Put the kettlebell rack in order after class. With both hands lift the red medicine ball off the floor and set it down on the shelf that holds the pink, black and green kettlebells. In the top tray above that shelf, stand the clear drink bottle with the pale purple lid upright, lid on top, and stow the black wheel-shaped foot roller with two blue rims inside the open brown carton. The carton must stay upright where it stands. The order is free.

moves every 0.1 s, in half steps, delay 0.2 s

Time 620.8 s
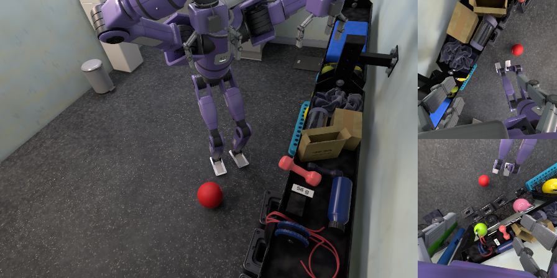C548 R489592416500600500594500533128e413562434 L583610461500600500406500467128e628580526

hold
R505506490502506498500
R513516473505514494494
R518526458507524493500
R524530446509530491490
R528534442509532489500
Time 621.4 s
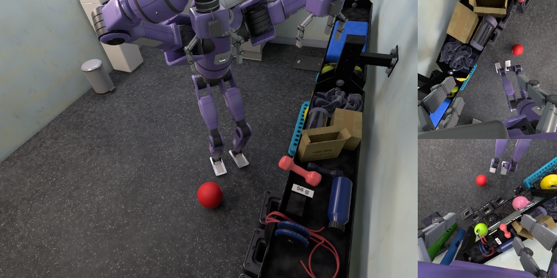C548 R491594413503600502596497526128e413563433 L583610461500600500406500467128e628580526

R528534442509534489486e511510487
R526534442509534489500
R528534442509532487496
R528536441509532487500
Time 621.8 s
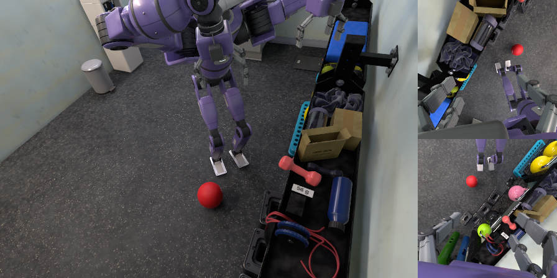C548 R496601400512599508599488501114e416566429 L583610461500600500406500467128e628580526

R528534441509534489496
R528534442509534489500
R528534442509534489496e516514485
R528534442507534489500e518512486
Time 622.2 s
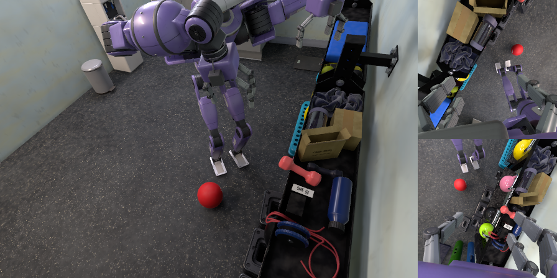C548 R502609387523597512595481475106e419570425 L583610461500600500406500467128e628580526

R528532441507534489496e518516486
R528532441509534487500e518520484
R528534441509532487496
R526534440509532489500
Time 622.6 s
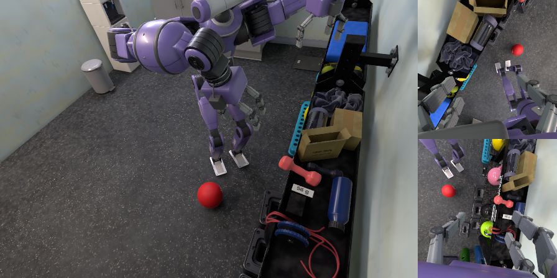C548 R508616374534594511583476450098e423573421 L583610461500600500406500467128e628580526

R528534442509534489496
R528532441507534489500
R528534441507534489496
R528534441509534489500
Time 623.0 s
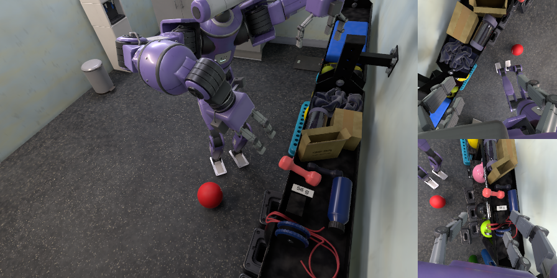C548 R514624361544589509566475429090e429578417 L583610461500600500406500467128e628580526

R528534441509534489497e530522485
R528532441509534489500e529520489
R526532442509534489496
R526534440509534489500
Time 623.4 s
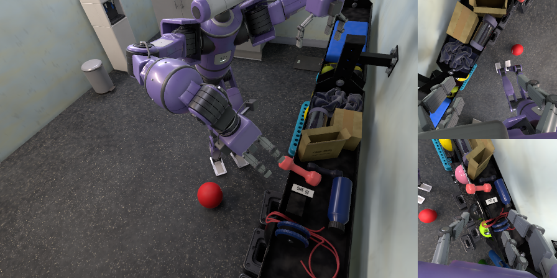C548 R520631347552585503543476413083e435584413 L583610461500600500406500467128e628580526

R528534441507534489496
R528534441507534489500
R528532441509534487496
R528534442509534487500
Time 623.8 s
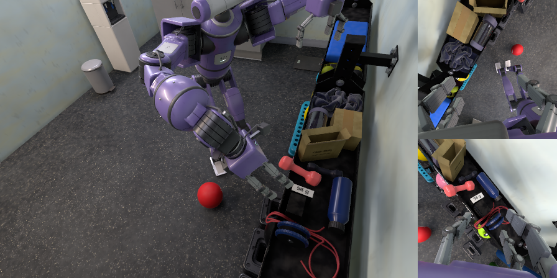C548 R525639334559581494518480404075e443590410 L583610461500600500406500467128e628580526

R526536444509534489500
R523538452509534489500
R518544464507534489500
R510548477507534489500
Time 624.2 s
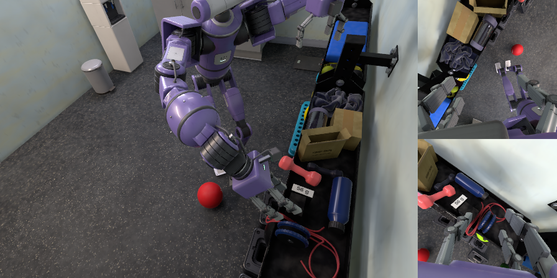C548 R531647322563576485491488401071e453599407 L583610461500600500406500467128e628580526

R505554488509534489500
R500552496509530491500
R500546498507524493500e478502502
R500528500505516494500
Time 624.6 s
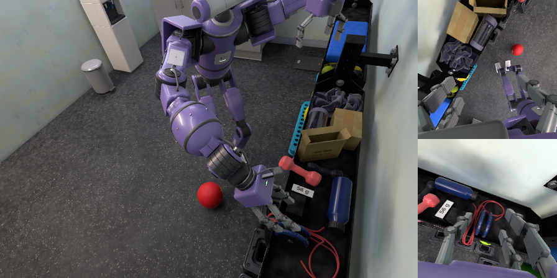C548 R533658317564572474466496406071e452604406 L583610461500600500406500467128e628580526

R500510500
hold
R500500502500500500500
hold
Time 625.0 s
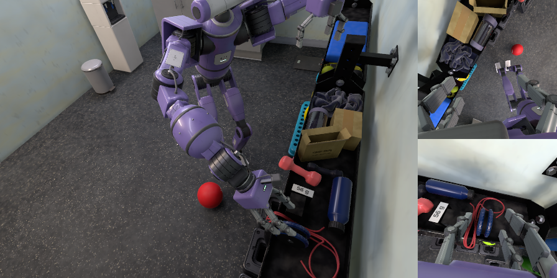C548 R532663317564571469456500410071e449605406 L583610461500600500406500467128e628580525

hold
R502518500
R504548500
R504562500
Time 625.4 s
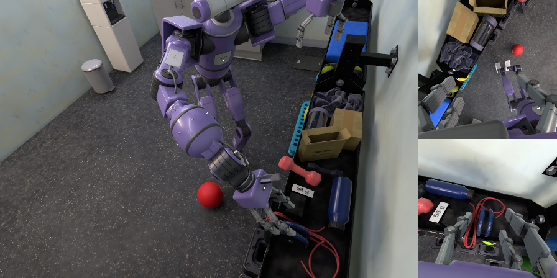C548 R532663317564571469456500410071e449604407 L583610461500600500406500467128e628580525

R500556500
R500546500
R502542502
R500532502
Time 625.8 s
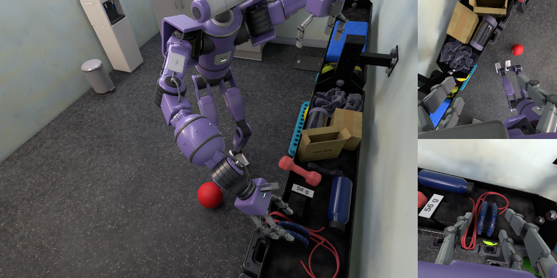C548 R533675317564571470456500410071e450611406 L583610461500600500406500467128e628580525

hold
hold
R500498500500500500465
hold
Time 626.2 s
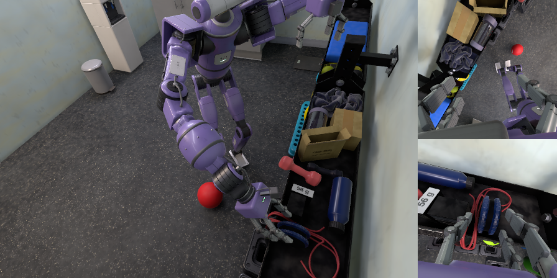C548 R533681318564571470457500410071e451615406 L583610461500600500406500467128e628580525

hold
hold
hold
hold
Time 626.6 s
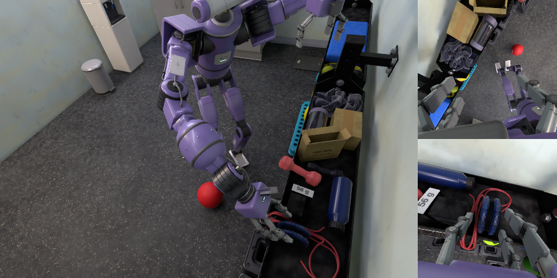C548 R533681318564571470456500410062e451615406 L584610461500600500406500467128e628580525

hold
hold
R500476500
R502450502
R507426509500498502500
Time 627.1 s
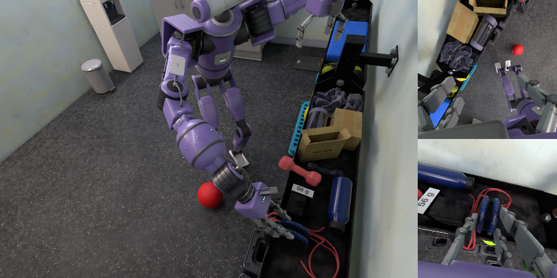C548 R533681318564571469456500410044e451615406 L583610461500600500406500467128e628580525

R516418524499496506500
R526414541501494510500e505422509 Le500500500
R535420554503490512500e511420513
R542424563503488514500
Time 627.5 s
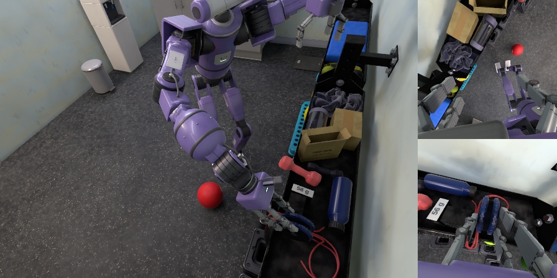C548 R535667320562572470458499409044e449605406 L583610461500600500406500467128e628580525

R544428565504488517500
R545436569504486519500
R551444573504486519500
R554458580504486519500
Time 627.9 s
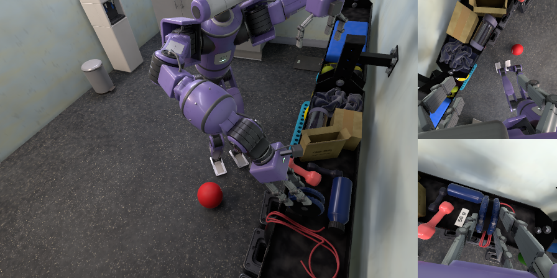C548 R543650333556580477465497406044e453589409 L583610461500600500406500467128e628580526

R556468584504484520500
R558482586504482522500
R560492586504484522500
R559500588504484520500e568478525
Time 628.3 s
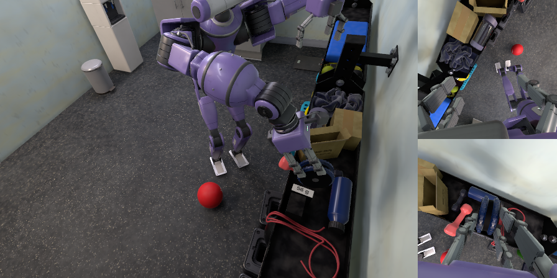C548 R555640350545588485476496403044e463578413 L583610461500600500406500467128e628580526

R557502588504484520500e571480529
R557502588504484520500
R557502588504484522500
R557502588504484522500
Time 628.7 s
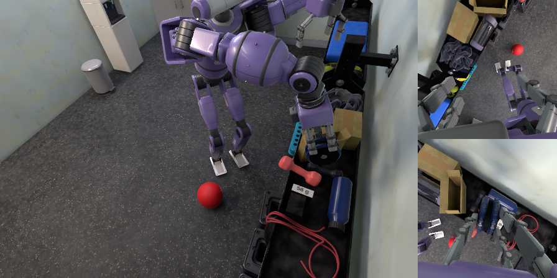C548 R568640369531595493489496401044e478573419 L584610461500600500406500467128e628580525

R558502586504484520500
R551502573504486519500
R538502558503488514500e559524528
R521500532
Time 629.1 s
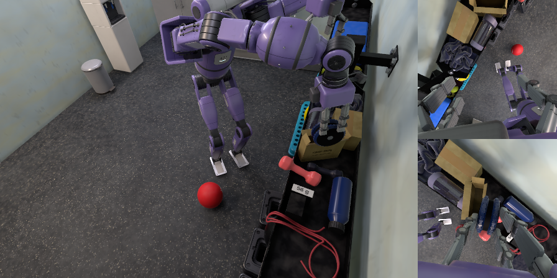C548 R581640388515599499502498400044e496574426 L584610461500600500406500467128e628580525

R505500509500498502500
R498498500
hold
R502500500
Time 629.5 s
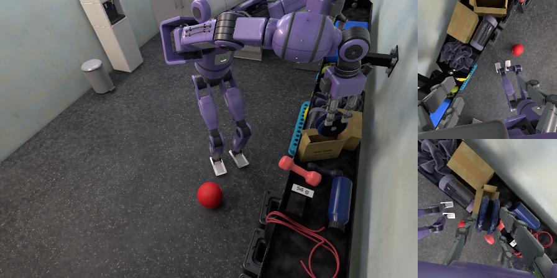C548 R587641396508600500507499400044e505577430 L584610461500600500406500467128e628581525

R500510502
R500520504
R498528502
R500530500
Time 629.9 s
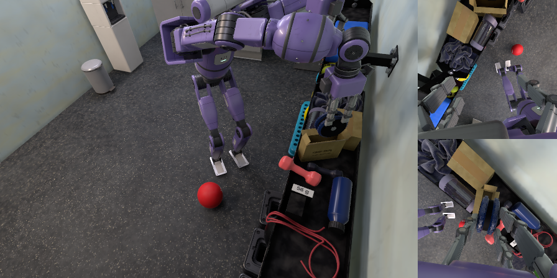C548 R587642396508600500508500400044e505578430 L584610461500600500406500467128e628580525

R500530500
R500524500
R500520500
R498516500
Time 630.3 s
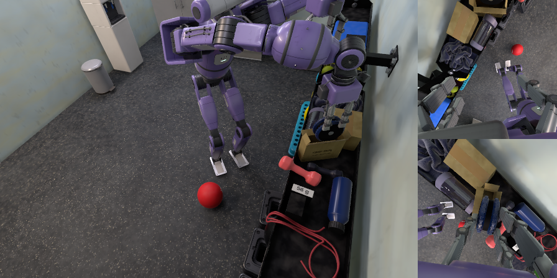C548 R587648396508600500508500400044e504580429 L584610461500600500406500467128e628581525

R500514502502500500500
R500512500
R500512500
hold
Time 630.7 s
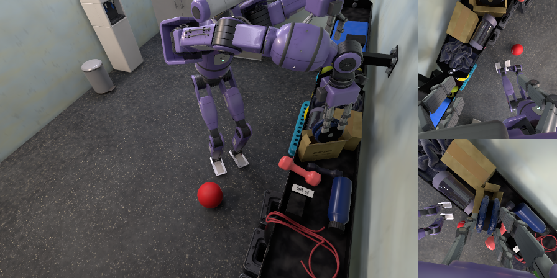C548 R587650396509600499507498400044e504580428 L583609461500600500406500467128e628580525

hold
R500506500504500500500
R500500500506500501500
R500494500506500501500
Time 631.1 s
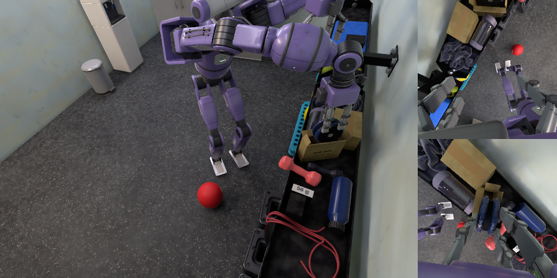C548 R587650396509600499507499400044e504580428 L583610461500600500406500467128e628581525

R500492502506500501500
R500492502
hold
hold
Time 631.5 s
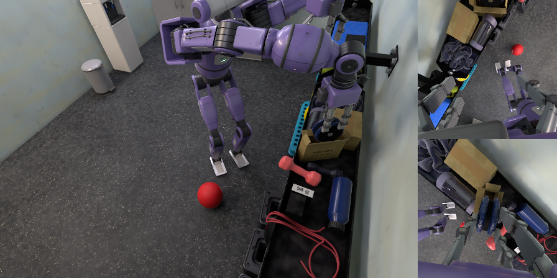C548 R587649396509600503507503400044e504581428 L584610461500600500406500467128e628581525

hold
R500504500
R500510500
R500514498
R500512498
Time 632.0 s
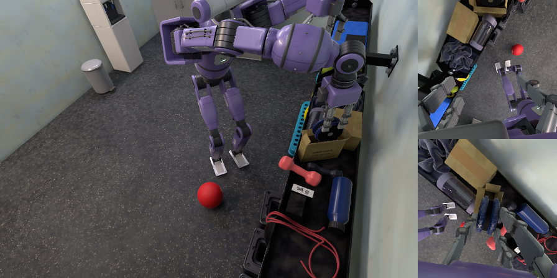C548 R587649396509600503507503400044e504582428 L584610461500600500406500467128e628580525

hold
hold
hold
R500514500
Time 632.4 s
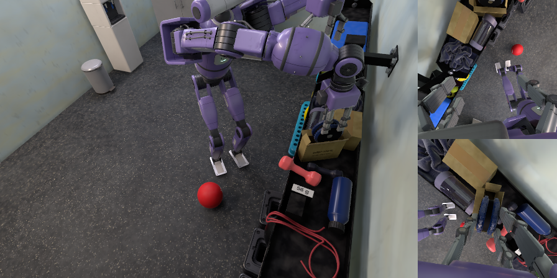C548 R587652396508600503507503400044e504583428 L584610461500600500406500467128e628581525

R500528500
R500536502
R500546502
R500554504
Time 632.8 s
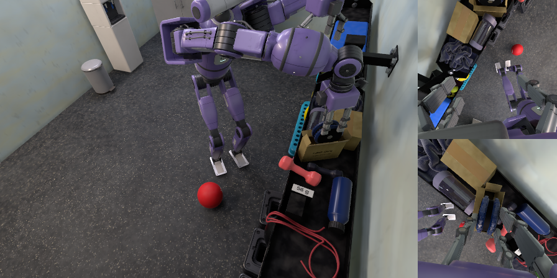C548 R587653396509600502507501400045e504583427 L583609461500600500406500467128e628580525

R500562502
R500562498
hold
hold
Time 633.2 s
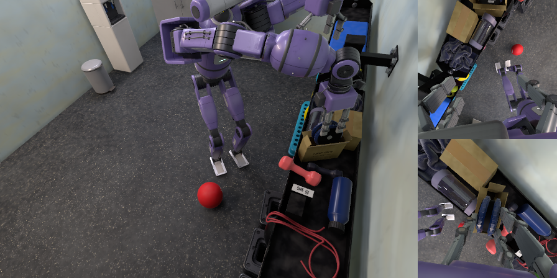C548 R586654397509600502508501400046e504584427 L583609462500600499406500467128e628580525

hold
R502552496502502502500
R502546496500502502500
R500538498498502500500
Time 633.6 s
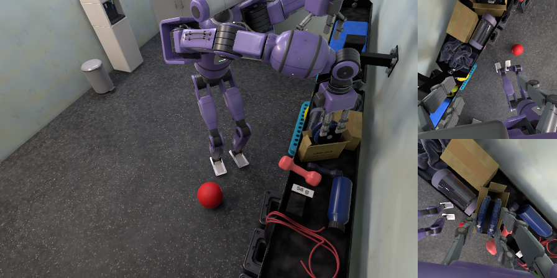C548 R586655397509600502508501400046e504584427 L583609462500600499406500467128e628581525

R500530498498502500500
R500520498498502500500
R500512498496502500500
R500504500494502499500
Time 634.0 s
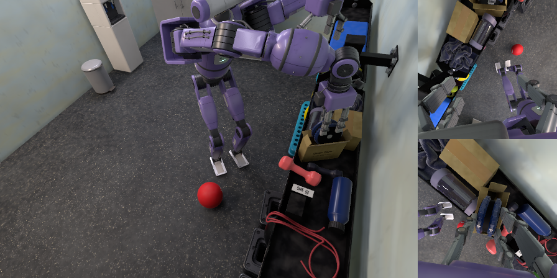C548 R587655398509600500508499400046e504583427 L583609462500600500406500467128e628581525

R500496500494502499500
R498488500494500499500
R500484502496500500500
R500490502
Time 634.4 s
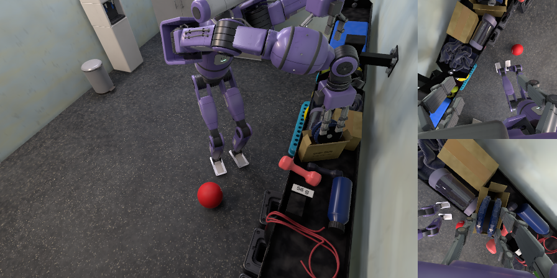C548 R587655398509600496507496400046e502580427 L584610461500600500406500467128e628581525

hold
hold
hold
R500500500504500500500
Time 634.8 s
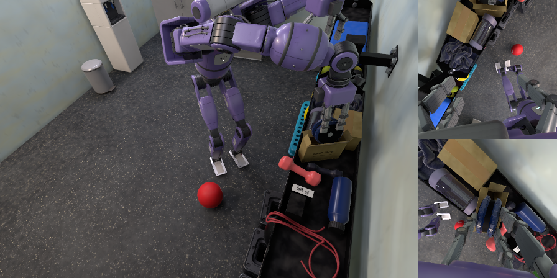C548 R586653398509599495507494400046e502578428 L583609461500600500406500467128e628580525

R500502498508500501500
R500502496510500499500
R500504498512500499500
R500502498512502501500
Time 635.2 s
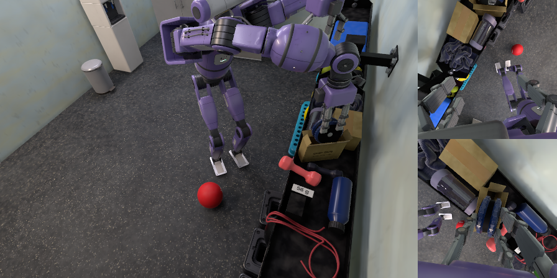C548 R587653398508600498507497400046e503580428 L583609461500600500406500467128e628580525

R498502498510502501500
hold
hold
hold
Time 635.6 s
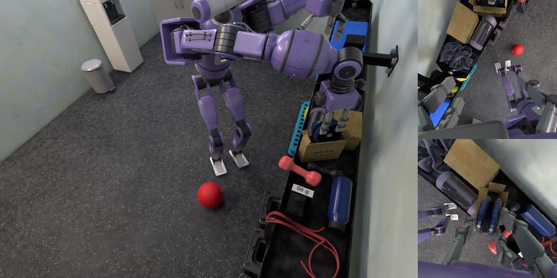C548 R586654397508599506506506400046e504584427 L584610461500600500406500467128e628580525

hold
R502500500502500500500
hold
R500504496506500503500
R501506492512500501500
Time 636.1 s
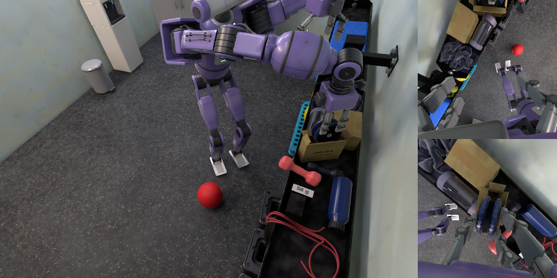C548 R586654397509599507506507400046e504585427 L583610461500600500406500467128e628580525

R501514492512500501500
R501516492508500501500
R500512496504500500500
hold
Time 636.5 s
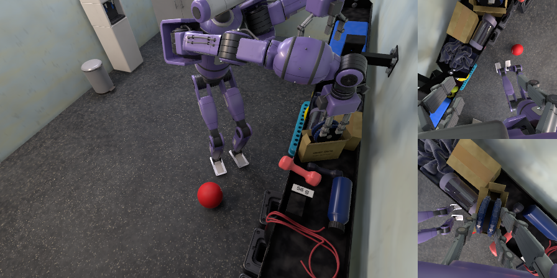C548 R587655396508599514506514401046e508590427 L584610461500600500406500467128e628581525

hold
hold
R502510498502500504500
R504520498501500510500
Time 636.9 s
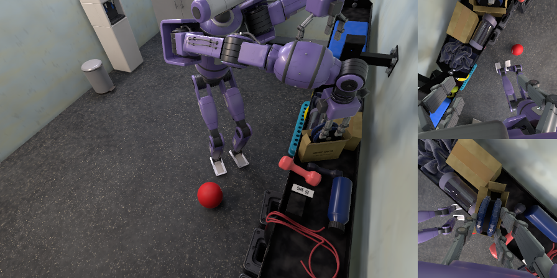C548 R587657396507598516506515401046e509593427 L583610461500600500406500467128e628580525

R504526500499500512500
R504520502497500510500
R500512502
R500504500500500502500
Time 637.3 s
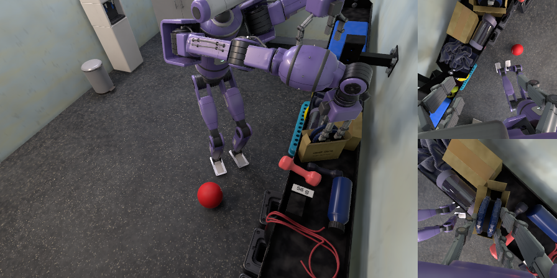C548 R587660395502599516505516401046e515599432 L584610461500600500406500467128e628581525

hold
hold
R500500500500500500510
R500500502500500500508
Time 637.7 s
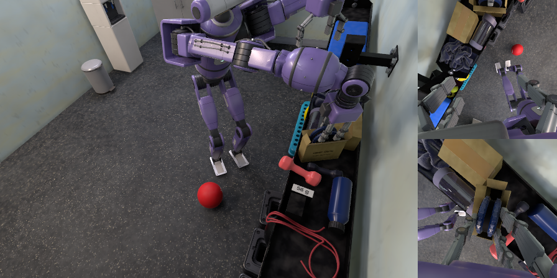C548 R587662395499599516505516401046e519602434 L583610461500600500406500467128e628581525

hold
R500498500
hold
hold
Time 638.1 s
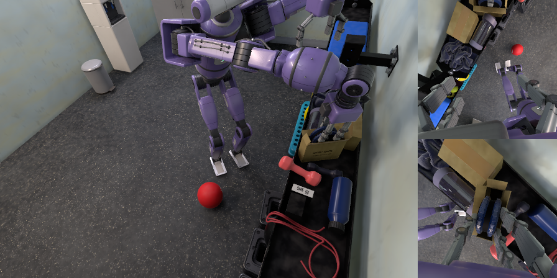C548 R587662396499599516505516401046e519602434 L583610461500600500406500467128e628581525

hold
hold
hold
hold
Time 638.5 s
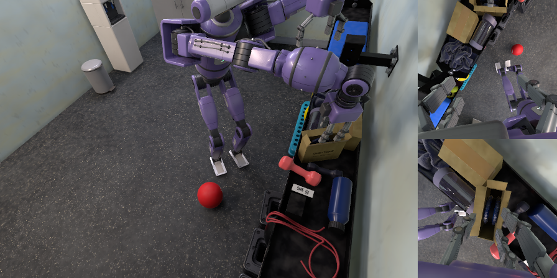C548 R587662396499599516505516401054e519602434 L583610461500600500406500467128e628581525

hold
R502482498497500494500
R500462496495500489503
R485446484492502483500
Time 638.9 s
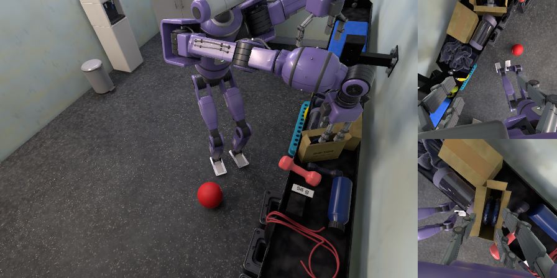C548 R587662396499599516505516401054e519602434 L583610461500600500406500467128e628581525

R473450471492502479508e412420455
R455460451492502479500e406438454
R442476438494502483505e410462459
R439486432493500485500
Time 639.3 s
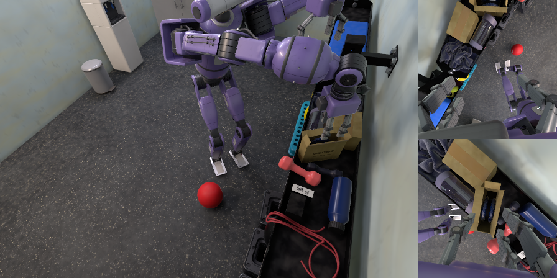C548 R585653392511599510506509401062e504587426 L584610461500600500406500467128e628580526

R438486434493500485503
R447488442493502487500
R458490456495502489500
R476496476
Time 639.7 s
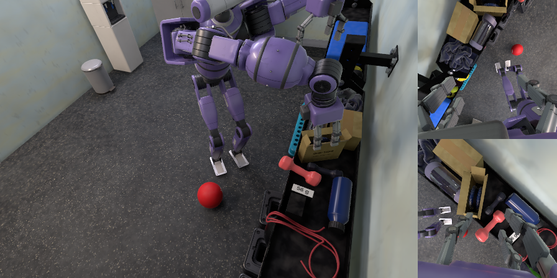C548 R572648379523597504506503400070e485581418 L584610461500600500406500467128e628580526

R493498491
hold
hold
hold
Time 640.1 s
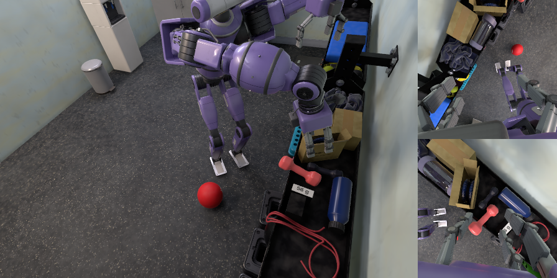C548 R566647372527596502505500400070e477580416 L583610461500600500406500467128e628580525

hold
R500494500 L500496500
R502480500498500500500e492500495 L500482502e503500490
R500462500e489494493 L500464502498500500500e506492484
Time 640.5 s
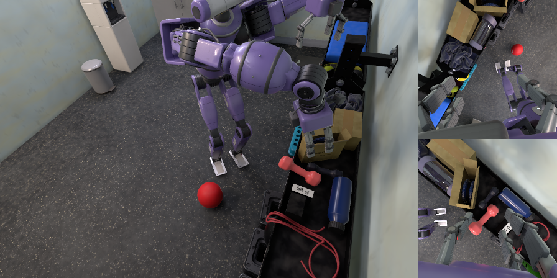C548 R566647373527596502505500400070e478580416 L583610461500600500406500467128e628580525

R498448500498500498500e492482497 L498454500e506482484
R500440500e498478502 L498444502e502478478
R500450500e504476504 L500450502e500476482
R500458500e505474507 L502460500e499472492
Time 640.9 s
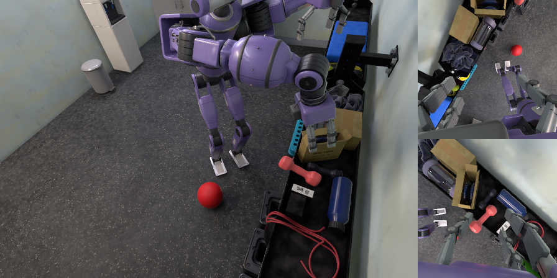C548 R566639373528596500505499400070e476578415 L583602461500600499406499467128e628578523

R502462502e505476509 L500462500500500498500e498464500
R500456500e507474511 L500456500e496456504
R498458500e509474513 L498458500e495458506
R500470500e511480515 L500466500e496466504
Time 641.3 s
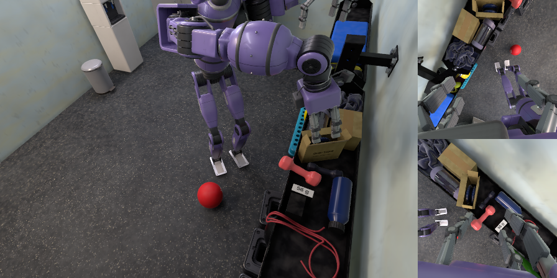C548 R566628373528596500505499400070e477572417 L583592462500600499406500467128e628572521

R502484500e515486516 L502478496e497470506
R502500498502500500500e515498514 L503494494502500502500e497478508
R500510498e510508503
R498514500502500502500
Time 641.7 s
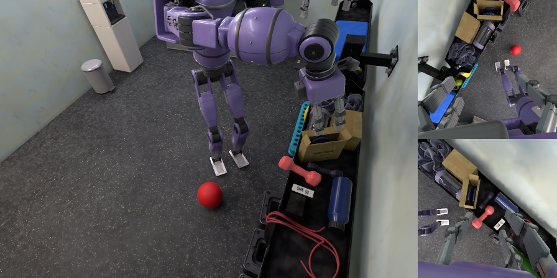C548 R566621373528596500505499400070e479567420 L583584461501600499406500467128e627563521

R500498500 L500498500
hold
hold
R484506502 L500506498500494500500e498494502
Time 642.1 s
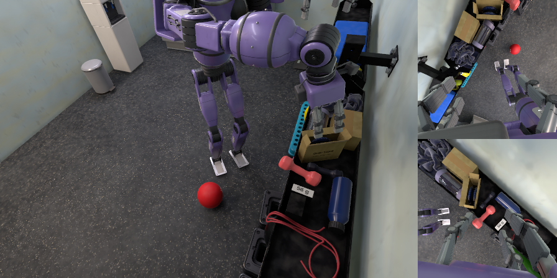C548 R566623372527596502505501400070e481569420 L584585461500600500406500467128e627563522

R457520504500502500500 L501518490502484500495e497490506
R427532505502504502500 L502526484502476500500e500496504
R409540507502504502500 L502532482502468498493e502506498
R402540510502504502500 L506536480502464498500e501504494
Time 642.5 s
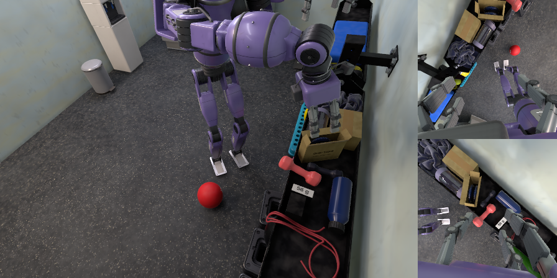C548 R562624373527596501505500400070e474569418 L584587460500600500408500462128e627561523

R400548512504504504500 L506542480502464500495
R404546512504504504500 L506540479500466500500
R406554517504504504503 L506542480502466500497
R410552519504504504500 L506538480502466500500
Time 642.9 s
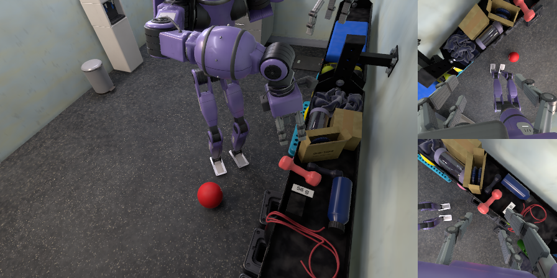C548 R541634376525597501501501400070e452570415 L585595456500600502421501439118e627563522

R413556525504504504507 L506538480502466498500
R416562532504504504500 L506540480502464498500
R422564536504504504506 L504540480502464500495
R428566541504504504500 L504540480502466500500
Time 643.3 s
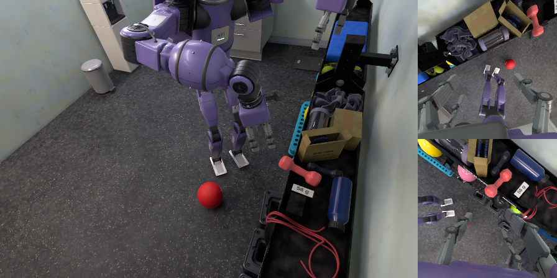C548 R521646380522597502498503400075e433573416 L586604451499600504439503421115e627566519

R431570545504504504504e446510515 L506540480502466500497
R433572548502504504500 L506540479500464500500
R435572548502504504505 L506540480502464498497e499508488
R435570548504504504500 L504538480502466498500
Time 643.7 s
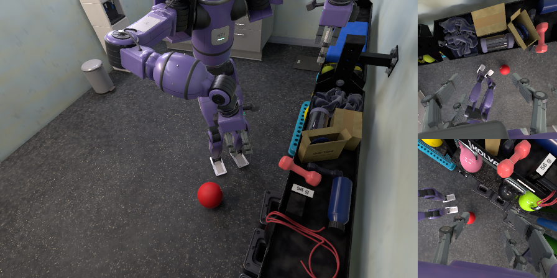C548 R505661390520598503495505400085e419576420 L587613447497600506463504407107e627569516

R435572548504504504504 L504538478502466500497
R435574550504504504500 L506540480502466500500
R437572550504506504505 L506540480500466500497
R437570548502506504500 L506540480500464498500
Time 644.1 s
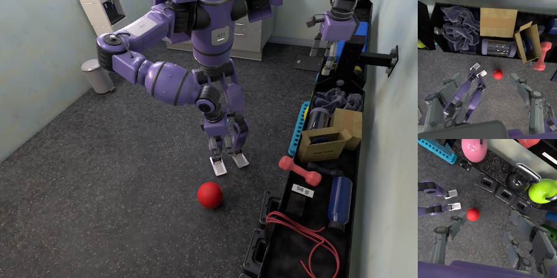C548 R491677400517598504491506401094e409580424 L588622442496600507490506401101e627572513

R435570548502504504505e470518517 L506540480502464498500
R433572548502504504500e474518516 L504540478502466500500
R435572548502504504504 L506540479502466500495
R435574550504504504500 L506540480502464500500
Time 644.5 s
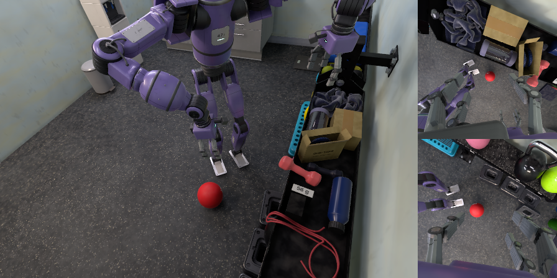C548 R477693411514599505487507401103e401585428 L589631438495600507517508402098e627575510

R435572548504504504505 L504538480502464500497
R435572550502506504500 L506540480502466500500
R435570548502506504504 L506540479502466498497
R435572550502504504500 L506540480502466498500
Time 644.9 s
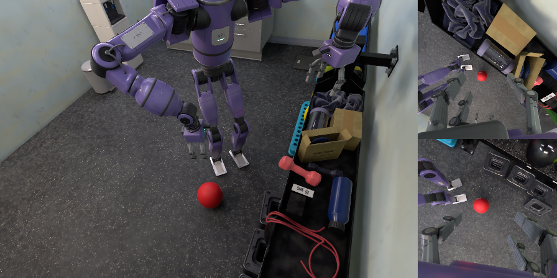C548 R463709422511599507484509402112e395591432 L590640433493599508543510410090e626579507

R435572548502504504505e486532515 L504542480500466500500e497512490
R435572548502506504500e489532513 L504546484500464500500
R435570548502506504505 L503548488502464500500
R435572550502504504500 L503554494502466500500
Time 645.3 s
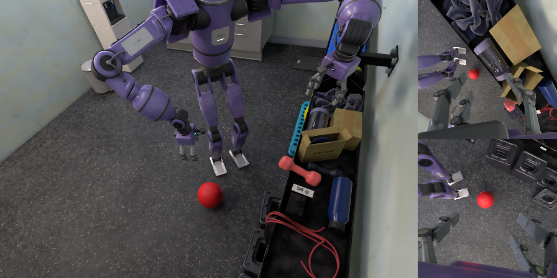C548 R449725433508599508480509402120e391598436 L591649429491599507565511425087e626583504

R435570548502504504503 L500554496502466498500
R441564544502504504500 L500552500502468498500
R450554537502504504500 L500544500500474500500
R468536523 L500530500500482500500
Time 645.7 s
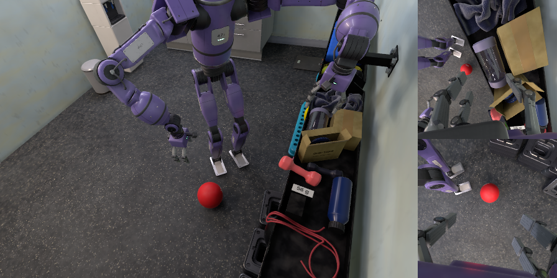C548 R434741444506599509476510403128e388607440 L592660427490599507583512445087e625588502

hold
L500502500
R500500500
hold
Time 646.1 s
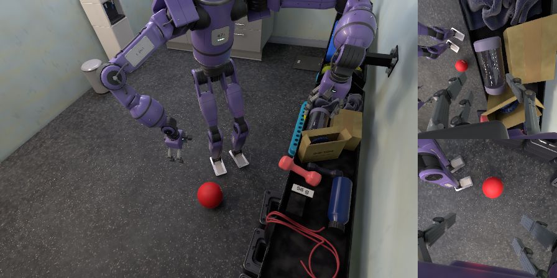C548 R427749450504599510474511404128e386612443 L592667427489599506590513458087e625591502

L500514500
L502536500
L502554500
L502562498
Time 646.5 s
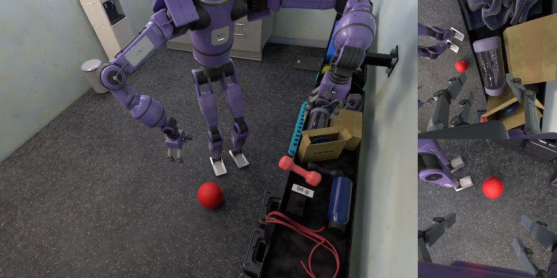C548 R427749450504599510474510404128e386612443 L592669427489599506590513457087e625591502

L500560498
L500548500
L502536500
L500532500
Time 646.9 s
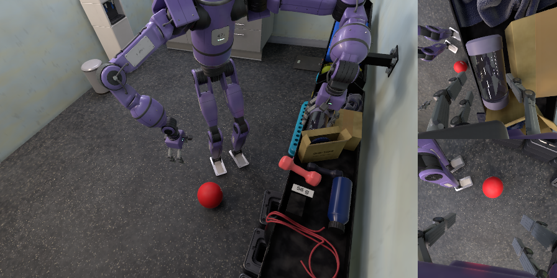C548 R427749450504599510474510404128e386612443 L592682427489599506589513457087e624598501

L500530502
L500530504502500502497
L498522502
Le498496496
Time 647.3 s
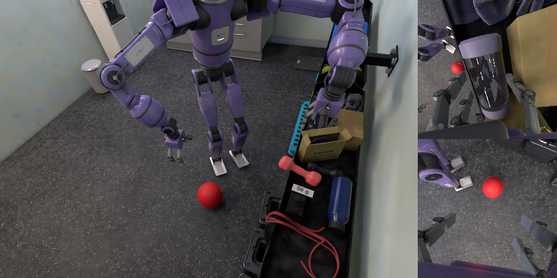C548 R427749450504599510474511404128e387612443 L592688427490599505590511457088e623601500

L500500500
hold
hold
L500500500500500500484
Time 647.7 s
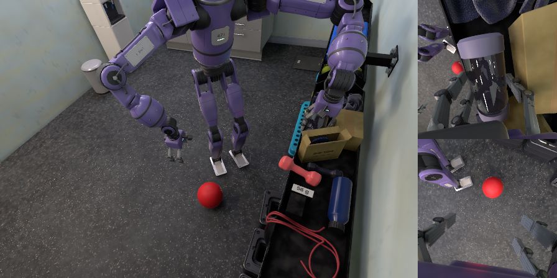C548 R427749450504599510474510404128e387612443 L592690427489599506590513457085e623601500

hold
hold
hold
hold
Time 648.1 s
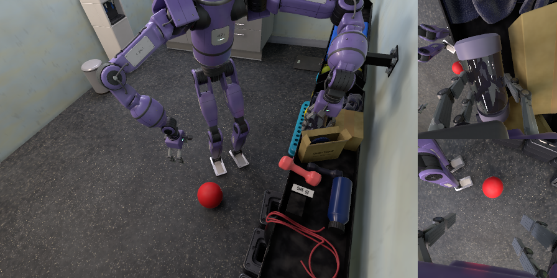C548 R427749450504599510474510404128e387612443 L592690427489599506590512457079e623601500

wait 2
Le499480492
Le497462486
Le496456483
Le496458481
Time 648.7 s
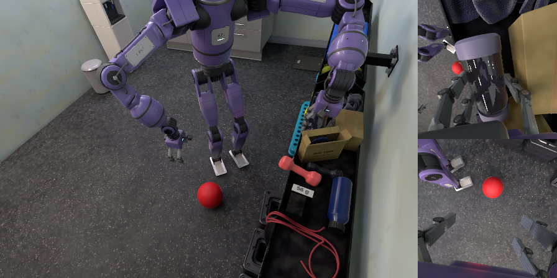C548 R427749450504599510474510404128e387612443 L592690427489599505590513457079e623600499

Le494458481
Le492460481
R500498498 Le488460479
L500496502e491464485
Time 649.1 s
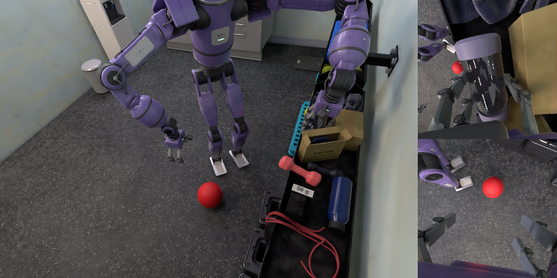C548 R427749450504599510474510404128e387613443 L592690427489599505590513457079e622590495

L505482511498500498500e503474508
L510466521494500497500
L515446532486500499500
L518438538480500500500
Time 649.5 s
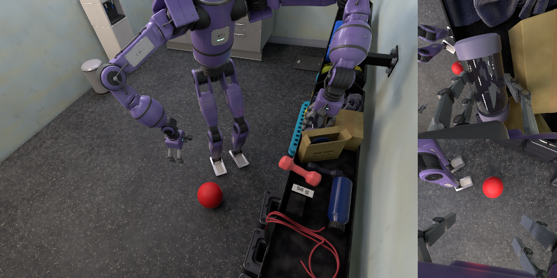C548 R427749450504599510474511404128e386612443 L593687428490599504590511457079e621583494

L518434536472498501500
L517438532468498503500
L513442527467498507500
L510448521467498509500
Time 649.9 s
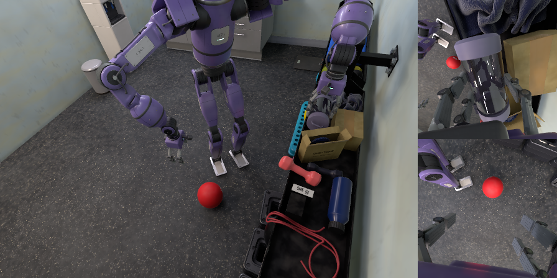C548 R427749450504599510474510404128e386612443 L597674436490598486590503457079e627575512

L507458513465500511500
L503466506467500513500
L502470502466500515500
L502470498466500515500
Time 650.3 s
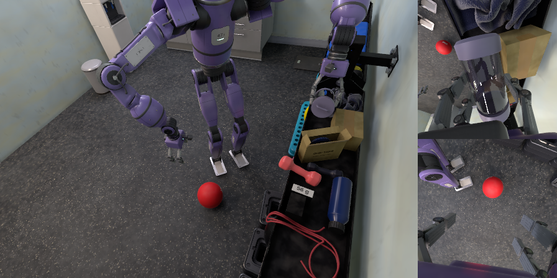C548 R427749450504599510474511404128e387612443 L599664440483590460590498457079e630569534

L502472498466498515500
L500474500467496513500
L500478500469494511500
L498484498471492509500
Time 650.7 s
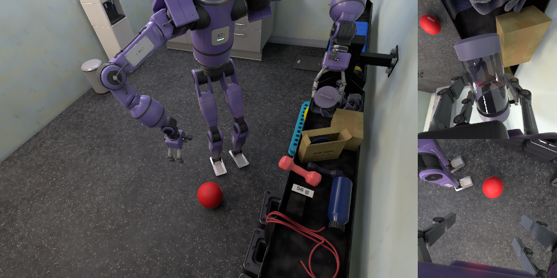C548 R427749450504599510474511404128e387612443 L599657440474575439591498459079e629567547

L500492496471486505500
L500496496470484503500
L496498496470480503500
L494502495472478503500
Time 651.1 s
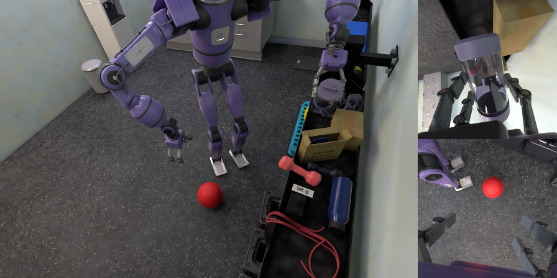C548 R427749450504599510474510404128e387612443 L599655439476557421594495468079e628567553

L498506496474474501500
L496506496476474500500
L498508496476474500500
L499506494474474499500
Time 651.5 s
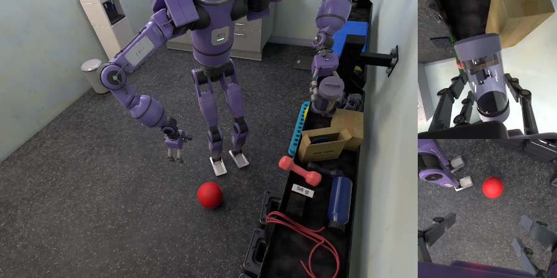C548 R427749450504599510474510404128e387612443 L598655439491539408599492486079e629571550

L496506496474474499500e510550443
L496508496474474501500
L497516494474474501500e502564420
L498530496474474501500e495572405
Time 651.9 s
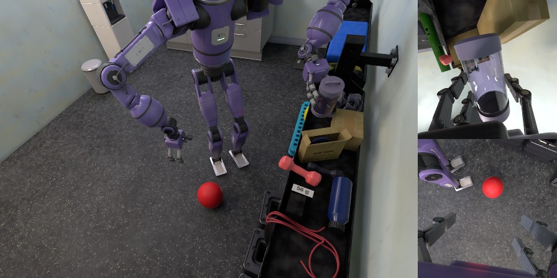C548 R427749450504599510474510404128e387612443 L598657438509520403599491508079e632581540

L499546494478474504500e484582396
L497564494481476506500e474590399
L495562493487482505500e472572415
L496546496494490501500e476542439
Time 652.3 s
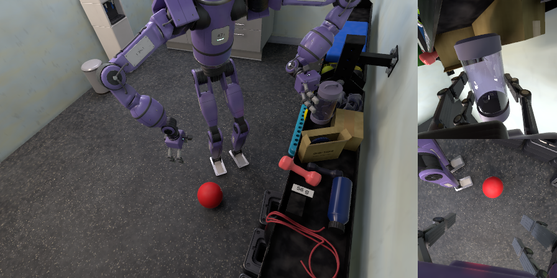C548 R427749450504599510474511404128e387612443 L597666437528504404596497528079e630596521

L498524498e485516466
hold
L500502500
hold
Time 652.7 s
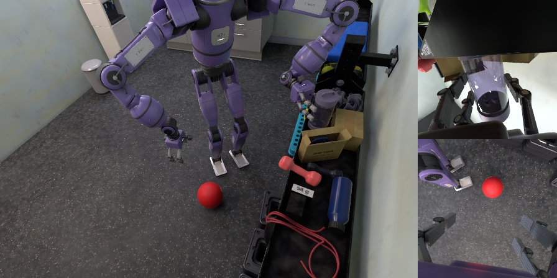C548 R427749450504599510474510404128e386612443 L597674436534500406594500534079e625607507

hold
L500502498
L500504500
L500508500
L500510500
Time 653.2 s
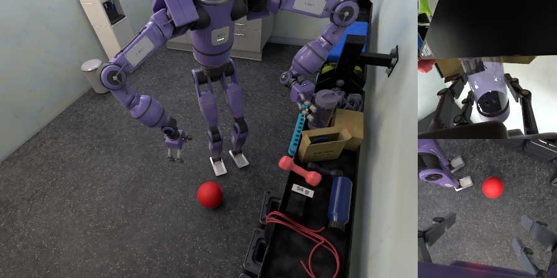C548 R427749450504599510474510404128e387612443 L597674436534500406594500534079e625607507

L500512500
L500512500
L500510500
L500506500e495500485
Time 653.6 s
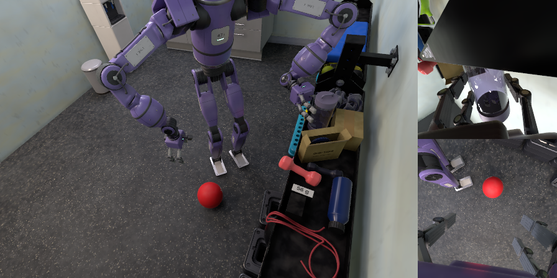C548 R427749450504599510474510404128e387612443 L597677436534500406594500534079e624609507

L500504500e495498485
hold
hold
hold
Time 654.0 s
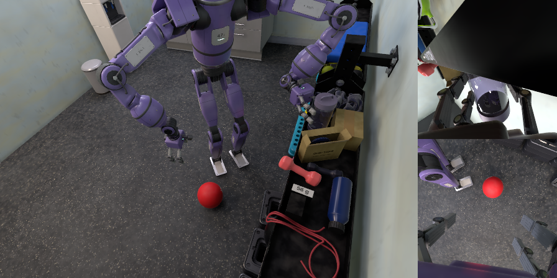C548 R427749450504599510474511404128e386612443 L597678436534500406594500534079e624610505

L500500500500500500519
hold
hold
hold
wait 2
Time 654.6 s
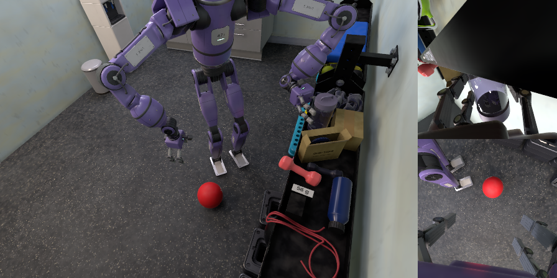C548 R427749450504599510474510404128e386612443 L597679436534500406594500534079e624610505

hold
hold
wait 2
L491500525
L481500550e500506504
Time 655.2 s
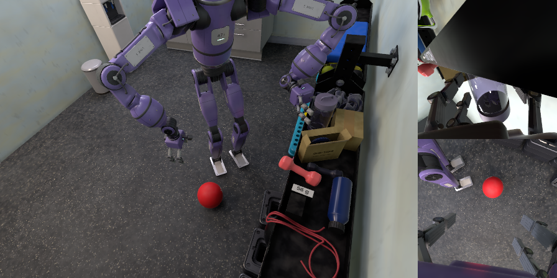C548 R427749450504599510474510404128e386612443 L597678436534500406594500534098e624610505

L469500569502500504500e497508494
L459496568501504510500e497506494
L447496547505510529500e507494515
L438492520511516547500e515474532
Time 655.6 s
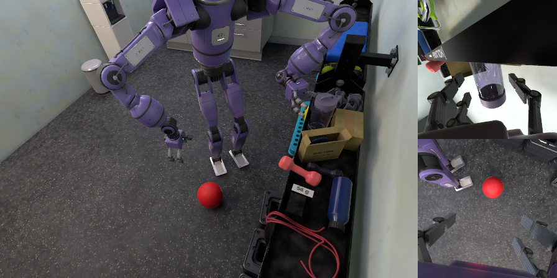C548 R427749450504599510474511404128e386612443 L592679447533502406594502533098e623611505

L433494503515520556500e520462538
L432494495514520558500e520462540
L432502493516516560500e515468532
L433512491518510560503e508480519
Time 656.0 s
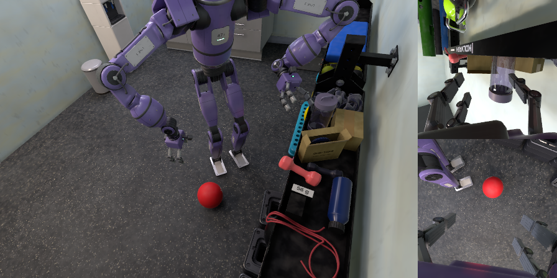C548 R427749450504599510474511404128e387612443 L579677452519519404592531524098e626606510

L435528487524500559500
L439546484532488558507
L446562480539476554500
L454574479541468548511e478524439
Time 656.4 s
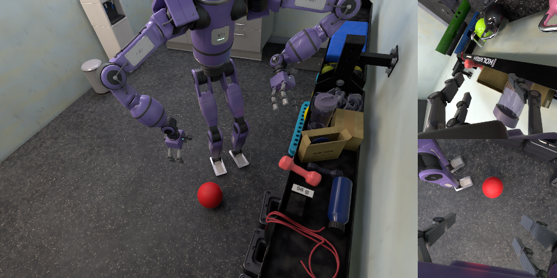C548 R427749450504599510474510404128e387612443 L564682450503540408571564530098e628603514

L460580480544464545500e471524433
L460582480546462541503e468522437
L460582482546460541500e466522442
L457578484542458540504
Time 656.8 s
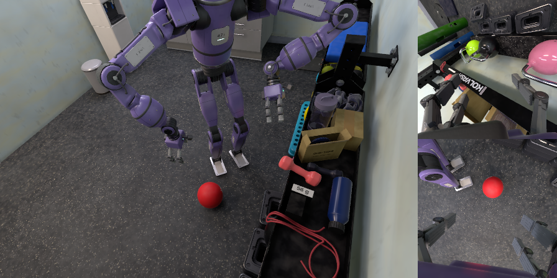C548 R427749450504599510474510404128e386612443 L554698446504568427534568565111e622609501

L457574488540454538500
L455570489539450536503
L451566491535444534500
L446564493533436531500e453550465
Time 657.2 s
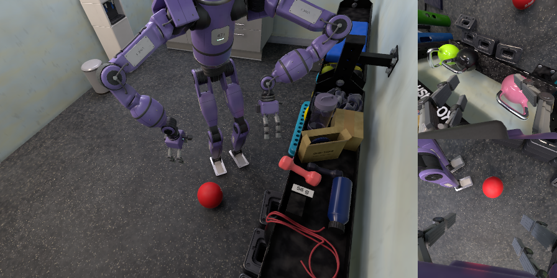C548 R427749450504599510474510404128e387612443 L545715442501588453489547588118e614615490

L442560496529430529500e446544458
L440554498528426523500e442538458
L440546502524422517500e440536462
L439538504523420514504e439532464
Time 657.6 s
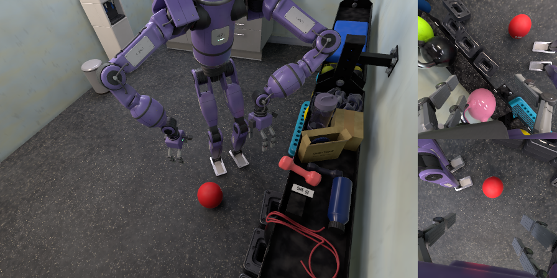C548 R427749450504599510474510404128e386612443 L532729441497597476438517577119e604626482

L439536508521420512500e441530468
L439534506521420510505e439526468
L439536506521420508500e439522472
L439536504521420508500e442524478
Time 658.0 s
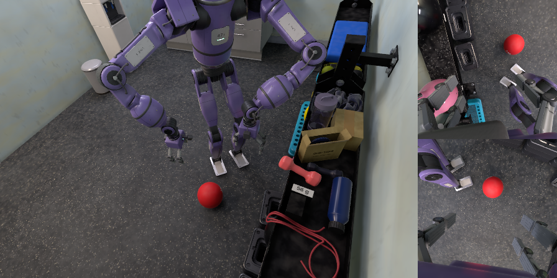C548 R427749450504599510474510404128e387612443 L519738442497600492404499528124e590633475

L439534504521420510500e445520482
L439534506521420510500e451520487
L437534504519418510500e451516487
L437536506521418510503e453516489
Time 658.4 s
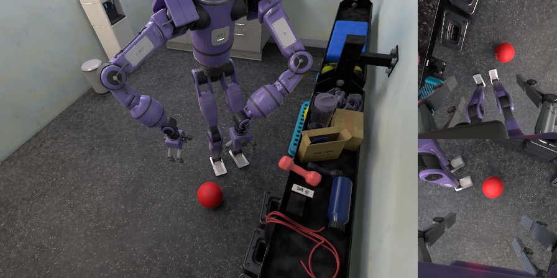C548 R427749450504599510474510404128e387612443 L506746443491599506406493466124e577638470

L440534502521420510500e455512489
L441534504521422510504e457512492
L447528503517432508500e464512496
L458522502513446507500e472508499
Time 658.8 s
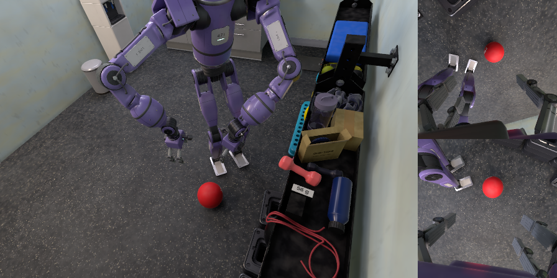C548 R427749450504599510474510404128e386612443 L492754444478597513444498417124e566642467

L478514502508470505500
hold
hold
hold
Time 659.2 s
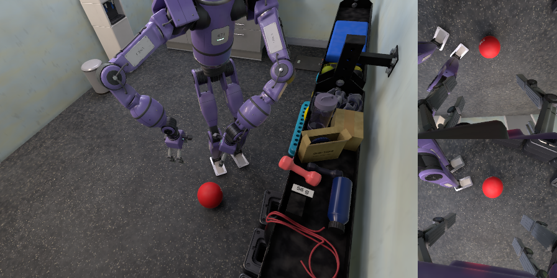C548 R427749450504599510474510404128e386612443 L484758445470594512475505403127e560644467

hold
hold
L500500500
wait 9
R500498500e502498502 L500498500e494494503
R502490496e483500524 L500490496498500500500e492480501
R503480492498500500500e467500549 L503476492e488466501
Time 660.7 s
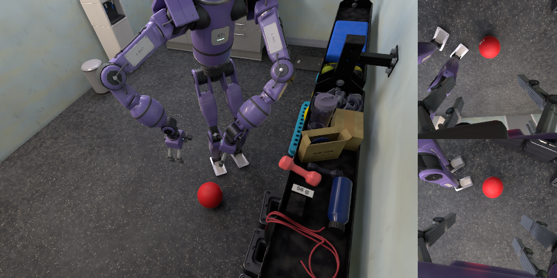C548 R427749450504599510474511404128e387612443 L484758445469594512474504403128e560644467

R500472496498500500500e462498558 L503470494498500498500e487462507
R501466494e468492559 L501464494e483456512
R500468500e474492558 L500468502e478458518
R500472502e478496554 L500472502e476460518
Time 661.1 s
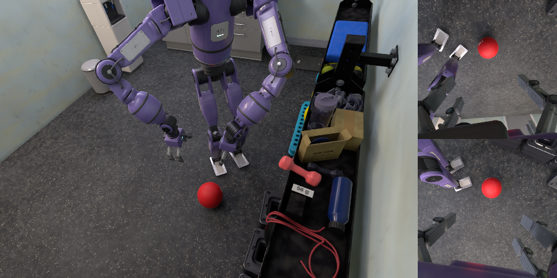C548 R428743448504600509474509404128e381611451 L485752443470595511474503403128e558638468

R497482508e481504548 L497484508502500502500e477470514
R497494512502500500500e484514543 L497496514e485486511
R497502510e489516529 L497502510502498500500
Re495508512
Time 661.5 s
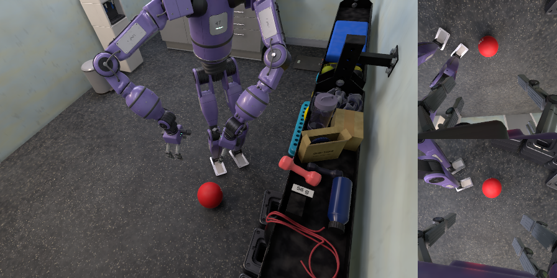C548 R428738449504599509474510404128e376611463 L485747444470595511474503403128e553629471

hold
R501496494 L500496496
hold
R498500500502500500500 L498498500494512501500
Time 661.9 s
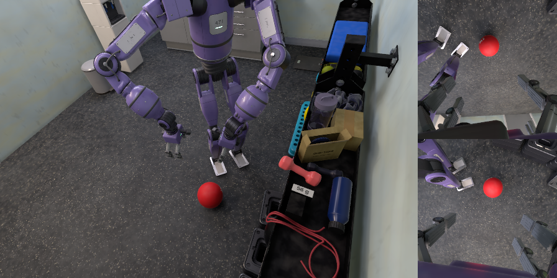C548 R427739450504599510474510404128e375613467 L485747445470595512475504403128e552629472

R496498498506502497500 L498496498481532504500
R497498494509504495500 L500494496467554505500
R493498491511504493500 L499492494455578508500e514476485
R493500493513504493500 L497490494447592507500e510470483
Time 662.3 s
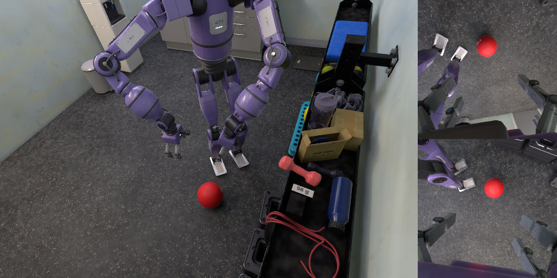C548 R427738449506599513473514405128e375612466 L484747445469595508459494409128e553628471

R491498491513506493500 L494490495445596505500e504470482
R493498491513506491500 L494488495445596503500
R493498491513504491500 L496488498445594503500
R493498493513504491500 L496488498443594502500
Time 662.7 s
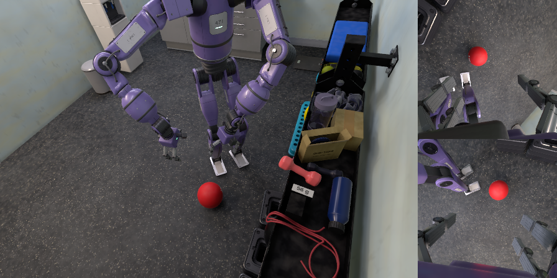C548 R425738448512597521471524408128e376612465 L483745444465593492413464465128e555622468

R493498491513506493500 L496490498443594502500
R493498491513506493500 L494490497444594500500
R491498491513504491500 L494488495442592498500
R491498493513504491500 L494488497440592498500
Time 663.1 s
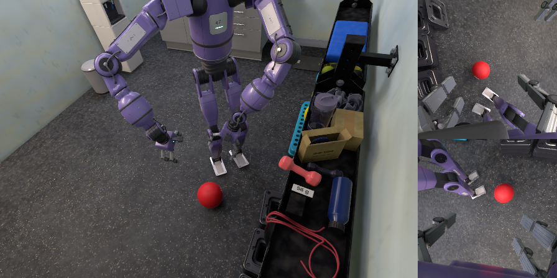C548 R423738446519593530469535412128e377613465 L482742443453587483419465546128e560622469

R493498493513506493500 L496490498440592498500
R493498493513506493500 L496490498440594496500
R493498493511504495500 L498490498440592494500
R496500496506502497500 L496490498442592492500
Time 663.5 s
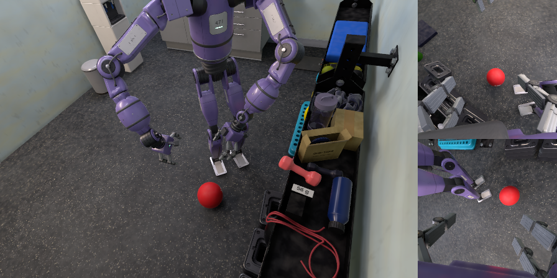C548 R421737445526588539468546417128e378616465 L481740443441579483473501596128e564624471

L496490500442594492500
L496490498442594492500
R500500500500500500500 L498492500445594490500
L496492500447594491500
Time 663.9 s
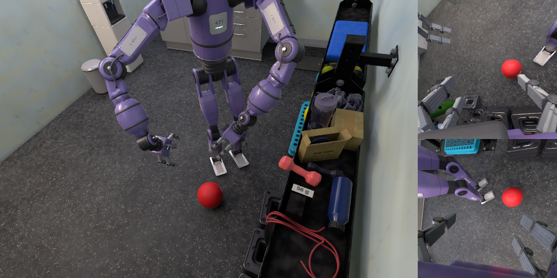C548 R421737444529586542468550419128e379618465 L480738443436577493542543580128e564623471

L498492500449596491500
L498492500449598491500
L498490498451598491500
L496492502455598489500
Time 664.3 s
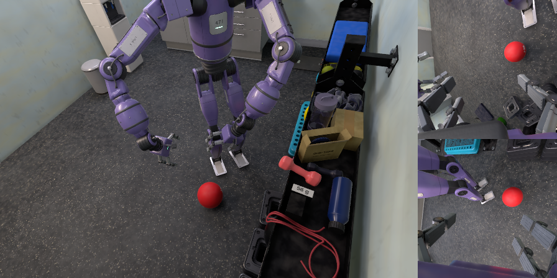C548 R421737444529586542468550419128e379618465 L480736443441581506581558509128e560621468

L498492498455600487500
L498492500457602488500
L500492500461602488500
L500492498463602486500
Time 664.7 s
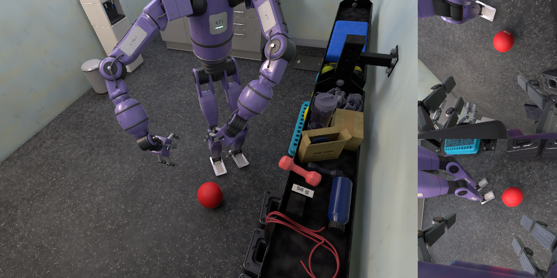C548 R421737444529586542468550419128e379618465 L479734442457589516560542432128e552616464

L498492498465602484500
L496492498470594483500
L500494498477576486500
L500496498487550491500
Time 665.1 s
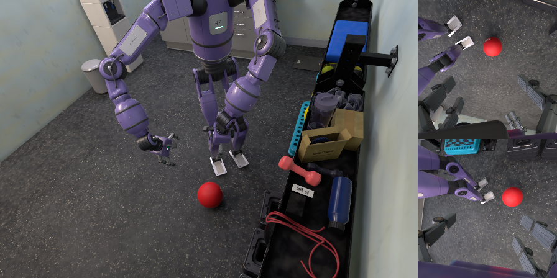C548 R421737444529586542468550419128e379618465 L479733442479597515493514401128e541609460

L500500500494522495500
L500500500
hold
hold
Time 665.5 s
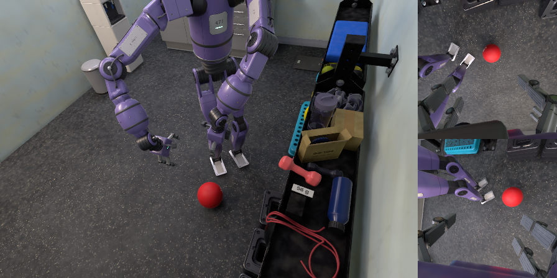C548 R421737444529586542468550419128e379618465 L479732442489599511463506407128e533605458

R498502502 L500502502
R498510504502500500500e500506496 L498512504e502514496
R497522508e499516492 L497524508502500500500e509526489
R497532508502500500500e495526491 L497534510e512536479
R498534502e493530489 L498536502502500500500e513536473
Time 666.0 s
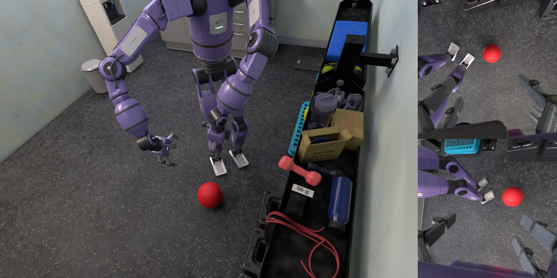C548 R420738444529586542468550420128e380619465 L479733442489599511463506407128e533606458

R500542502500500500500e495536487 L498542500e511544473
R502548500e497544490 L500548498e513550475
R500550498500500500500e499548492 L500550498e512552479
R500544498e497542492 L500544498e510546479
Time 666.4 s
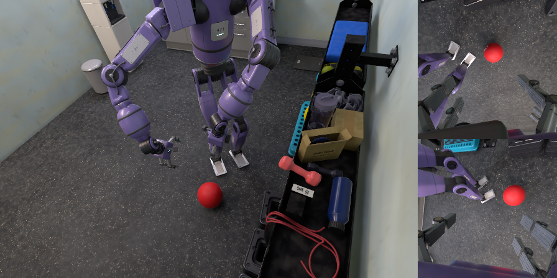C548 R420747446528585544468551420128e379626462 L478742444489598513463508407128e536616454

R500538498e495536491 L500538498e510540479
R500538498e495534491 L502536498e510540481
R500540498e497536494 L500538498e510542485
R502538498e497536494 L500536496e508540485
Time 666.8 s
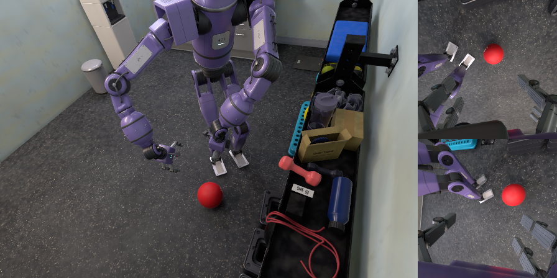C548 R420757446528585544468551420128e378635461 L478752444489599513463508407128e538627449

R500538498e496536496 L500538498e509542487
R500536498e496536496 L500538498e509542489
R500538496e496536496 L500540498498500500500e509544491
R502542498e498540496 L502540496e509546491
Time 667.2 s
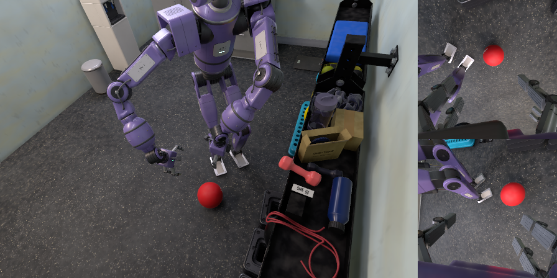C548 R420766446528585544468551420128e377643459 L479761444489599513463508407128e540636446

R502540498e498538498 L502540500e509546493
R502540498498500500500e498536498 L500540498e509546495
R500538498e498536498 L500538498e509544495
R500538498e498538498 L500538498e509546495
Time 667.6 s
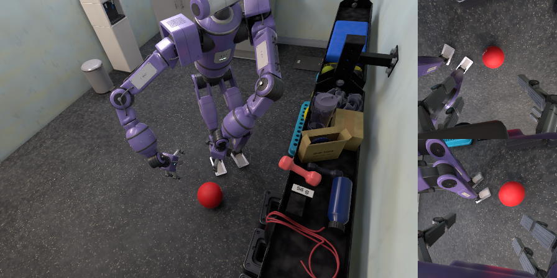C548 R420774445528585544468551420128e377652458 L479770443489599512463507407128e542646444

R498540498e498538498 L500538498e509546495
R500544500e500542498 L500544500e508550497
R502540498e500540498 L500542498e508550497
R502540498e500538498 L500540498e510548497
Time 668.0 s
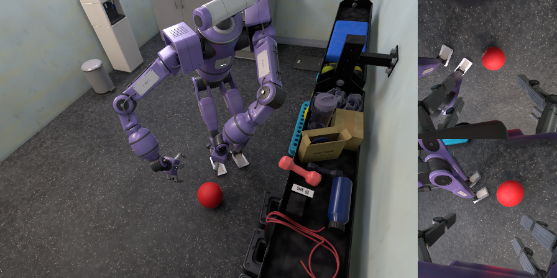C548 R420783445528586543468551420128e377660458 L479778443489599512463507407128e544656443

R500542498e500540500 L500540498498500500500e510550499
R500542498e500540500 L502542500e510552499
R500540500e498538500 L502542500e510552499
R500538498498500498500e498536498 L500538498e512550497
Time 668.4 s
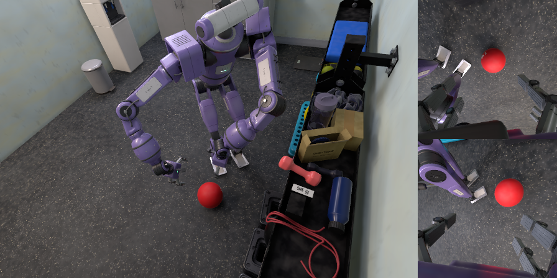C548 R420792444528586543468551420128e377670457 L479787442489599512463507407128e546667442

R500532498e496530498 L500532498e515548495
R500524500e496524498 L500524500e514540497
R500516500e498516500 L500514498e512530501
R500506498e500508502 Le510518503
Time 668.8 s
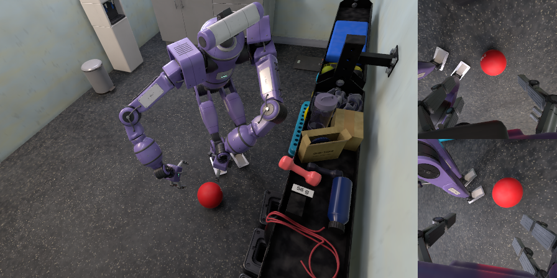C548 R420801444529586542469550420128e376677457 L479796442489599511463507407128e549678441

L500502500
hold
R500502500
hold
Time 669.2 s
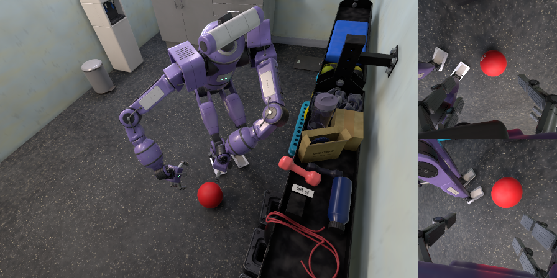C548 R421802444529586542469550419128e376679457 L479797442489599511463506407128e551682442

R500502500
R500506502 L500506502e504512502
R500516502e500514502 L500516502e508528505
R500526502e500524502 L500526502e510540505
R500534502e500532500 L500534500e510548501
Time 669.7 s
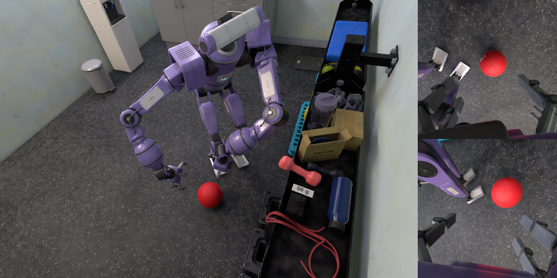C548 R421803444529586542469550419128e376680457 L479798442489599511463506407128e551683442

R500542502e500540498 L500542502e510558501
R500548500e502548498 L500550502e510564503
R500550500e502548498 L498552500e506562503
R500546502e500542496 L500546500e506556499
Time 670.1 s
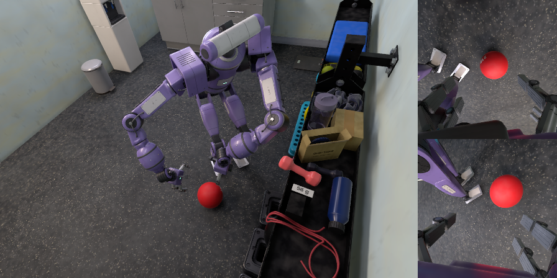C548 R421812444529586542469550420128e376687457 L479806442489599511463507407128e553694443

R500540500500500502500e501538494 L500540500e509552495
R498540500e499538494 L500540500e509552495
R500542500e501540494 L500542500e509554495
R500540500e499538492 L500540500e509552493
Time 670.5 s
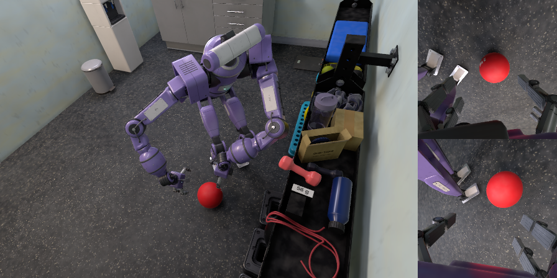C548 R421821444529586542468550420128e376697456 L479816443489599511463506407128e555706442

R500540500e499538492 L500540500e509554493
R498540500e499536492 L500540500e509554493
R500540500e499538492 L500542500e509554493
R500540500e499538492 L500540498e509554493
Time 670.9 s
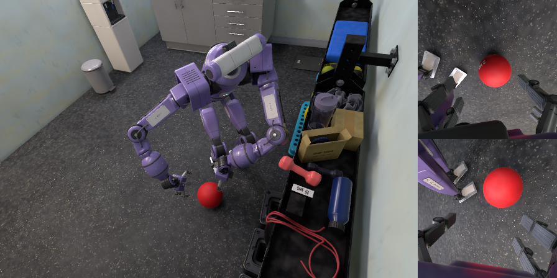C548 R420831444528586543468550420128e376705455 L479826443489599511463507407128e557718441

R500542500e501538492 L500542500e509556493
R500542498e501540492 L500542500e509556493
R502538500e499536490 L500538498e509554491
R500540500e499536490 L500540498e509554493
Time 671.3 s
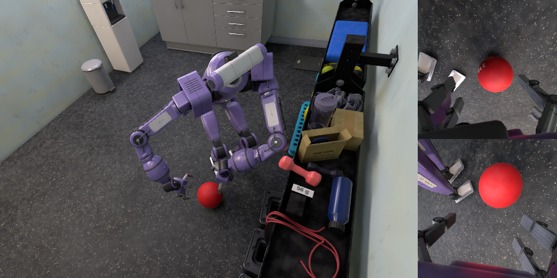C548 R420840444529586542468550420128e376713453 L479835443489599511463507407128e559730440

R500542498e501538492 L500542500e507556495
R500540498e501536492 L500540500e507554495
R500536498e499534492 L500536498e509552495
R500536500e499534494 L500536498e509552495
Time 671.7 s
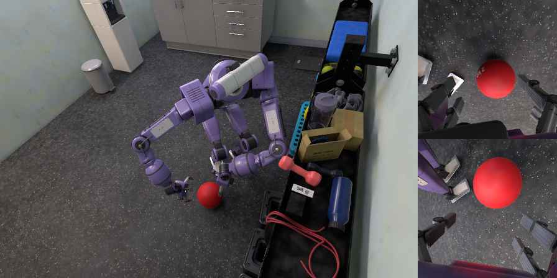C548 R420849444529586542468550420128e376722451 L479844442489599511463506407128e561742438

R500540500e501536494 L500540500e506554497
R500540498e501538494 L502540500e506554499
R502536498e501534494 L502536500e506552501
R502528500e499526494 L500528498e506546501
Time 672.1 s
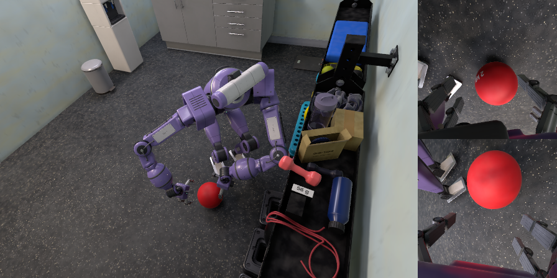C548 R420857444529586543468550420128e376729449 L479852442489599511463507407128e562754437

R500520500e498518498 L500520500e504534502
Le501520506
hold
R500502500
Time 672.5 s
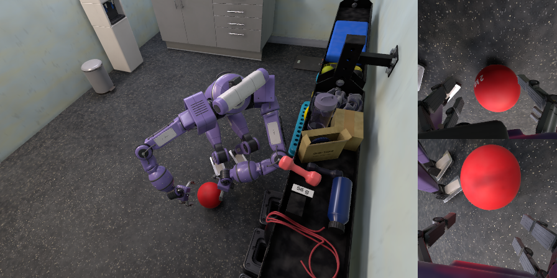C548 R421862444529586542468550420128e376735448 L479857442489599511463507407128e564764437

hold
L500502500
L500502500
R501516508 L498520502
R504540519498500498500 L498544504
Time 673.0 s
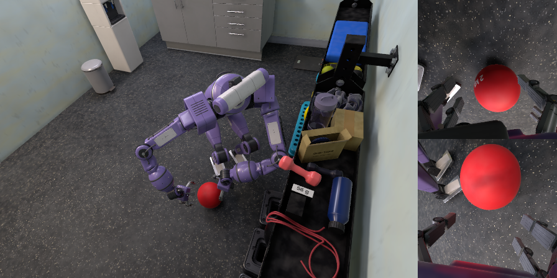C548 R421863444529586542468550420128e376736448 L479857442489599511463506407128e564764438

R507560529 L497566508498498498500e476526518
R509572535 L495580508e463520510
R511576533 L493584507e453512505
R513572533 L495580508e449508503
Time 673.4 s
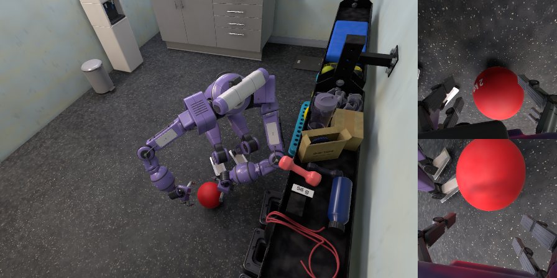C548 R422870448530586542469550419128e377743451 L479866443490599511464506407128e561768440

R517562528 L493570507e449506503
R517554528 L491560505e453510509
R520542520 L489548505e455508510
R520532516 L485540507e457506508
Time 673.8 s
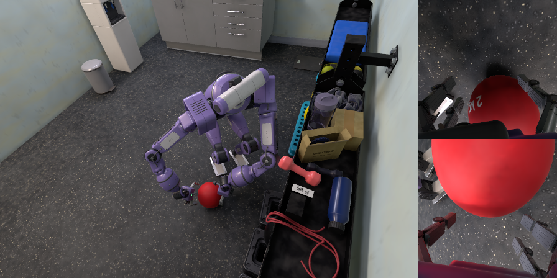C548 R425886455530586542469551420128e382757457 L477884444490599510464506407128e550771441

R521520506 L481524504e461502504
R522506500 L481508504e470496501
R519500496 L482500502e478496500
R520498496 L480500504e481500504
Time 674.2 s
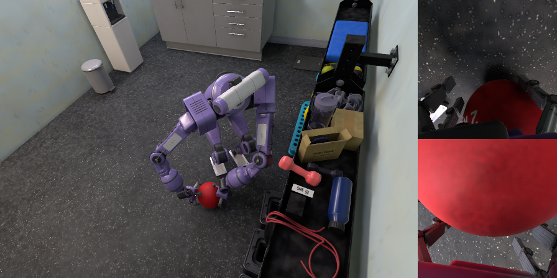C548 R429893458530586542469550419128e387764458 L474892446490599511464506407128e540772444

R520498496 L480500504
hold
R518498498
hold
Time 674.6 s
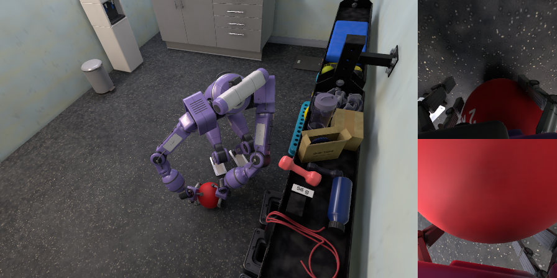C548 R430893458528586542467550420128e387764458 L473893445491599510464506407128e538771443

hold
R516494498498498496500 L485494505
R516488498e500492500 L485488505e494492503
R516476498e500482500 L485476505e494482503
R514464497e498470502 L483460504e496468504
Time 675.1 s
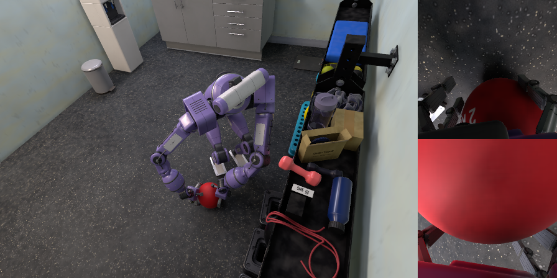C548 R431893458529586542467550420128e387764458 L473893445491599510464506407128e538771444

R515452495e496460502 L484450502e498458502
R515444493e492452501 L484442500e498452500
R515440493e490448501 L486436501e500448498
R515446495496498496500e493452505 L484442502e498450504
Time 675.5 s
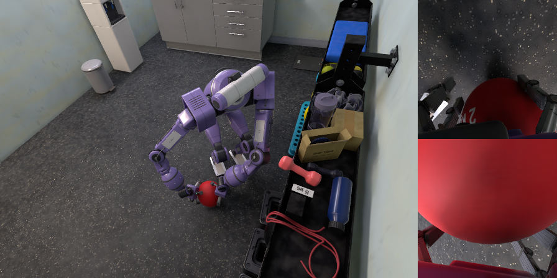C548 R431886458528586542467550420128e387758458 L473886445491599509464506407128e537765444

R515450495e497456508 L484450502500498502500e493454509
R514452497e499458506 L485452505e493456511
R514450497e499458506 L485448505e495452510
R514454497e501460508 L486450503e493454511
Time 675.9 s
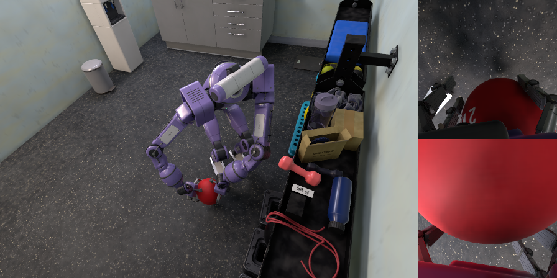C548 R431876457528586542467550420128e386749459 L473875445492599509464505407128e537755445

R513452495e501458506 L484450502e493454513
R513454495e501458506 L484452502e492454515
R515452495e501458506 L486450503e493454513
R514454497e501460508 L485452505e493454513
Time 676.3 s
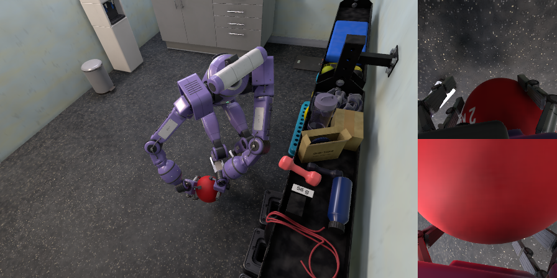C548 R431866457528586542467550420128e386740460 L473866445492599509464505407128e536745448

R514454497496498496500e501460508 L486452503e490456515
R514454499e501458508 L483452504e488454515
R514452497e501458506 L485450505e487450511
R514452497e501458506 L485450505e487450511
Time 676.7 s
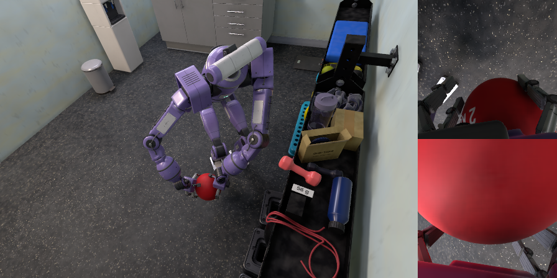C548 R431858457528586542467550420128e387731462 L473857445492599508464505407128e535735451

R512450497e499456506 L483450504e489450511
R512452499e501458506 L483452504e489452511
R514454499e501460506 L485452507e487454511
R514454499e501460506 L485452507e489454511
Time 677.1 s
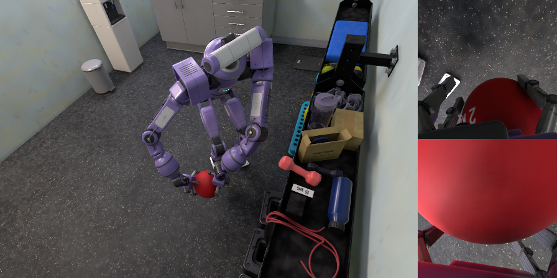C548 R431848457528587541467549420128e388722463 L473848445492599508464505407128e533725454

R512452497498498496500e500458504 L483450504e491456509
R512454499e500460504 L483454506504500504500e493460511
R512460499e504464504 L483460506e489462513
R512466501e508470505 L483466508e482466518
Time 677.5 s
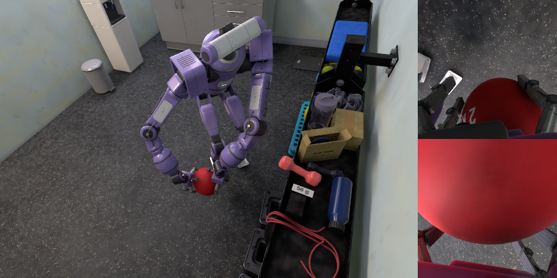C548 R431840457528586542467550420128e388714464 L473839445492599509464505407128e531715456

R512476499e506478503 L485474507e487476513
R514486499 L485486507
L485492507
hold
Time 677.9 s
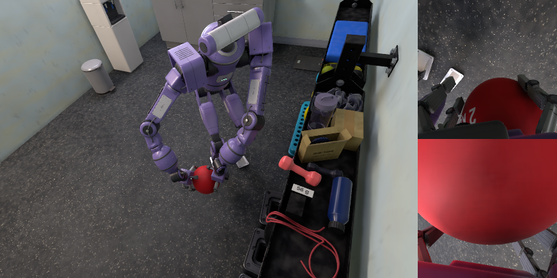C548 R431835458529586542467550420128e390708465 L473834445491599509464505407128e528708460

hold
hold
R524488484493494493500 L496482500498494500500
R535484473489488491500 L509474495492490497500e523476472
R544480464485486488500 L517468490488488497500e535474469
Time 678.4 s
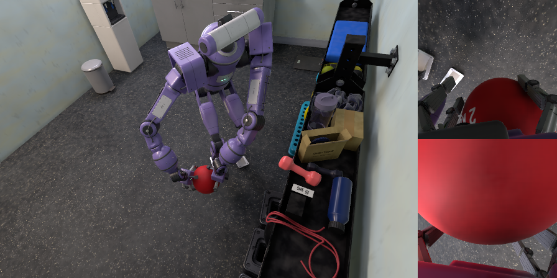C548 R431835458528586542467550420128e390708465 L473835446491599509464505407128e528709460

R546480462483484488500 L519466488488486497500e533472471
R550478459481484486500 L523464486486486495500e532474477
R555478457479482486500 L525462486484484494500e538480482
R559476452478480484500 L530460485483482492500e538480482
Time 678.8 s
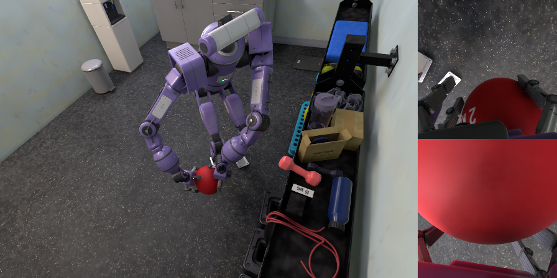C548 R436833452528588537476544414128e390707463 L479830443495600500472498404128e534704454

R566472446476478483500 L536456480479480492500e532478481
R570468443474476483500 L538454478477480492500
R572466441472476481500 L540452478477478490500
R576466441472474481500 L540454478477478490500
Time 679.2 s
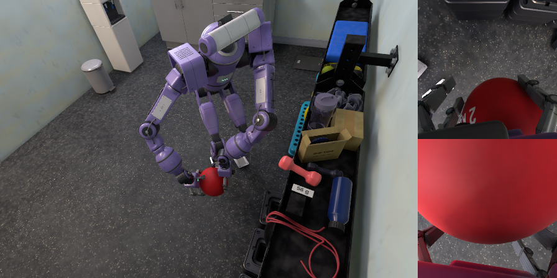C548 R445830441531591528491532406128e391706460 L488824439503599484485485402128e542700451

R578466444472474481500 L542454478477478490500
R582464446472474481500 L544456480477478490500
R583462450472474481500 L544458482477478490500
R585460452472474481500 L546460483475478489500
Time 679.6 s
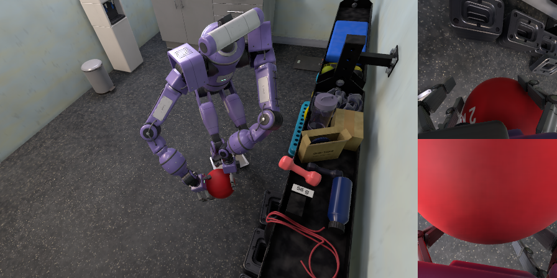C548 R458826428536592516510514401128e394706455 L499815435516593468499467405128e548697449

R587460454472474481500 L546460484475478489500e505492494
R589460459472474481500 L548462487475478487500e495488491
R590458463472474481500 L547464489475478487500e494492495
R592456467474474481500 L547464491475478489500
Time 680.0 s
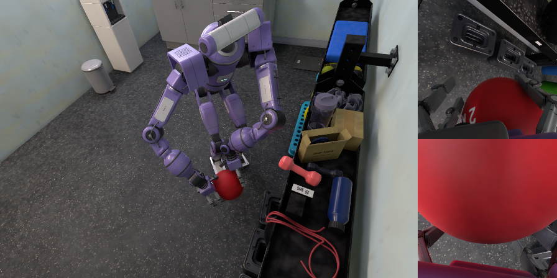C548 R473820417542590506527493404128e398707451 L511808433531584455511450414128e550696448

R593456471474474481500 L549466493475478489500
R595456475474474481500 L551468493475478487500
R597456480474474481500 L551470495475478487500
R598454484474474483500 L553470495475478487500
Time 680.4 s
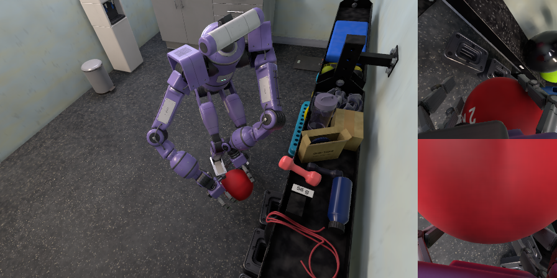C548 R490814408551586497542472413128e403709448 L523802432547570447519433428128e550697449

R600454486474474483500 L555472495475478487500
R600454490474474481500 L555474497475478487500
R599452494474474481500 L555474497475478487500e500506504
R599450494474474483500 L555474495475478487500e492498497
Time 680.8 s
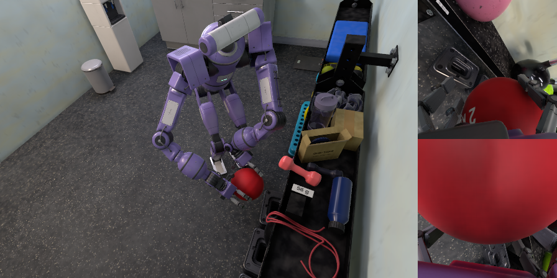C548 R509807401560580490552453429128e411712444 L536797433562555444523419446128e552701452

R599450494474474483500 L553474493475480487500
R597450498474474483500 L553474493475480487500e504506504
R597450500474474483500 L555476491475478487500e504506504
R599452498474474483500 L558480486475478489500e507506507
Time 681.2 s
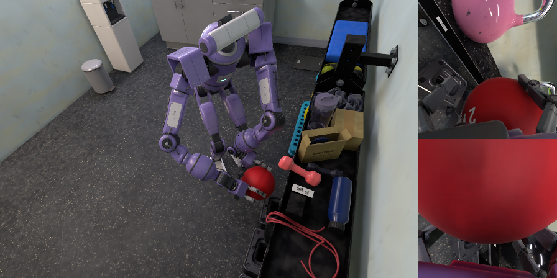C548 R528799397569571487557435449128e420714440 L549794434576537447522408466128e552704454

R599458496475474485500 L560484482475480489500
R587470495481478488500 L557488476481484492500
R567482495487484491500 L545494472486490495500
R538488500 L524494476
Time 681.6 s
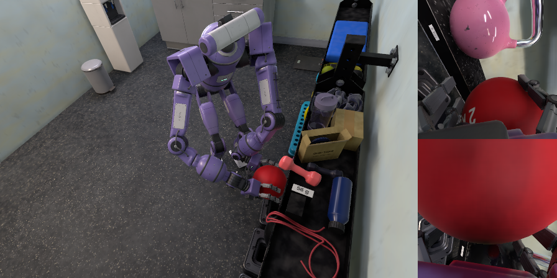C548 R548790393578561487557422473128e432714434 L562792434587520455517402488128e553708458

R517492510 L508490485
hold
hold
R520494506 L514492479
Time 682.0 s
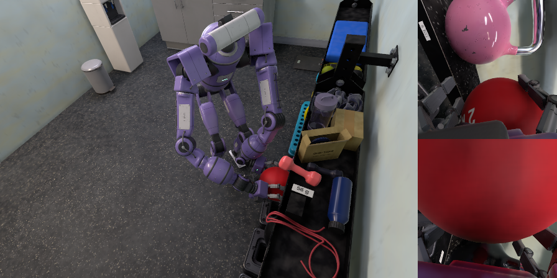C548 R556789390580558488555419480128e440715434 L568792431590515459514401494128e553709459

R536498500500496500500 L531494473
R553498493 L546496466500500504500
R557500490500498502500 L552498463502502504500
R560500488500498502500 L556496461500502504500
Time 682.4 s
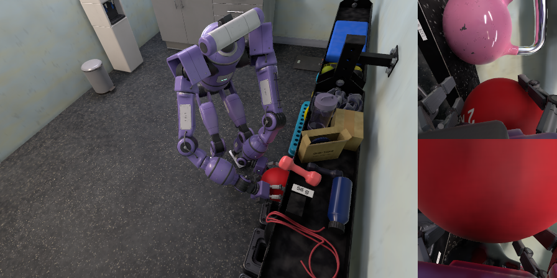C548 R559790388580558488556419480128e444715433 L571793430590515459514401494128e555709459

R561500488502498502500 L556496461500502504500
R560502486 L554496461502502504500
R558502488 L552496463502502504500
R543506494500498500500 L537502472
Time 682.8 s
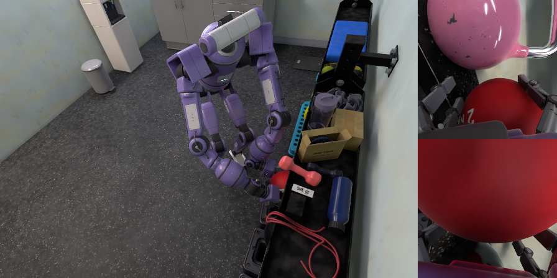C548 R571792383579560488557421479128e460715433 L583795424589518459516402493128e561707458

R526510505 L520508478
R513510509 L506508484
R509506511 L499502486e492498495
R509500513 Le495492491
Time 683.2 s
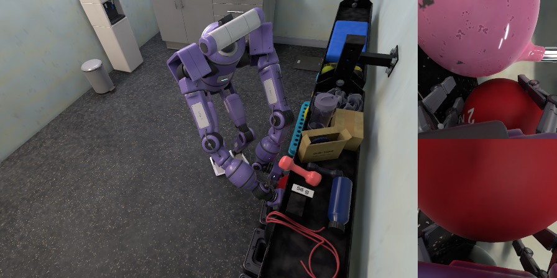C548 R578795379578561488558422478128e476714435 L591798420589519459518402492128e563707459

L497492488
hold
hold
R505494507 L501492492
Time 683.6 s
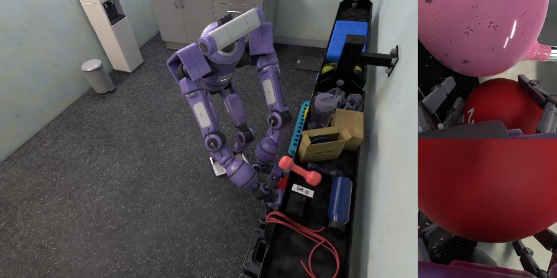C548 R579796379578561488558422478128e478714436 L591799420589519458518402492128e562708460

R504494502 L502494498
R503492494 L503496506
R497490488 L503496514e503490490
R487484491 L488494517
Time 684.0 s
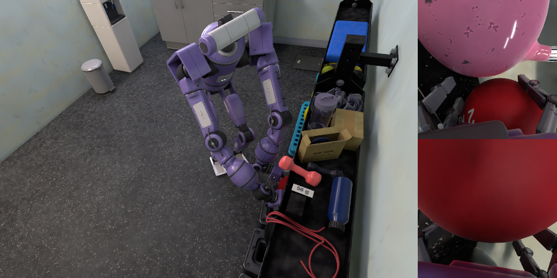C548 R579796379578561489558422479128e479713436 L591799420589519458518402492128e562708460

R474478499 L470492515
R465472507 L458486514
R461468512 L452484515
R452462517 L440482518
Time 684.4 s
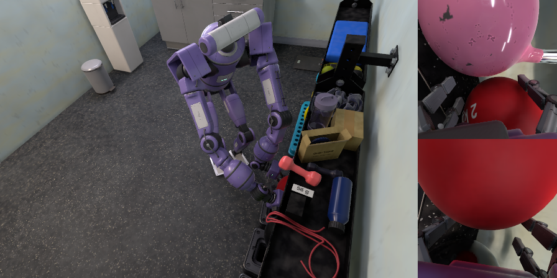C548 R575792378579561489558421479128e473713433 L587798424588520458518402492128e561707458

R444456518 L430482521
R434458521500498498500 L423484528498500498500e452504497
R426464521498498496500 L422490536496498496500e445514507
R428474517499496494500 L430498537497498494500e448524515
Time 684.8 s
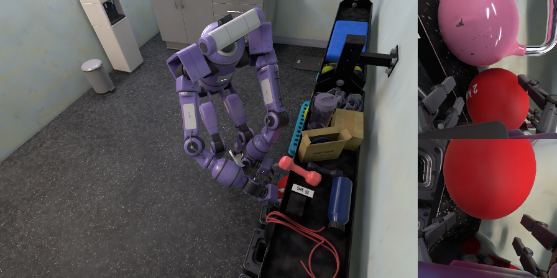C548 R564784382579561488558421479128e453711428 L573794428588520458518402492128e557706456

R440488514499496494500 L444504533499498494500e452522515
R467494507 L470502517e469510509
L491500505
L502500500
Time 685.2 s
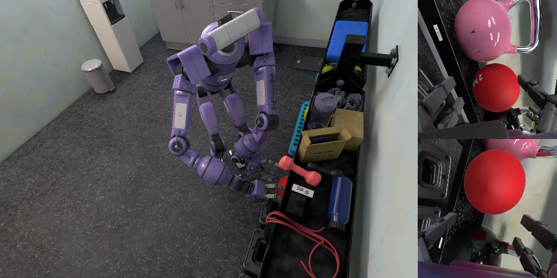C548 R550780386581558489556419481128e434709429 L560794436589516458515401494128e546710459

hold
hold
R500500500 L500500500
hold
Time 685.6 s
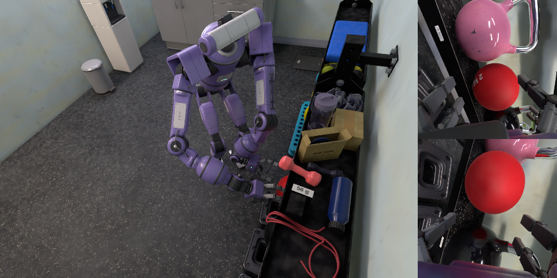C548 R550779385581558489555419481128e432709430 L559794436590516458515401494128e544710459

hold
hold
hold
hold
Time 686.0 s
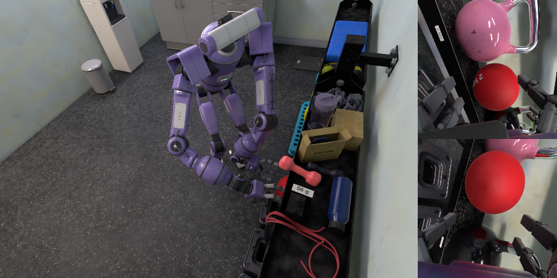C548 R550779385581558489555419481128e432709430 L559794436590516458515401494128e544710459

hold
hold
hold
hold
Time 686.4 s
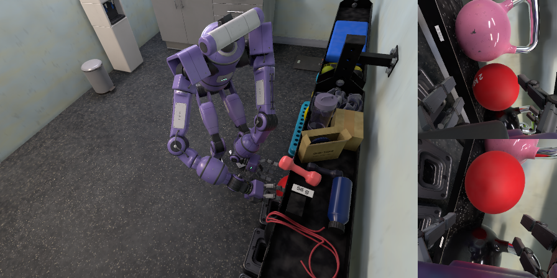C548 R550779385581558489555419481128e432709430 L559794436590516458515401494128e544710459

done
